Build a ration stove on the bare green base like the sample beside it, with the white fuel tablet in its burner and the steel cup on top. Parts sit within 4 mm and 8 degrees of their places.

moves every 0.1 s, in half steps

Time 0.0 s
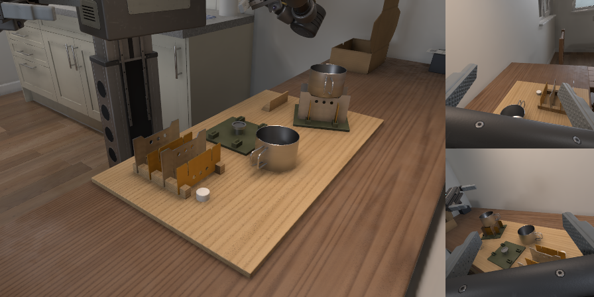C530 R437522405600507502502505400110e336563434 L526524460478507403410537523110e578551570

R500500500500500500460
R511506499500500500460 L511500505500496500500
R528514495500500500460 L530500511500492500500
R556530487502504507460 L556500522500486500500
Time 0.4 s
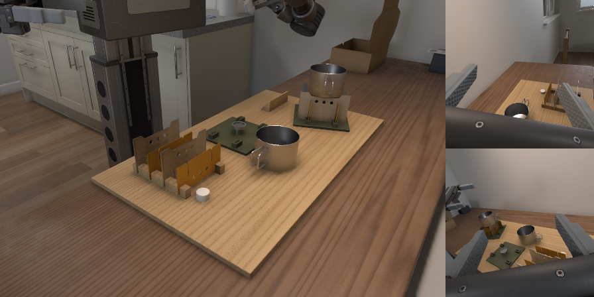C530 R441525404600507502502505400085e338563433 L531524462482507402409537519110e578551572

R579550477506510516460 L578500532500480500500
R588568469509516527462 L586500541500476500500
R582580461513524541500 L587500545500476500500
R562582455517526544500 L570500538500480500500
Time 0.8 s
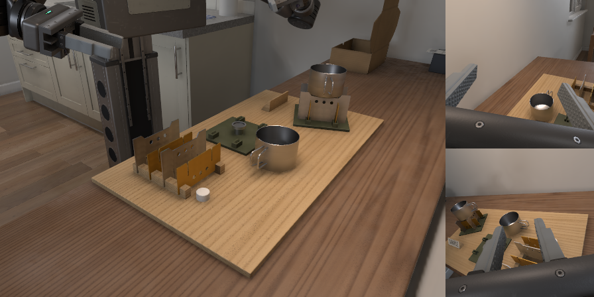C530 R459540396595531491487512402040e343555419 L549524471499507400407537504110e577548589

R543576456515526542500 L546500528500486500500
R533574457514524539500e551436429 L532500519500488500500
R532566461513522537500e576468436 L518500509
R534560468511522534500e602494441 L507500504
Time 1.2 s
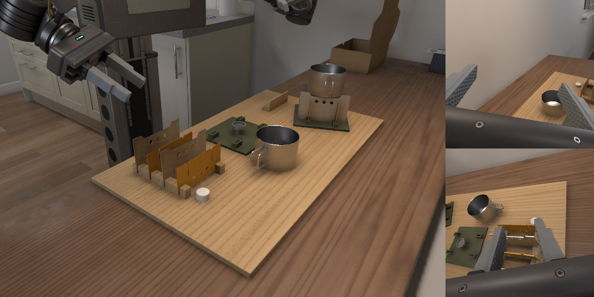C530 R466555388580557481466517407040e354543403 L555524474505507400407537498110e576546596

R537556471509520534500e615502447
R541552478509518534500e615488451
R546548486512518532500e605454452
R545546488512518532500e596428454
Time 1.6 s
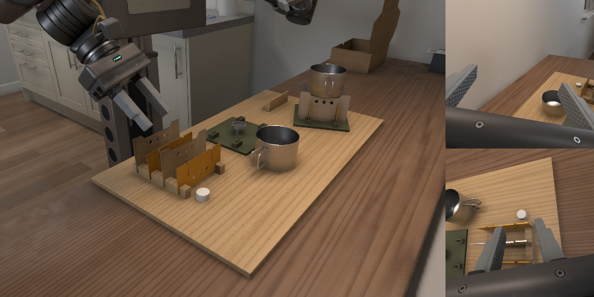C530 R476567383561576477450514415040e378539392 L555524474506507400407537498110e576545596

R544548490511520534500e599416459 L500500500
R548552493511520536500e612414469
R552554494511520536500e621422482
R557564495511520536500e634436496
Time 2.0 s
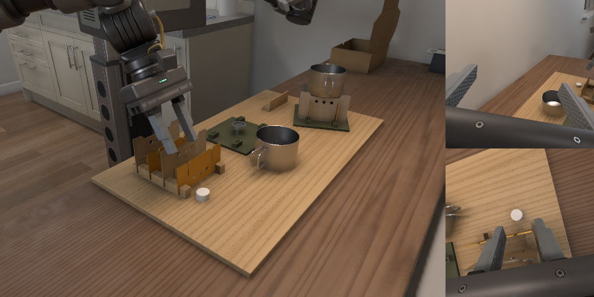C530 R487578381535591477435507424040e401522385 L555524474506507400407537498110e576546596

R561574496511520534500e638450512
R549568497508514523500e603470517
R527554499503506511500e557486512
R506534502
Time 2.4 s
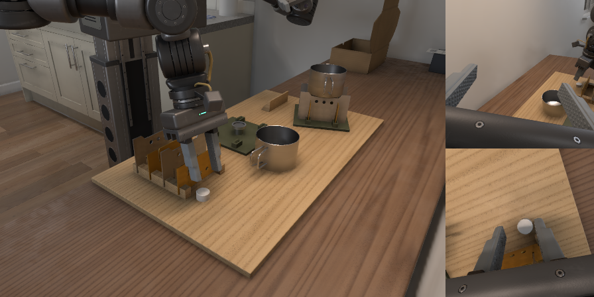C530 R496591380520596479428500431040e423515387 L556524474505507400407537498110e576546596

hold
hold
hold
hold
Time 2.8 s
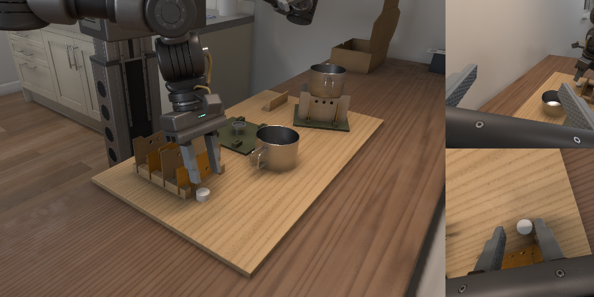C530 R496592380520596479428500430040e424515387 L555524474505507400407537498110e577546596

hold
R497514497e496494499
R495526496e496494499
R495536496
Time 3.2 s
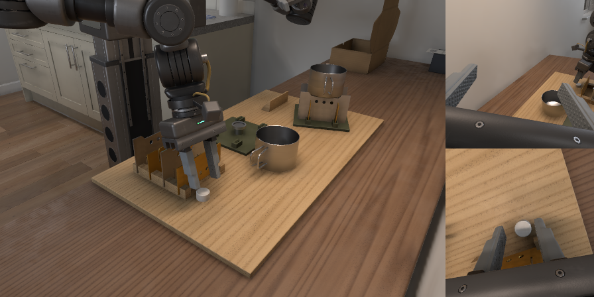C530 R495596379520596479428500430040e423514387 L555524474505507400407537498110e576545596

R498542499
R500536500
R500524500
hold
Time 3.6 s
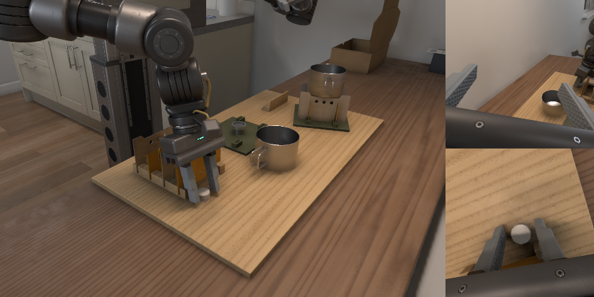C530 R495602379520596480428500430040e424519388 L555524474505507400407537498110e576546596

R499502502
hold
R500500500
R500500500500500500483
hold
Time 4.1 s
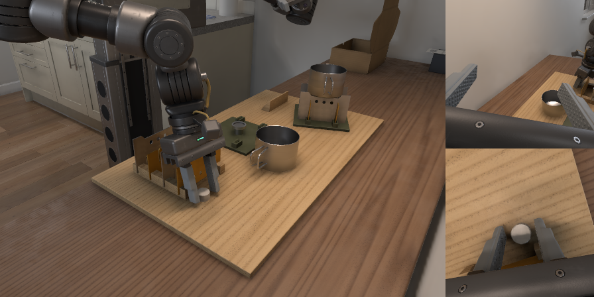C530 R495603379520596479428500430040e424519388 L555524474505507400407537498110e576546596

hold
hold
hold
hold
R500480500
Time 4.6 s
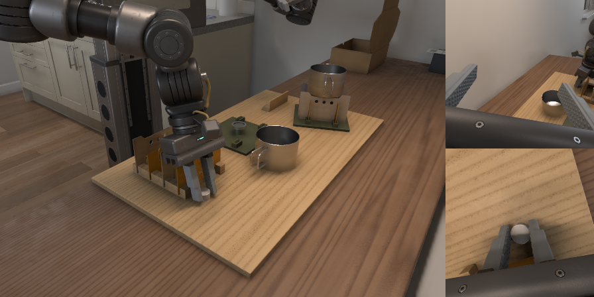C530 R495603380520596479428500430026e424519388 L555524474505507400407537498110e576546596

R501456502500496500500
R504426514500486500500
R508406529500478500500e499424498 Le500498500
R517406557500474500500e512406503
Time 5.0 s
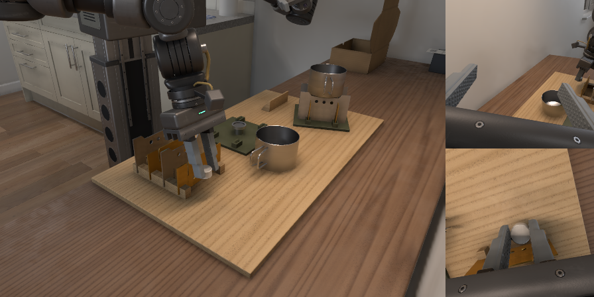C530 R496588383522596481435500424026e423509387 L555524474505507400407537498110e576545596

R522426583500470500500e526422511
R531456604500468500500e541450518
R535486614499468502500e558466524
R534508615501468502500e563482526
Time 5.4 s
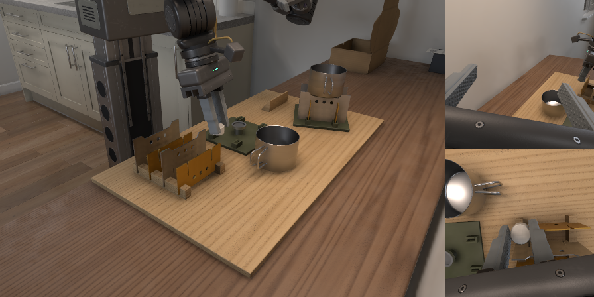C530 R503578404526596486454499411026e431496390 L555524474505507400407537498110e576545596

R534522617502468501500e569502530
R533530619500468500500e572516533
R532534617500468500500e573520537
R531536611502470501500
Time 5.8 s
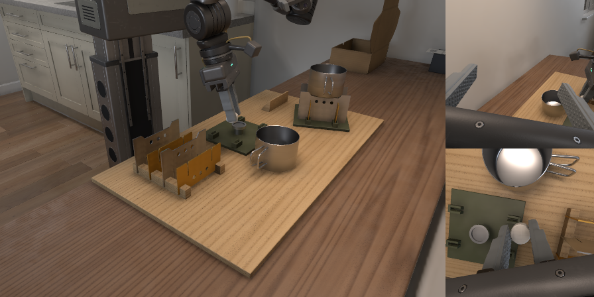C530 R511583429528596493477499403026e447498397 L555524474505507400407537498110e576545596

R529538604502474501500
R522534577501484498500
R514528547501492498500
R506516522
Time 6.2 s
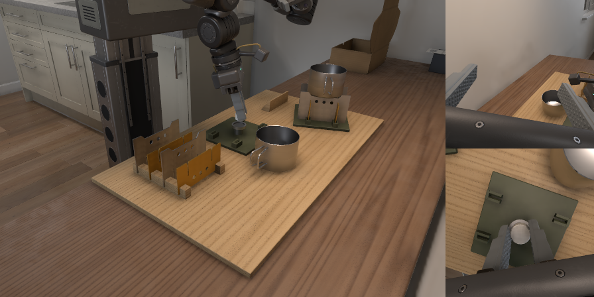C530 R516591446529596497490500400026e459504405 L555524474505507400407537498110e576545596

R500506506
hold
hold
hold
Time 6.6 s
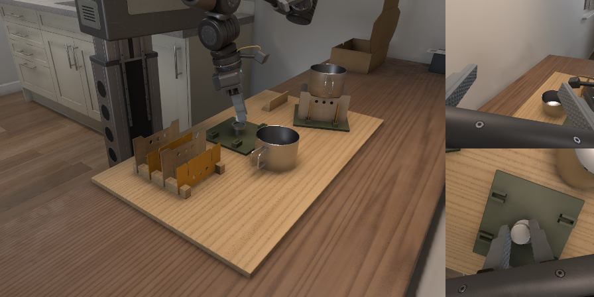C530 R516592447529596497490500400026e459505405 L555524474505507400407537498110e576545596

R497502497
R495506495
R493508496
R495508496
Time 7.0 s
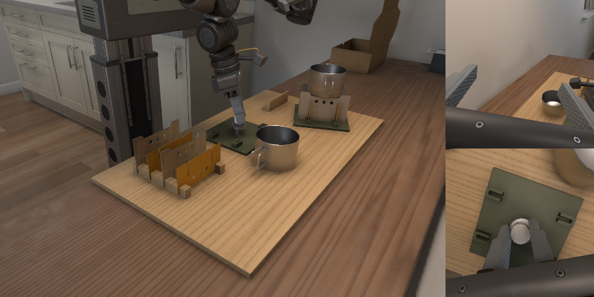C530 R515593446529596497490500400026e459506404 L555524474505507400407537498110e576545596

R498510499
R500510500
R500508500
hold
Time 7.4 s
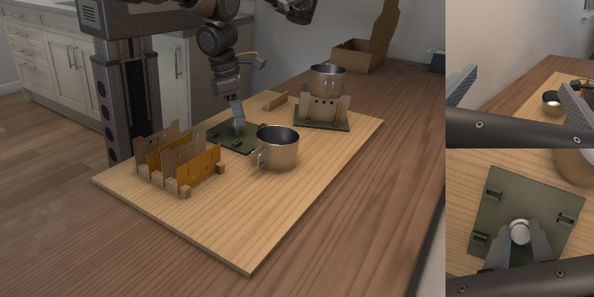C530 R515595446529596497490500400026e459507404 L555524474505507400407537498110e576545596

hold
hold
R500500500500500500509
hold
hold
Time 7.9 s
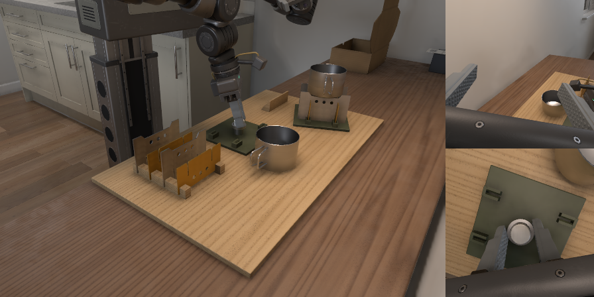C530 R515595446529596497490500400034e458507404 L555524474505507400407537498110e576545596

hold
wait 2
R498482499500496500500
R497460495500492500500
R492436477499478498500
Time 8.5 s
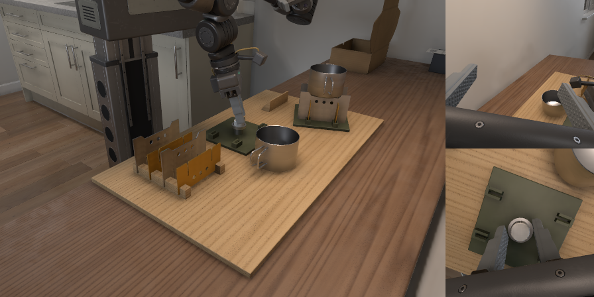C530 R515591446529596498493500400035e457504403 L555524474505507400407537498110e576545596

R483424458499462496500
R473434432502452494500
R464454413504448493500
R459476401504446493500e387490450
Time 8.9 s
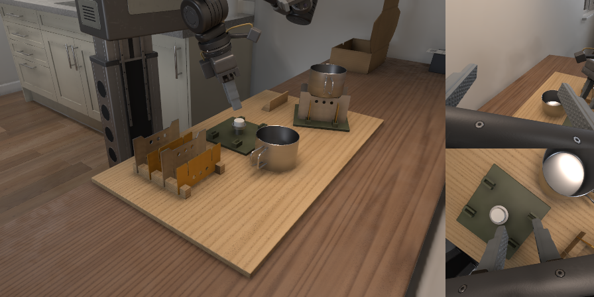C530 R509577432532594509526500404035e438497393 L555524474505507400407537498110e576545596

R460490399502446494500
R460500399502444494500
R459504401504446495500
R459510403505448495500
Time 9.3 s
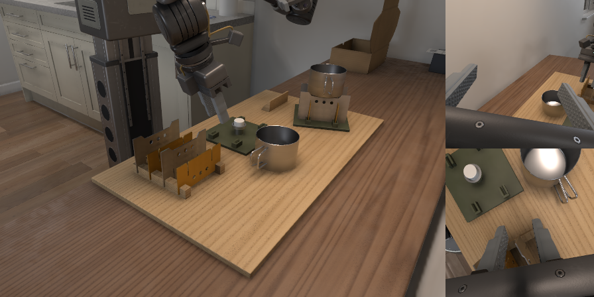C530 R500577410529593524563500422035e420497387 L555524474505507400407537498110e576545596

R461514410505454495500
R471518432503470497500
R485518458501486498500
R493512481498494499500
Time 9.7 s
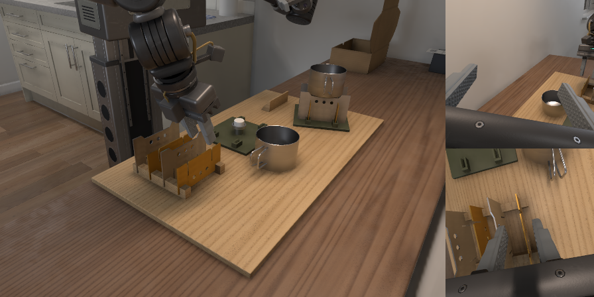C530 R493580395525591533579500439035e417498386 L555524474505507400407537498110e576545596

R497504495
hold
hold
R500514500499502502482
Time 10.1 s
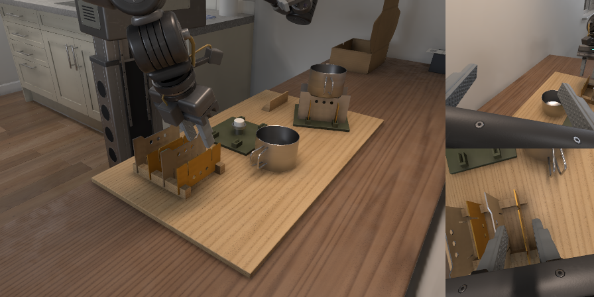C530 R493581395525591533580500440035e417498386 L555524474505507400407537498110e576545596

R500530500
R500542500500500500500
R500546500
R500538500
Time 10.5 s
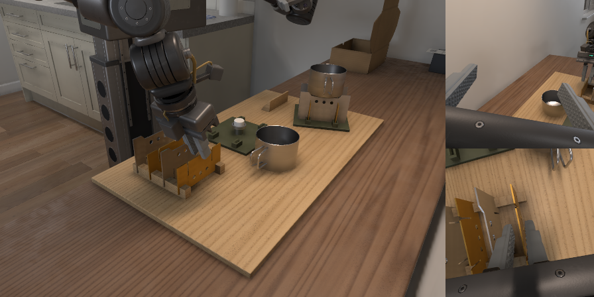C530 R493589395524591532579500439017e418503386 L555524474505507400407537498110e576545596

R500524500
hold
R500502500
R500500500
hold
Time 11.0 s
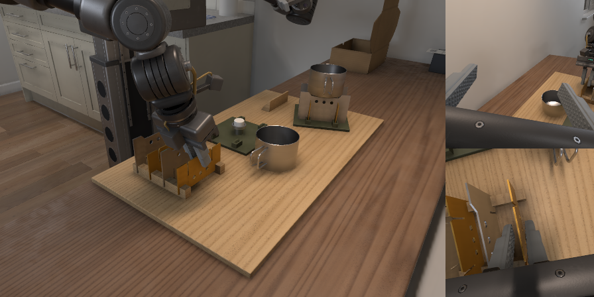C530 R493592394525591532579500439017e419505386 L555524474505507400407537498110e576545596

R500500500500500500484
hold
hold
hold
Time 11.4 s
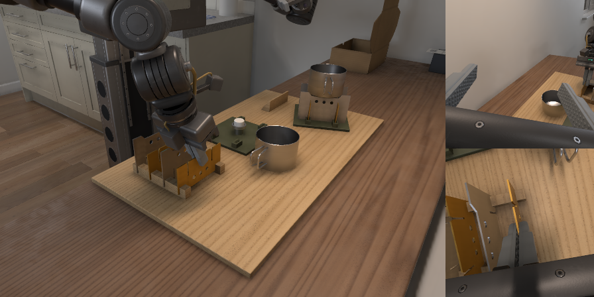C530 R493592394525591532579500439002e419505386 L555524474505507400407537498110e576545596

hold
hold
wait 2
R500480500
R499460502
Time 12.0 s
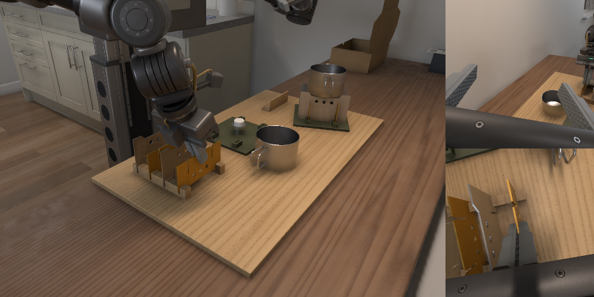C530 R493590394525591532579500439002e418504386 L555524474505507400407537498110e576545596

R504444509
R512440524
R531450552
R548468580e537480510
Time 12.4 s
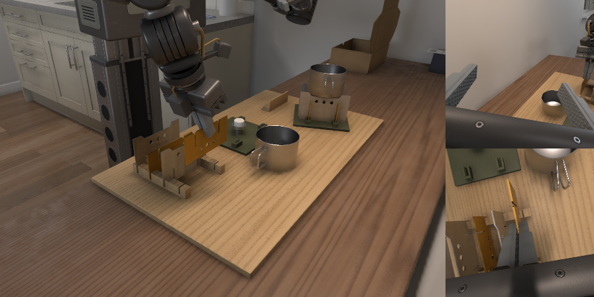C530 R496579400525591532579500439002e419498387 L555524474505507400407537498110e576545596

R556486597
R560496604
R560506604
R560512604
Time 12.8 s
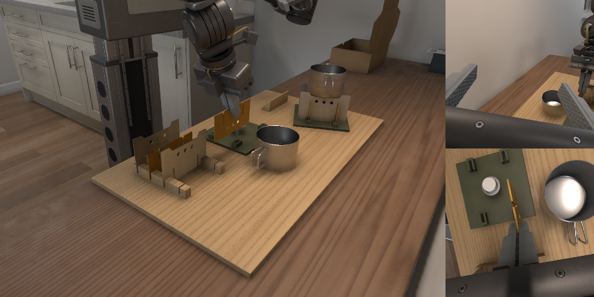C530 R509578422524592532579500439002e433498390 L555524474505507400407537498110e576545596

R555520599
R550528589
R536534564
R519532535
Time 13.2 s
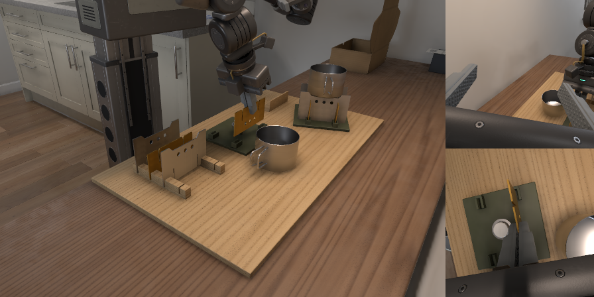C530 R521585441524592532579500439002e448503397 L556524474505507400407537498110e576545596

R507520510
R499506502
hold
hold
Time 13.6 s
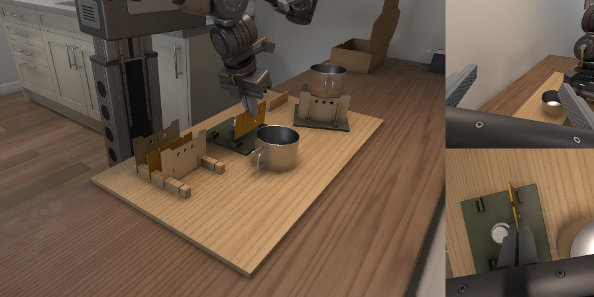C530 R521587442525591532579500439002e449505398 L555524474505507400407537498110e576545596

R500500500
R500504500
R499508498
R499510498
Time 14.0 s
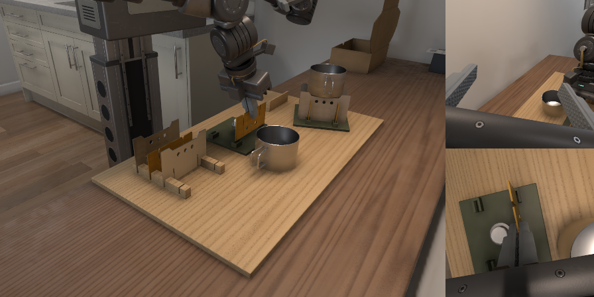C530 R521588442525591532579500439002e449506398 L555524474505507400407537498110e576545596

R500510500
R499510502
R498510501499500498500
R498510499496500493500
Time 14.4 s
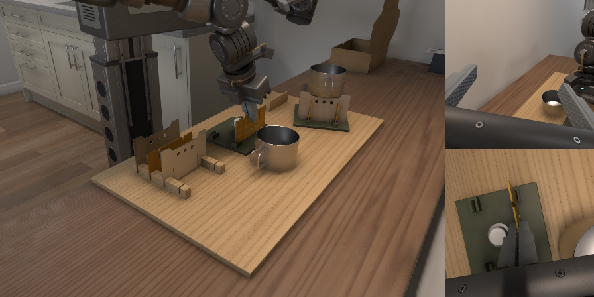C530 R521591442526591531579499439002e449508398 L555524474505507400407537498110e576545596

R496510501494500492500
R498506501496500493500
hold
hold
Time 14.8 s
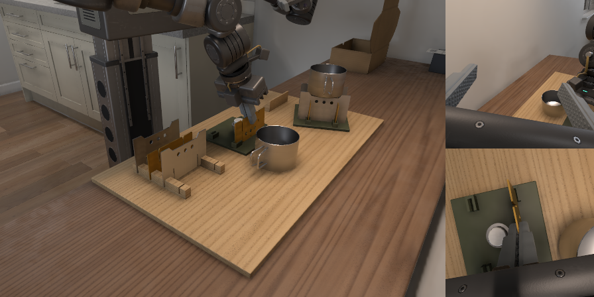C530 R521592442530591529579494439002e447509397 L555524474505507400407537498110e576545596

R500502500500500500515
hold
hold
hold
hold
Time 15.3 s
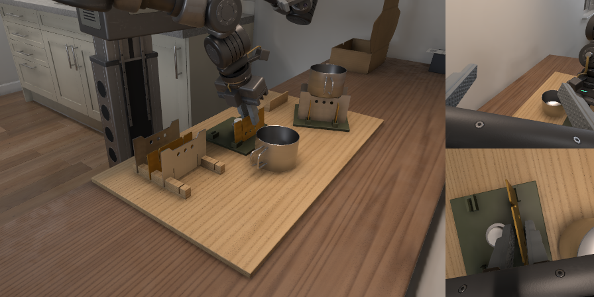C530 R521592442530591529579494439017e447509397 L555524474505507400407537498110e576545596

hold
R500482500
R500462500
R498440499e494454498
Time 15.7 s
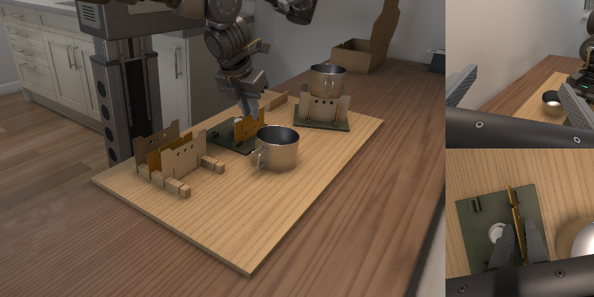C530 R521588442530591529579494439017e447507396 L555524474505507400407537498110e576545596

R494430498e492444500
R481438486e476452491
R462458471499500502500e458472480
R441476450501500504500e438484470
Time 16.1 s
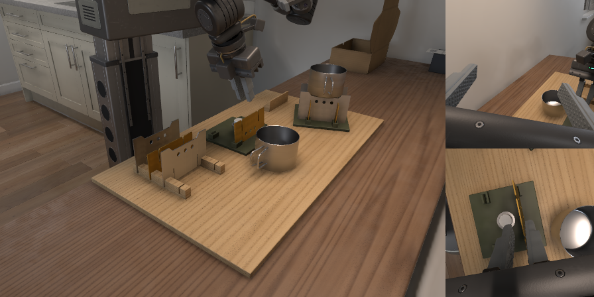C530 R515575438529591529579494439017e441497394 L555524474505507400407537498110e576545596

R425488435e422488468
R416500431501500504500
R414506430501500504500
R414508430501500504500
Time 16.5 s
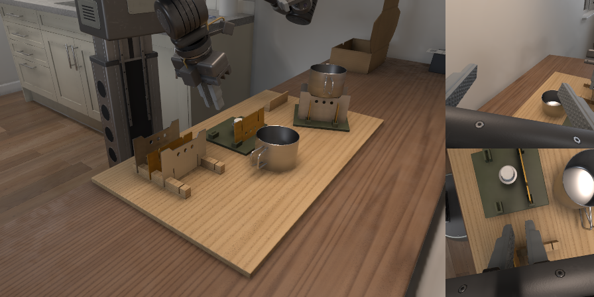C530 R499575425527592529579496439017e422496387 L555524474505507400407537498110e576545596

R416512431503500505500
R419516432501500504500
R426520438501500504500
R446522456
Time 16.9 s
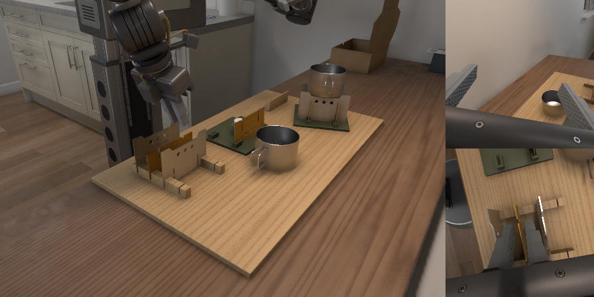C530 R479579409524592530579500439017e404498385 L555524474505507400407537498110e576545596

R468520474
R487512488
hold
hold
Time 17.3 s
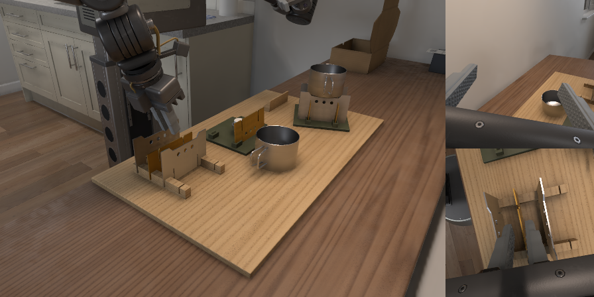C530 R477581407524592530579500439017e400499384 L555524474505507400407537498110e576545596

hold
R500514500
R500530500e508508500
R500542500
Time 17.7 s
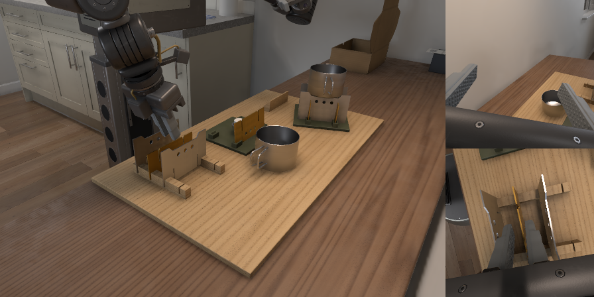C530 R477585407524592530579500439017e401500384 L555524474505507400407537498110e576545596

R501544498500500500500
R498538499
R500524500
R500510500
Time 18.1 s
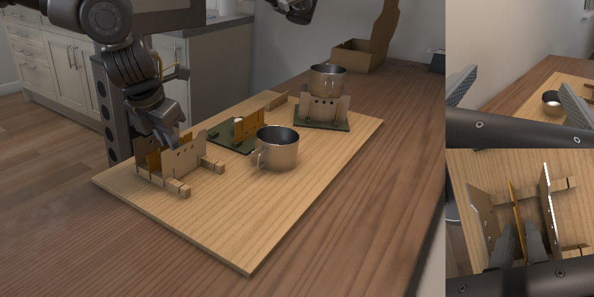C530 R477592407523592531579500439017e403505384 L555524474505507400407537498110e576545596

R500502500
hold
hold
R500500500500500500484
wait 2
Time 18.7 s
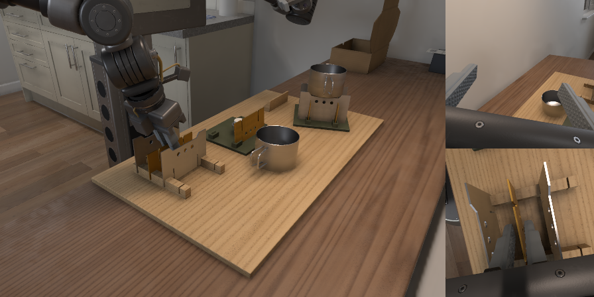C530 R477592407523592530579500439007e403505384 L555524474505507400407537498110e576545596

hold
hold
hold
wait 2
R500480500
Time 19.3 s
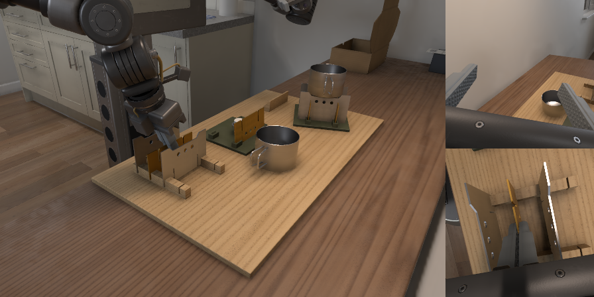C530 R477592407523592530579500439002e403505384 L555524474505507400407537498110e576545596

R499462502
R506452510
R514452523
R532462550
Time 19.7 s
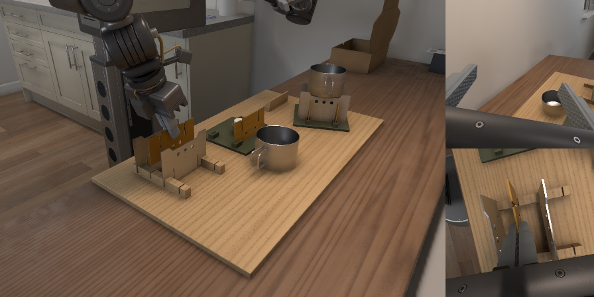C530 R478583409523592530579500439002e403500384 L555524474505507400407537498110e576545596

R549474578
R559486593
R564494599e589494517
R563498601
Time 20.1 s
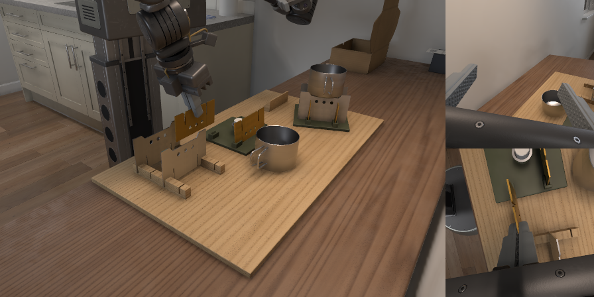C530 R489580425523592530579500439002e418499386 L555524474505507400407537498110e576545596

R563502603
R560512598
R554522588
R539528561
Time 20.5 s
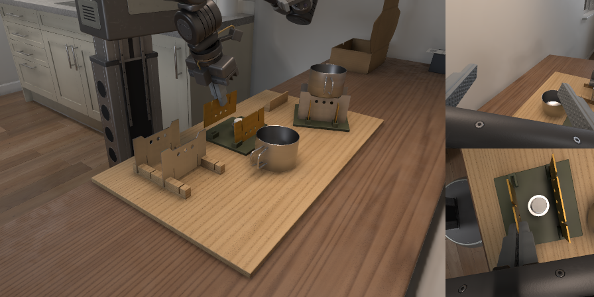C530 R504583448523592530579500439002e440501393 L555524474505507400407537498110e576545596

R521530535
R507520512
hold
hold
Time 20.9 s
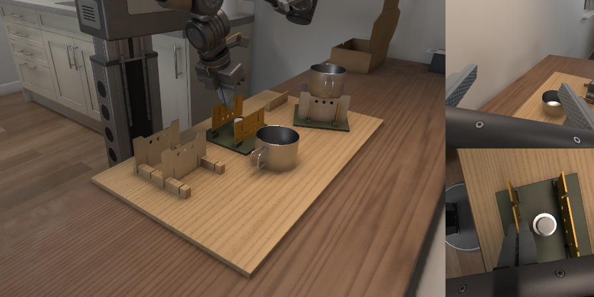C530 R507587453523592530579500439002e445505395 L555524474505507400407537498110e576545596

hold
R500500500
R498504499
R499508498
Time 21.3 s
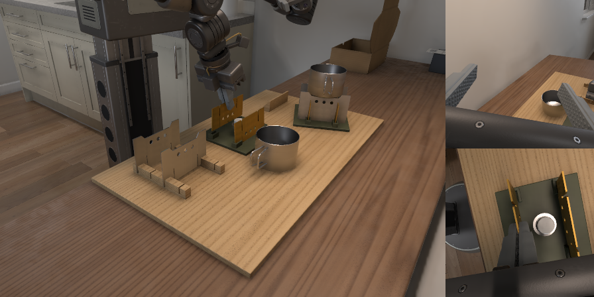C530 R507587453523592530579500439002e444505395 L555524474505507400407537498110e576545596

R499510498
R500510500
R500512500
R499512502499500498500
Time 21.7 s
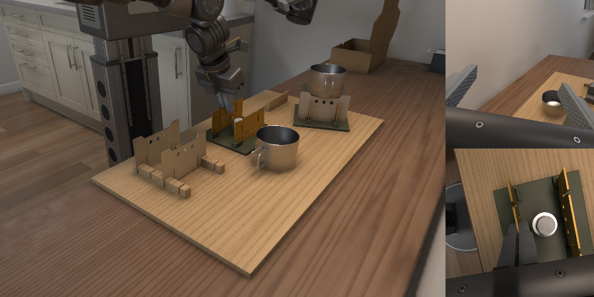C530 R507590453523592530579500439002e445507395 L555524474505507400407537498110e576545596

R498510501495500495500
R496508501494500492500
R498506501496500493500
hold
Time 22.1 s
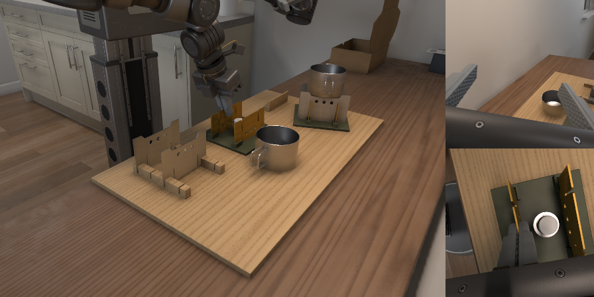C530 R506592453528592527579494439002e444509395 L555524474505507400407537498110e576545596

R500502500
hold
hold
R500500500
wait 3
R500500500500500500515
hold
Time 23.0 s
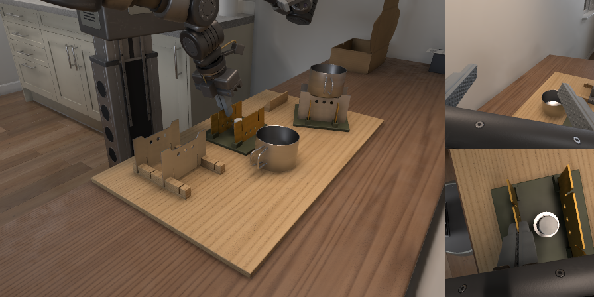C530 R506592453528592527579494439002e444509395 L555524474505507400407537498110e576545596

hold
hold
hold
hold
R500484500
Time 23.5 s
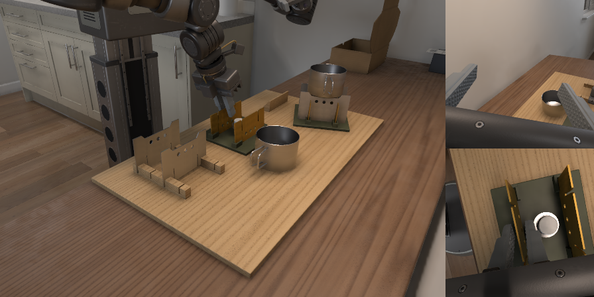C530 R507592453528592527579494439017e444509395 L555524474505507400407537498110e576545596

R499464502
R499442502
R497430497
R490438476
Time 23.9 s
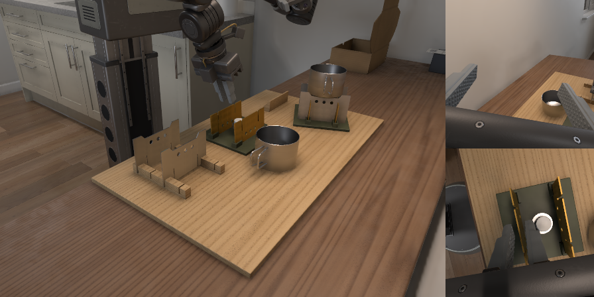C530 R506581453528592527579494439017e443501394 L555524474505507400407537498110e576545596

R481456455
R471474427501500502500
R462486404503498503500
R460496397503498503500e420494473
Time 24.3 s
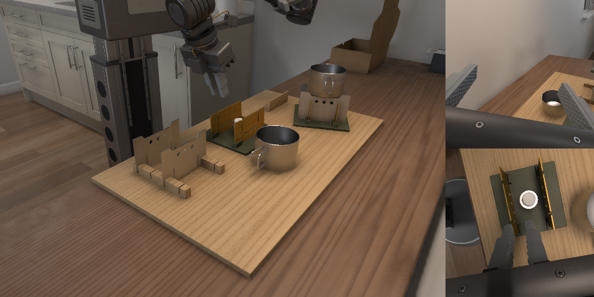C530 R500574438527592528579495440017e429496389 L555524474505507400407537498110e576545596

R460504397503500503500e427496479
R462508400
R460510397501500502500
R461512402503500503500
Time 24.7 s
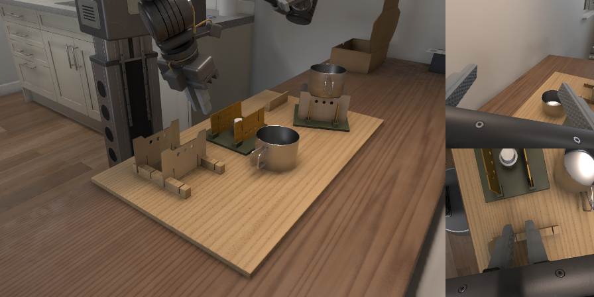C530 R491575416525592530580498440017e414497386 L555524474505507400407537498110e576545596

R465516411
R475520435
R484520460499500502500
R493512481
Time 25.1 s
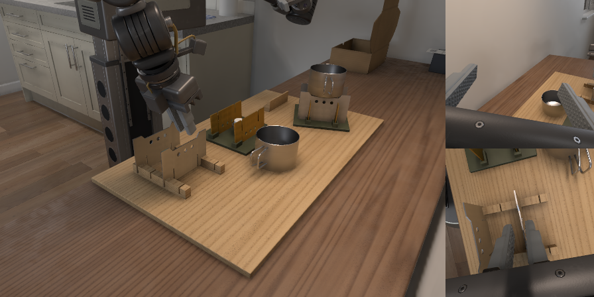C530 R485579401524592532580500440017e408498385 L555524474505507400407537498110e576545596

hold
hold
hold
R500514500
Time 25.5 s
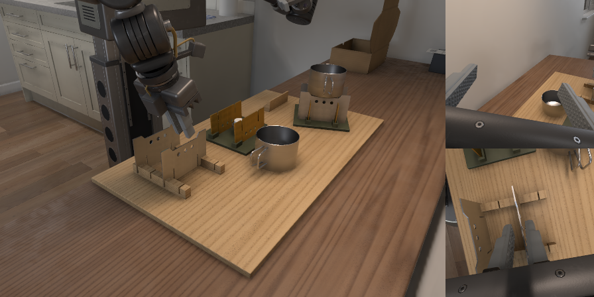C530 R485580401524592531580500440017e408499385 L555524474505507400407537498110e576545596

R502530501
R501542502
R500544500
R498536499500502500500
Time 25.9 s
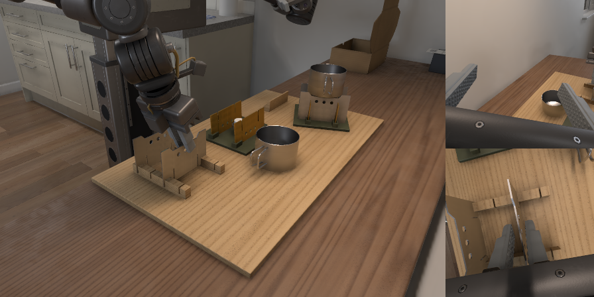C530 R485589401524592532580500439017e409503385 L555524474505507400407537498110e576545596

R500522500
R500510500
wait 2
R499500502500500500484
hold
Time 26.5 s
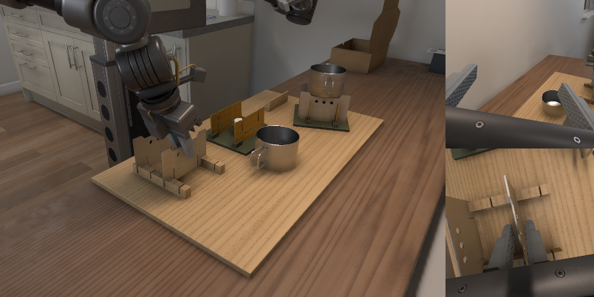C530 R485591401524592531579500439017e410505385 L555524474505507400407537498110e576545596

hold
hold
hold
hold
hold
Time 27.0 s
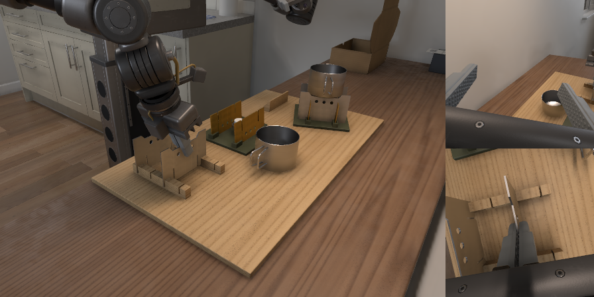C530 R485591401524592531579500439002e410505385 L555524474505507400407537498110e576545596

hold
R500482500
R499462502500502500500
R506436508500514500500e485464500
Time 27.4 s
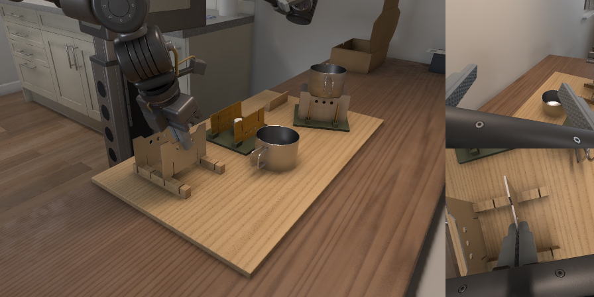C530 R485586401525592531578500438002e409503385 L555524474505507400407537498110e576545596

R515422519500530500500e483458501
R524426534500542500500
R531440546500550500500
R537458554500554500500
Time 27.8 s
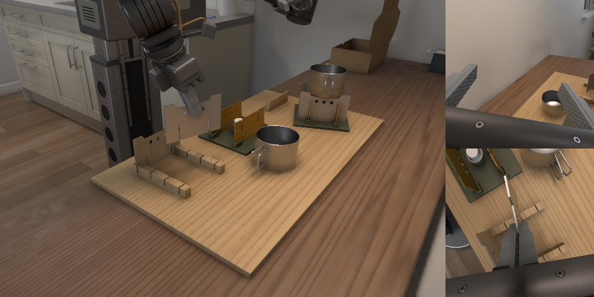C530 R491571409533592520553500415002e407496385 L555524474505507400407537498110e577545596

R541468561502554499500
R542478566502554499500
R544484566500554500500
R544490566500554500500
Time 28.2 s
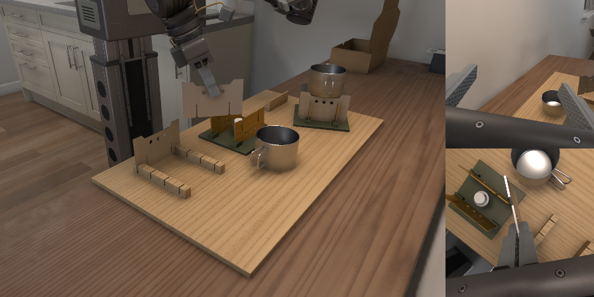C530 R500567423539592506516500401002e419493387 L555524474505507400407537498110e577545596

R542496566500554500500e604470537
R541498568502554501500e609468547
R541500568502554501500e616466562
R539502567500554500500e619454581
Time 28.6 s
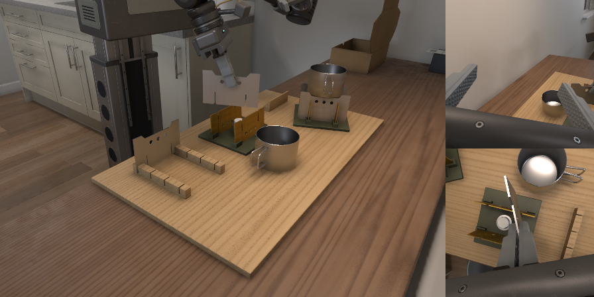C530 R510567437538592491476500403002e443487397 L555524474505507400407537498110e576545596

R537506567500554500500e616450597
R537512567500552500500e609454609
R536518564500546500500e593460611
R526526547500532500500e567478587
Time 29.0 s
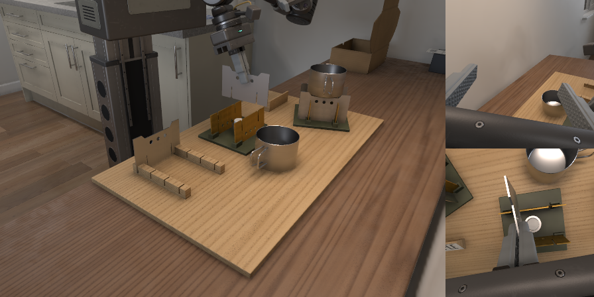C530 R517570449533592478446500416002e467477419 L555524474505507400407537498110e576545596

R515526527500516500500e538498550
R506518510e517508519
Re503502503
hold
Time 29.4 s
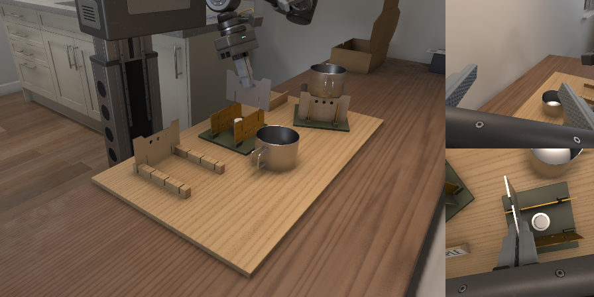C530 R519574453531592476440500420002e472477426 L555524474505507400407537498110e576545596

hold
hold
R500504500501502498500
R500508500
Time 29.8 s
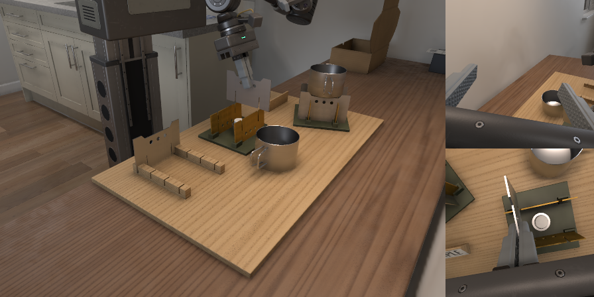C530 R519574453532592476439501421002e472477426 L555524474505507400407537498110e576545596

R500510500
R500510500
R499510502
R499510502
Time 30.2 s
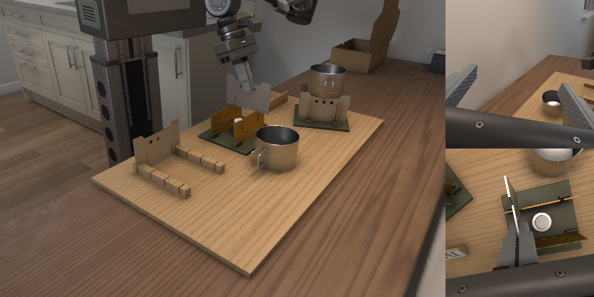C530 R520577453532592476439500421002e473479426 L555524474505507400407537498110e576545596

R500510500
R498510499
R498510499
R499510502
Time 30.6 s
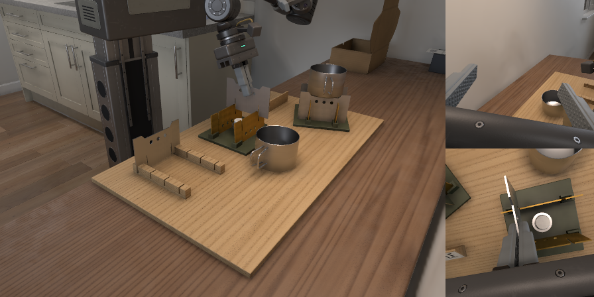C530 R519579453532592476439501421002e474481425 L555524474505507400407537498110e576545596

R499510502
R500510500
R500512500
R500510500
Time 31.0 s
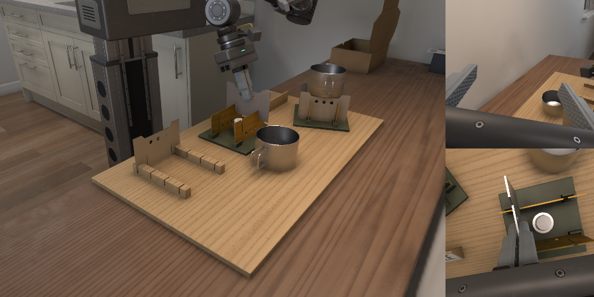C530 R520582453532592476439501421002e474483425 L555524474505507400407537498110e576545596

R498510501
R498510501
R499510502
R500512500
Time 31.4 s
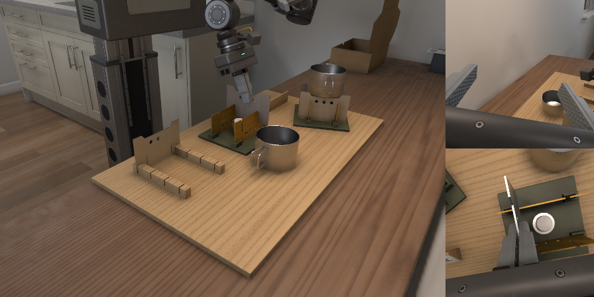C530 R520584453532592476439500421002e475485426 L555524474505507400407537498110e576545596

R500512500
R501510498
R501508498
R501510498
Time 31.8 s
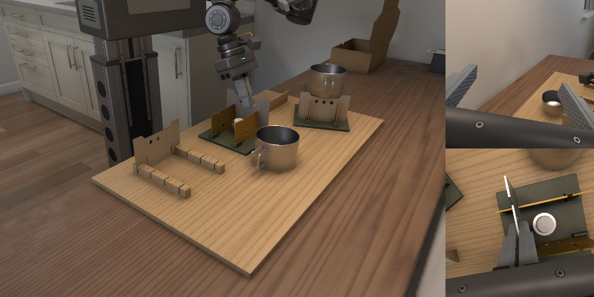C530 R520587453532592476439501421002e475487425 L555524474505507400407537498110e576545596

R500510500
R500510500
R500510500
R500510500
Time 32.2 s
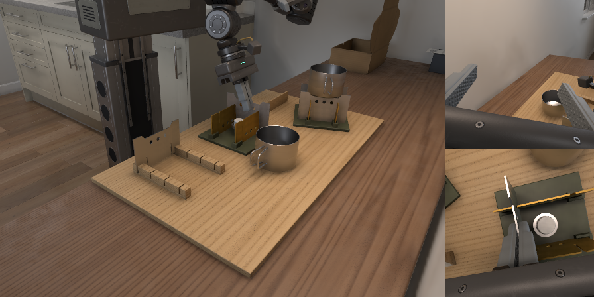C530 R520589453532592476439501421002e476490425 L555524474505507400407537498110e576545596

R500510500
R500508500
hold
hold
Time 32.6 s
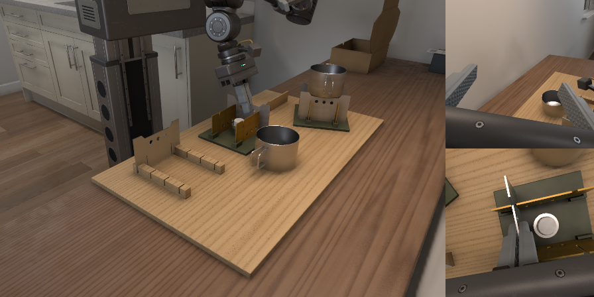C530 R520590453532592476439500421002e476491425 L555524474505507400407537498110e576545596

R500498500
hold
hold
hold
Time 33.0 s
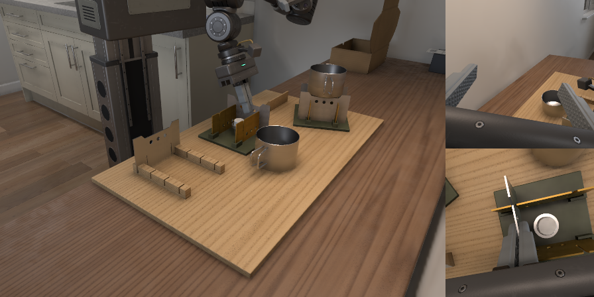C530 R520590453532592476439501421002e476491425 L555524474505507400407537498110e576545596

R500500500500500500514
hold
hold
hold
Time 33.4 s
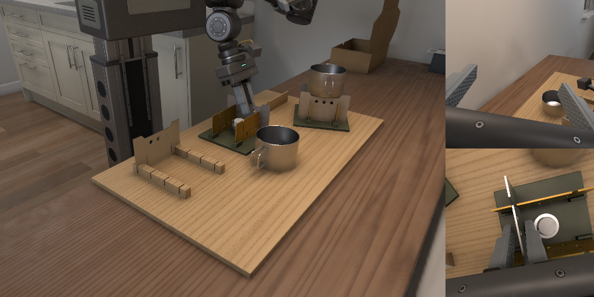C530 R520590453532592476439500421016e476491425 L555524474505507400407537498110e576545596

hold
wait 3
R498482499
R496460499500504500500
R493434496500516500500
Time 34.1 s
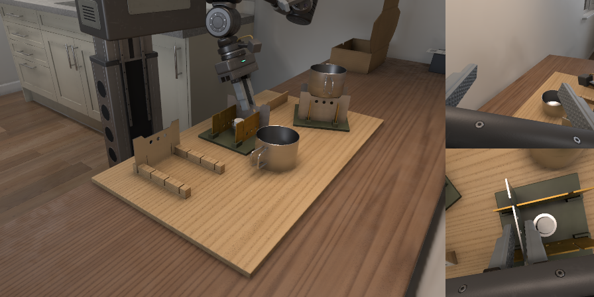C530 R520586452532592476438501421016e475488425 L555524474505507400407537498110e576545596

R488414492500530500500e488426520
R480410482499544502500e485404533
R468420472499550502500e479408531
R453438460500554500500e469420520
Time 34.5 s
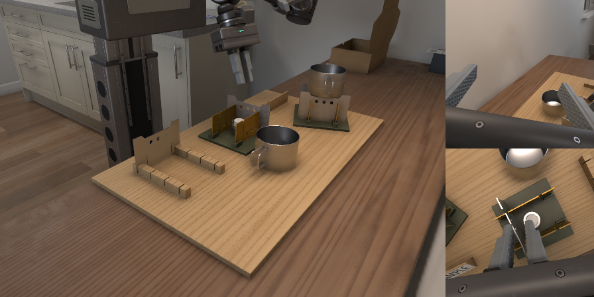C530 R515568449523592468418500443016e472469431 L555524474505507400407537498110e576545596

R441456450500554500500e466442503
R433478442501554502500e467458493
R430496439501554502500e469470485
R429512441500554500500e475492472
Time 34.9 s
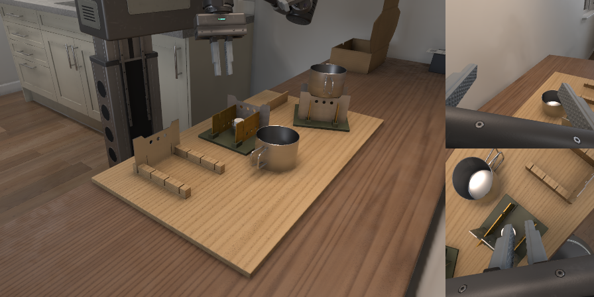C530 R501562437508592462402500481016e464459430 L555524474505507400407537498110e576545596

R429522443500554500500e477510462
R429528443501554502500e479520457
R430530445501554502500
R432532446500554500500
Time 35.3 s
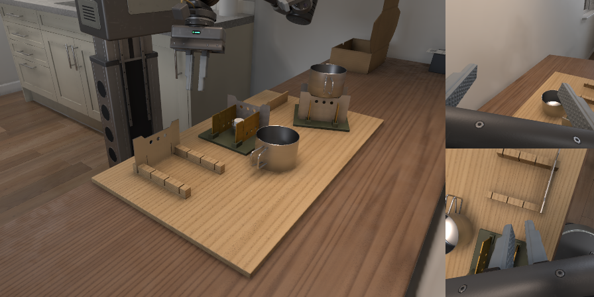C530 R486568425492592463402500521016e459463420 L555524474505507400407537498110e576545596

R432532448500552500500
R434536448500550500500
R435538449500546500500
R453534462500530500500e472526465
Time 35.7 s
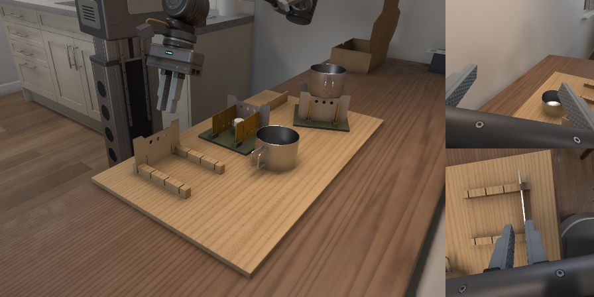C530 R471576414479592468417500556016e451470408 L555524474505507400407537498110e576545596

R469528477500514500500e485518479
R486516490
hold
hold
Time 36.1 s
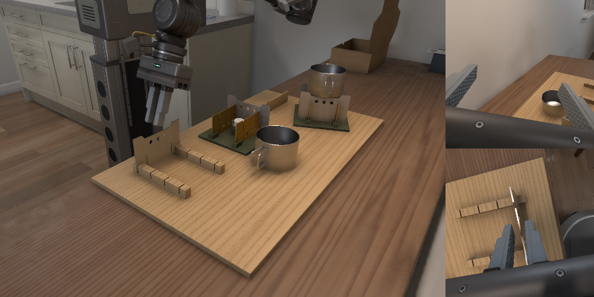C530 R467580411477592470421500561016e449473406 L555524474505507400407537498110e576545596

hold
R501512498
R502528499
R502540501
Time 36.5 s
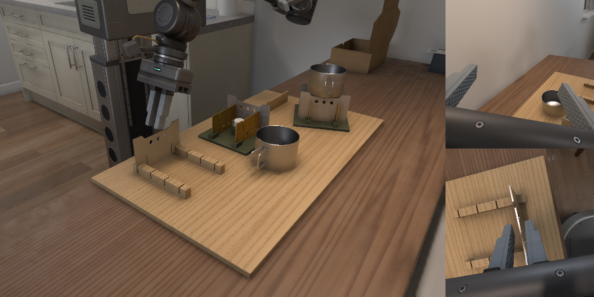C530 R467582411477592470421500561016e450475405 L555524474505507400407537498110e576545596

R502544501
R500536500
R500524500
R500510500
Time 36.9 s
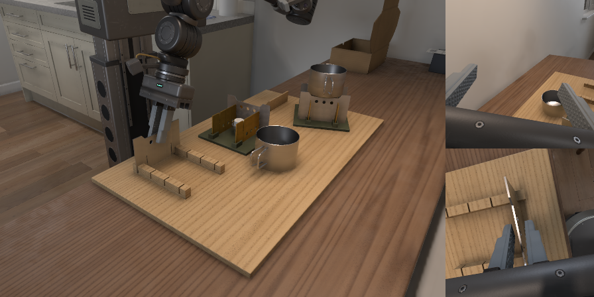C530 R467590411477592470421500561016e452482404 L555524474505507400407537498110e576545596

hold
hold
R500500500500500500484
hold
hold
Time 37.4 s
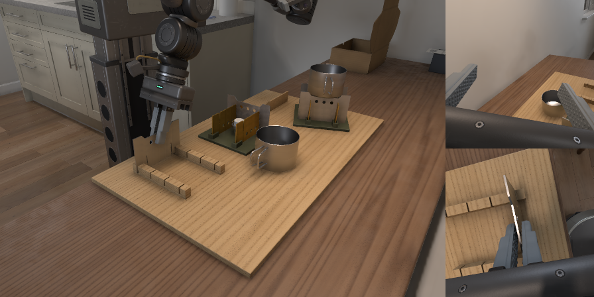C530 R467591411477592470421500561008e453483404 L555524474505507400407537498110e576545596

hold
hold
hold
R500478500
R502458501500494500500
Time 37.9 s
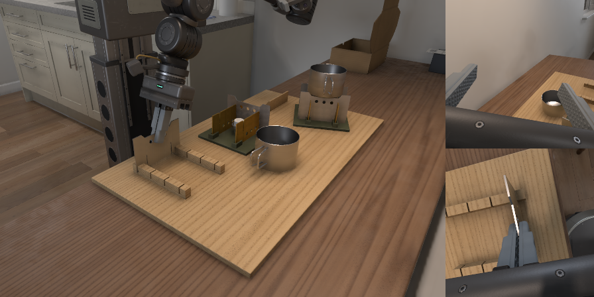C530 R467589411477592470421500561002e452481404 L555524474505507400407537498110e576545596

R512442508500476500500e493446519
R527436516500458500500
R539444525500448500500
R546458529500442500500
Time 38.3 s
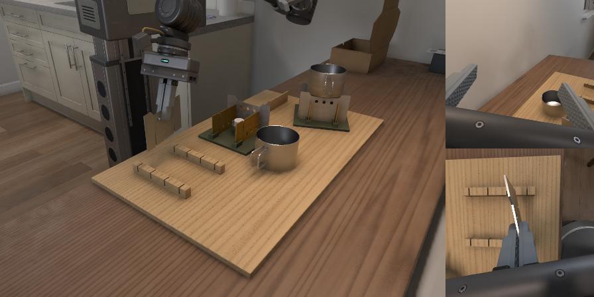C530 R471578413484593466409500542002e451470409 L555524474505507400407537498110e576545596

R551470533500442500500
R553476534500442500500
R554480536500442500500e516480525
R556484538500442500500e514484523
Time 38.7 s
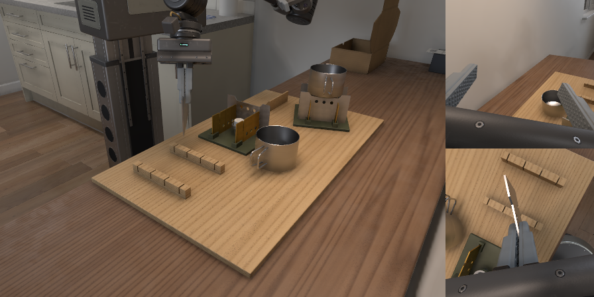C530 R484571421502593462400500494002e454465414 L555524474505507400407537498110e576545596

R555488540500442500500e510492515
R555490540500442500500e507496510
R555492540501442498500e507498506
R555494540501442498500e506504502
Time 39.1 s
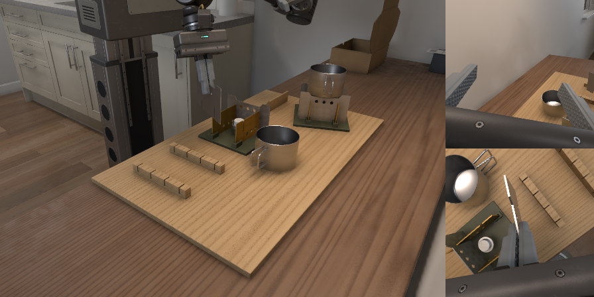C530 R497569430518592467413500452002e457464417 L555524474505507400407537498110e576545596

R553502540500444500500e507512498
R551508539500448500500e507518496
R538518529500462500500e513524497
R524526519500478500500e516528496
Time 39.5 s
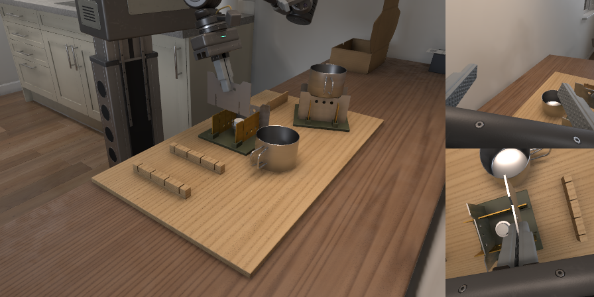C530 R507571437529593475436499423002e459468417 L555524474505507400407537498110e576545596

R512518510502490499500e509516498
R503506503e501506498
R498498499500500500500
hold
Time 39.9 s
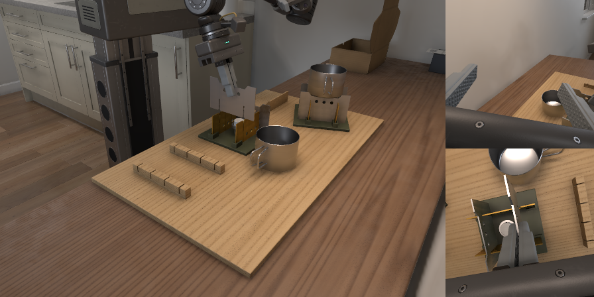C530 R509574438530593477439500420002e460470416 L555524474505507400407537498110e576545596

hold
R500504500
R498508499498500499500
R498510501
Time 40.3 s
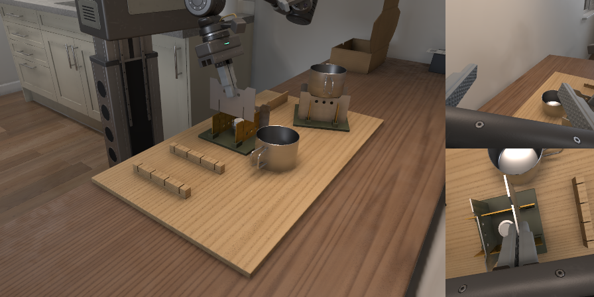C530 R509574438530593477439500420002e461471417 L555524474505507400407537498110e576545596

R498510501
R500510500
R500510500
R500510500
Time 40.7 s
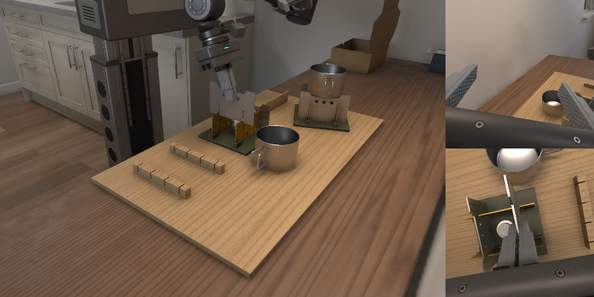C530 R509577438530592476439499420002e462473417 L555524474505507400407537498110e576545596

R500510500
R499510502
R498510501
R498512499
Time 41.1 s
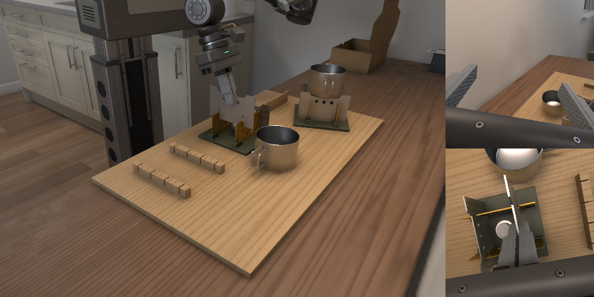C530 R509580439530592476439499420002e463475416 L555524474505507400407537498110e576545596

R498512499
R500510500
R500510500
R500510500
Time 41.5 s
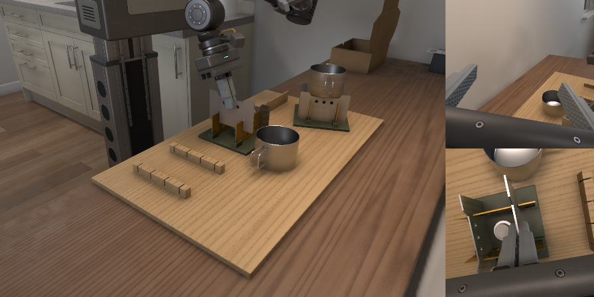C530 R509582439530592476439499420002e464477416 L555524474505507400407537498110e576545596

R500510500
R500510500
R498510499
R498510499
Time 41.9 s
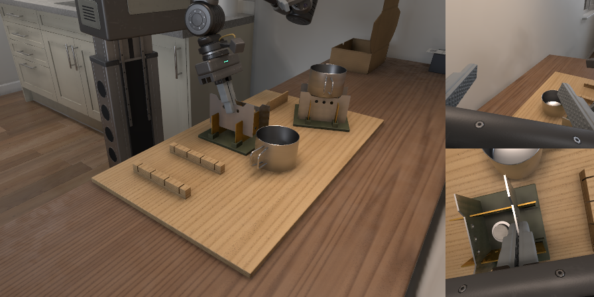C530 R509585438530592476439499420002e465479416 L555524474505507400407537498110e576545596

R498510499
R500510500
R500510500
R498510499
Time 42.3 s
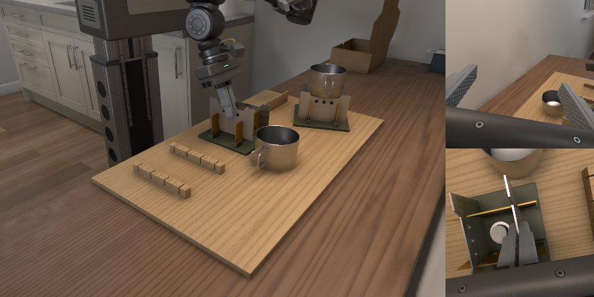C530 R509587438530592476439499420002e465482415 L555524474505507400407537498110e576545596

R498510501
R498510499
R500510500
R500510500
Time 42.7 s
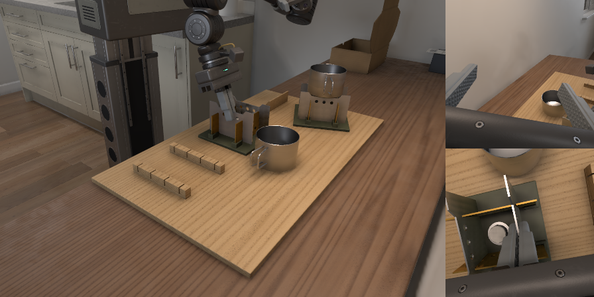C530 R509590438530592476439499420002e466484415 L555524474505507400407537498110e576545596

R500508500
hold
hold
R500500500
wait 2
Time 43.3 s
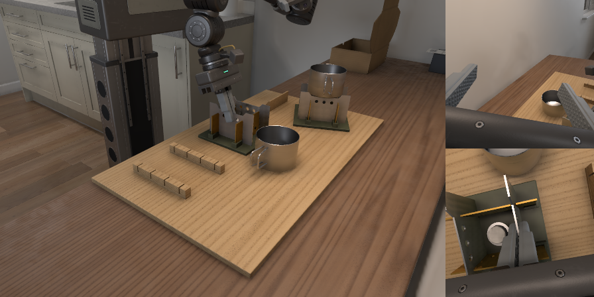C530 R509590438530592476439499420002e466484415 L555524474505507400407537498110e576545596

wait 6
R500500500500500500514
hold
hold
hold
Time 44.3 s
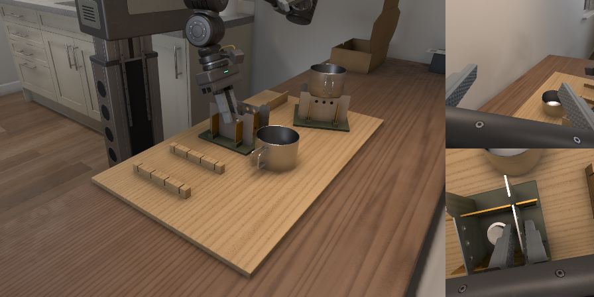C530 R509590438530592476439499420016e466484415 L555524474505507400407537498110e576545596

hold
hold
R498482499500500500540
R500460500500500500540
R505434497500492500540
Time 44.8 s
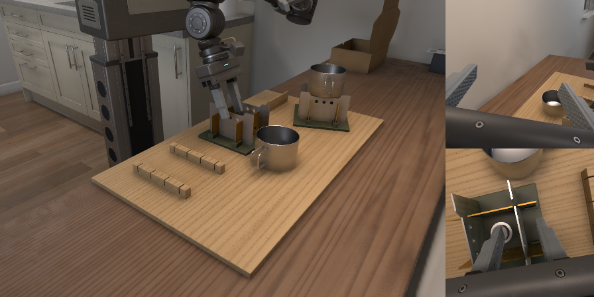C530 R509585438530592477440499420051e465481415 L555524474505507400407537498110e576545596

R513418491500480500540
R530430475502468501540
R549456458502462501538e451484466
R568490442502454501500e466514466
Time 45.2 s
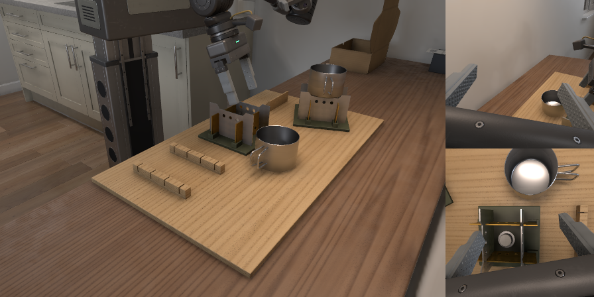C530 R515572433534593484458500409101e455472410 L555524474505507400407537498110e576545596

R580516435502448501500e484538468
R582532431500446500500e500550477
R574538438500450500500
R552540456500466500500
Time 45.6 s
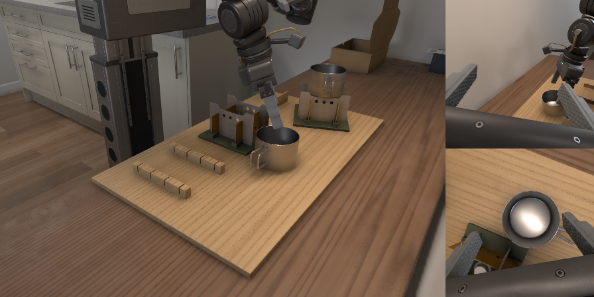C530 R533578418537593500498501400110e454482406 L555524474505507400407537498110e576545596

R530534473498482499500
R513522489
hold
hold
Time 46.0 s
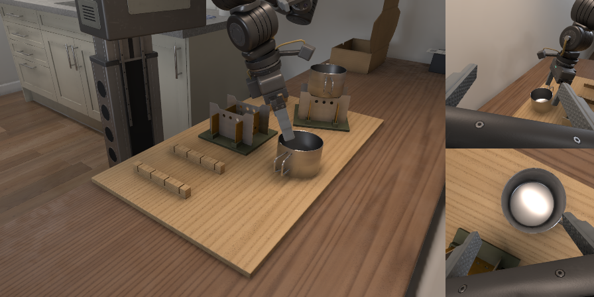C530 R536582415537593501503500400110e457486406 L555524474505507400407537498110e576545596

hold
R512496493501500496500
R527490485502500494500
R539488478501500490500
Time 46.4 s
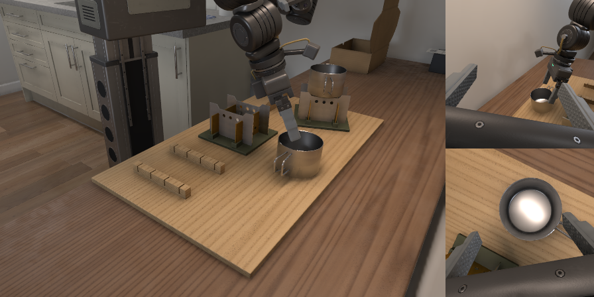C530 R540581413540592501503500400110e457487406 L555524474505507400407537498110e576545596

R546490476501500488500
R535502481501500490500
R520514489500500492500
R507512496
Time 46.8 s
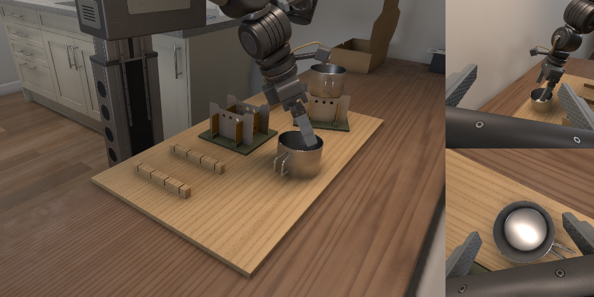C530 R546582409546589502503500400110e458491406 L555524474505507400407537498110e576545596

hold
hold
hold
R502516501
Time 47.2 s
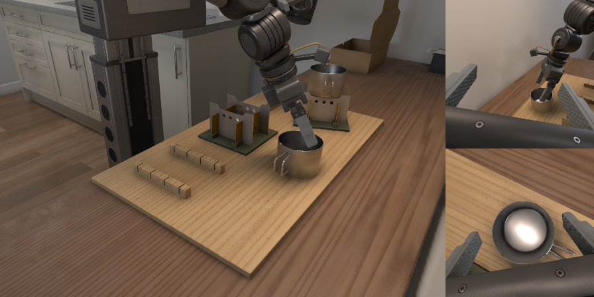C530 R546582409546589502503500400110e458492406 L555524474505507400407537498110e576545596

R502534501
R500550500
R500554500
R499546502
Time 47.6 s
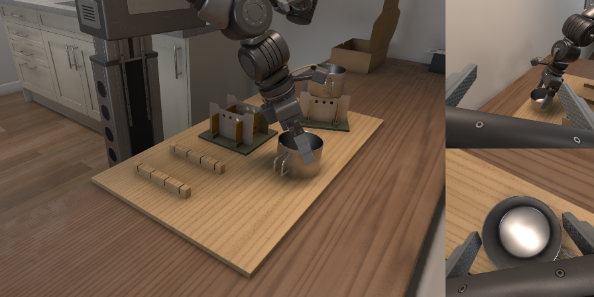C530 R546593410546589502503500400110e460499406 L555524474505507400407537498110e576545596

R500528500
R498512499
R498504499
hold
hold
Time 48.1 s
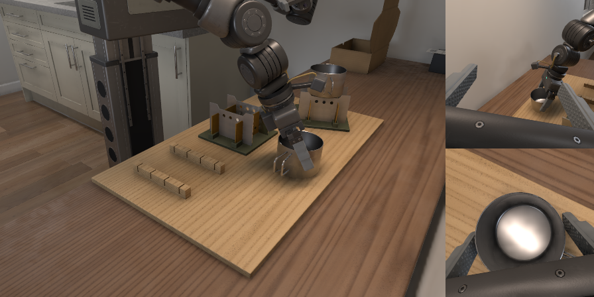C530 R546595409546589502503500400110e460502406 L555524474505507400407537498110e576545596

R500500500500500500475
hold
hold
hold
hold
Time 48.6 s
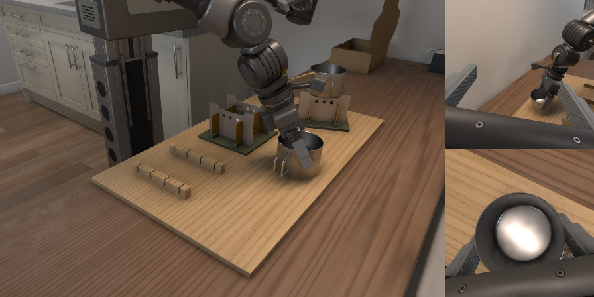C530 R547595409546589502503500400095e460502406 L555524474505507400407537498110e576545596

hold
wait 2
R498482501
R497462503
R491434510
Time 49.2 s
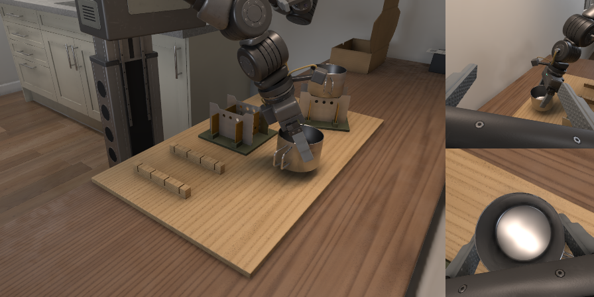C530 R546590410546589502503500400095e460499406 L555524474505507400407537498110e576545596

R484416520
R469410537
R454418552
R442434567500498500500
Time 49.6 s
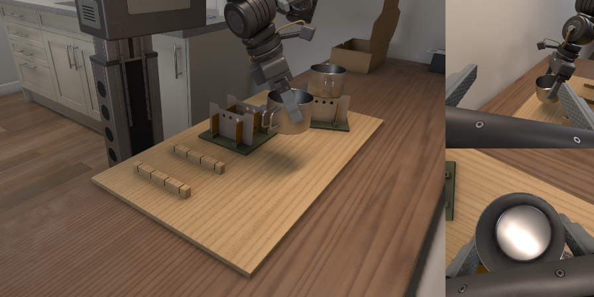C530 R539572419546589501503500400095e453484404 L555524474505507400407537498110e576545596

R433454577
R427472581e477458502
R427482583e486462506
R430496580e497476510
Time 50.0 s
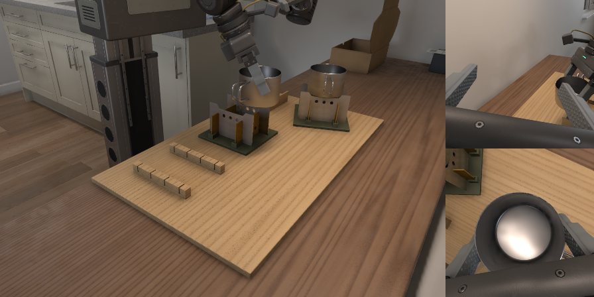C530 R525566435546589502504500400095e447475404 L555524474505507400407537498110e576545596

R436508573e506488510
R456522552e512504508
R478526527e513512504
R491518510
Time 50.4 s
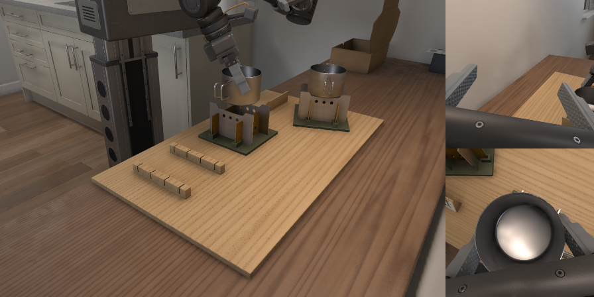C530 R516571446546589502504500400095e450475405 L555524474505507400407537498110e576545596

hold
R500500500
hold
R500500500
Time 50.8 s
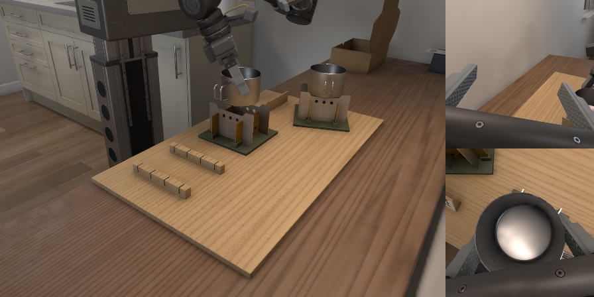C530 R515571447546589502504500400095e450475405 L555524474505507400407537498110e576545596

R500504500500498500500
R500508500
R501510498
R500510500
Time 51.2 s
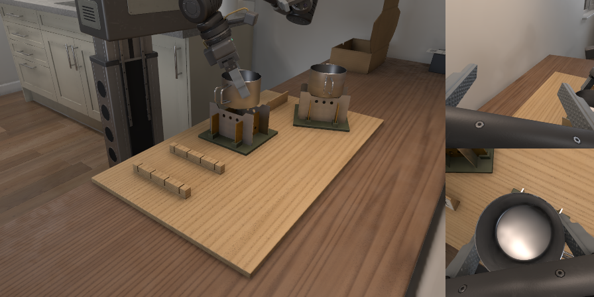C530 R516573446546589502505500400095e450477405 L555524474505507400407537498110e576545596

R498512499
R498512499
R500510500
R500510500
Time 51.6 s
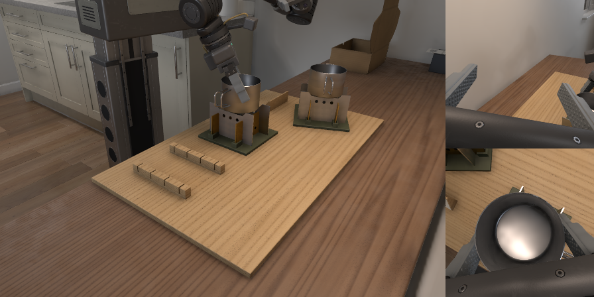C530 R516575446546589502505500400095e451479404 L555524474505507400407537498110e576545596

R500508500
hold
R498502499
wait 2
R500500500
hold
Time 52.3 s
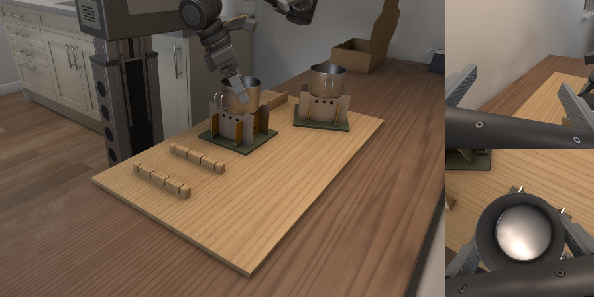C530 R516576446546589502505500400095e451480404 L555524474505507400407537498110e576545596

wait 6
R500500500500500500516
hold
hold
hold
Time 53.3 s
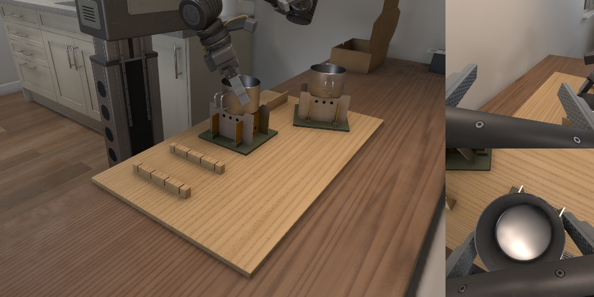C530 R516576446546589502505500400110e451480404 L555524474505507400407537498110e576545596

hold
hold
R498486499
R498468501
R494440500
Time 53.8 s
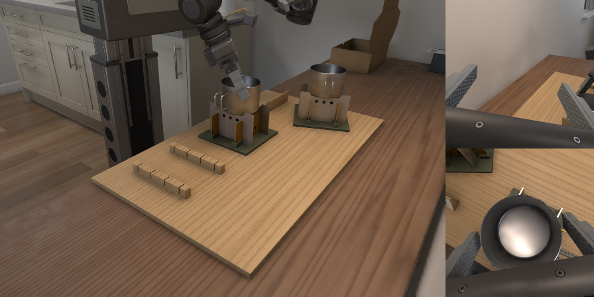C530 R515571446546589503505500400110e450477405 L555524474505507400407537498110e576545596

R490420499
R484410500
R480414498e456430515
R482434499
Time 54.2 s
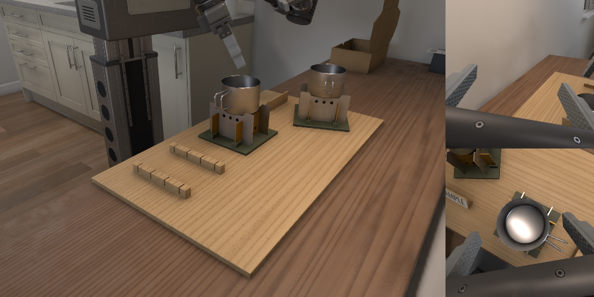C530 R512553446546589502505500400110e441463407 L555524474505507400407537498110e576545596

R487458501
R494480500
hold
hold
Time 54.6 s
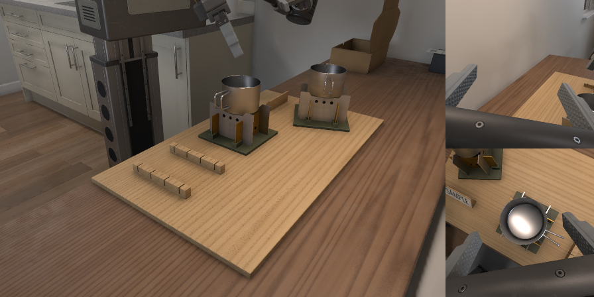C530 R510549446546589502505500400110e438459407 L555524474505507400407537498110e576545596

hold
R500500500
hold
hold
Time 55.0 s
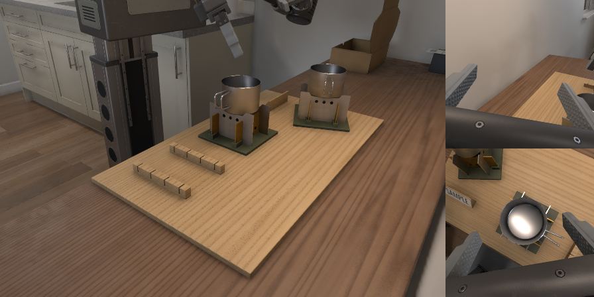C530 R511549446546589502505500400110e438459407 L555524474505507400407537498110e576545596

hold
hold
hold
hold
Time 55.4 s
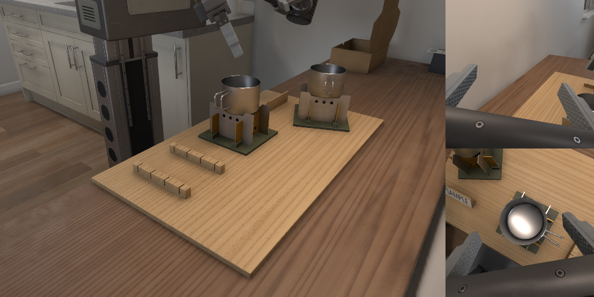C530 R511549446546589502505500400110e438459407 L555524474505507400407537498110e576545596

done
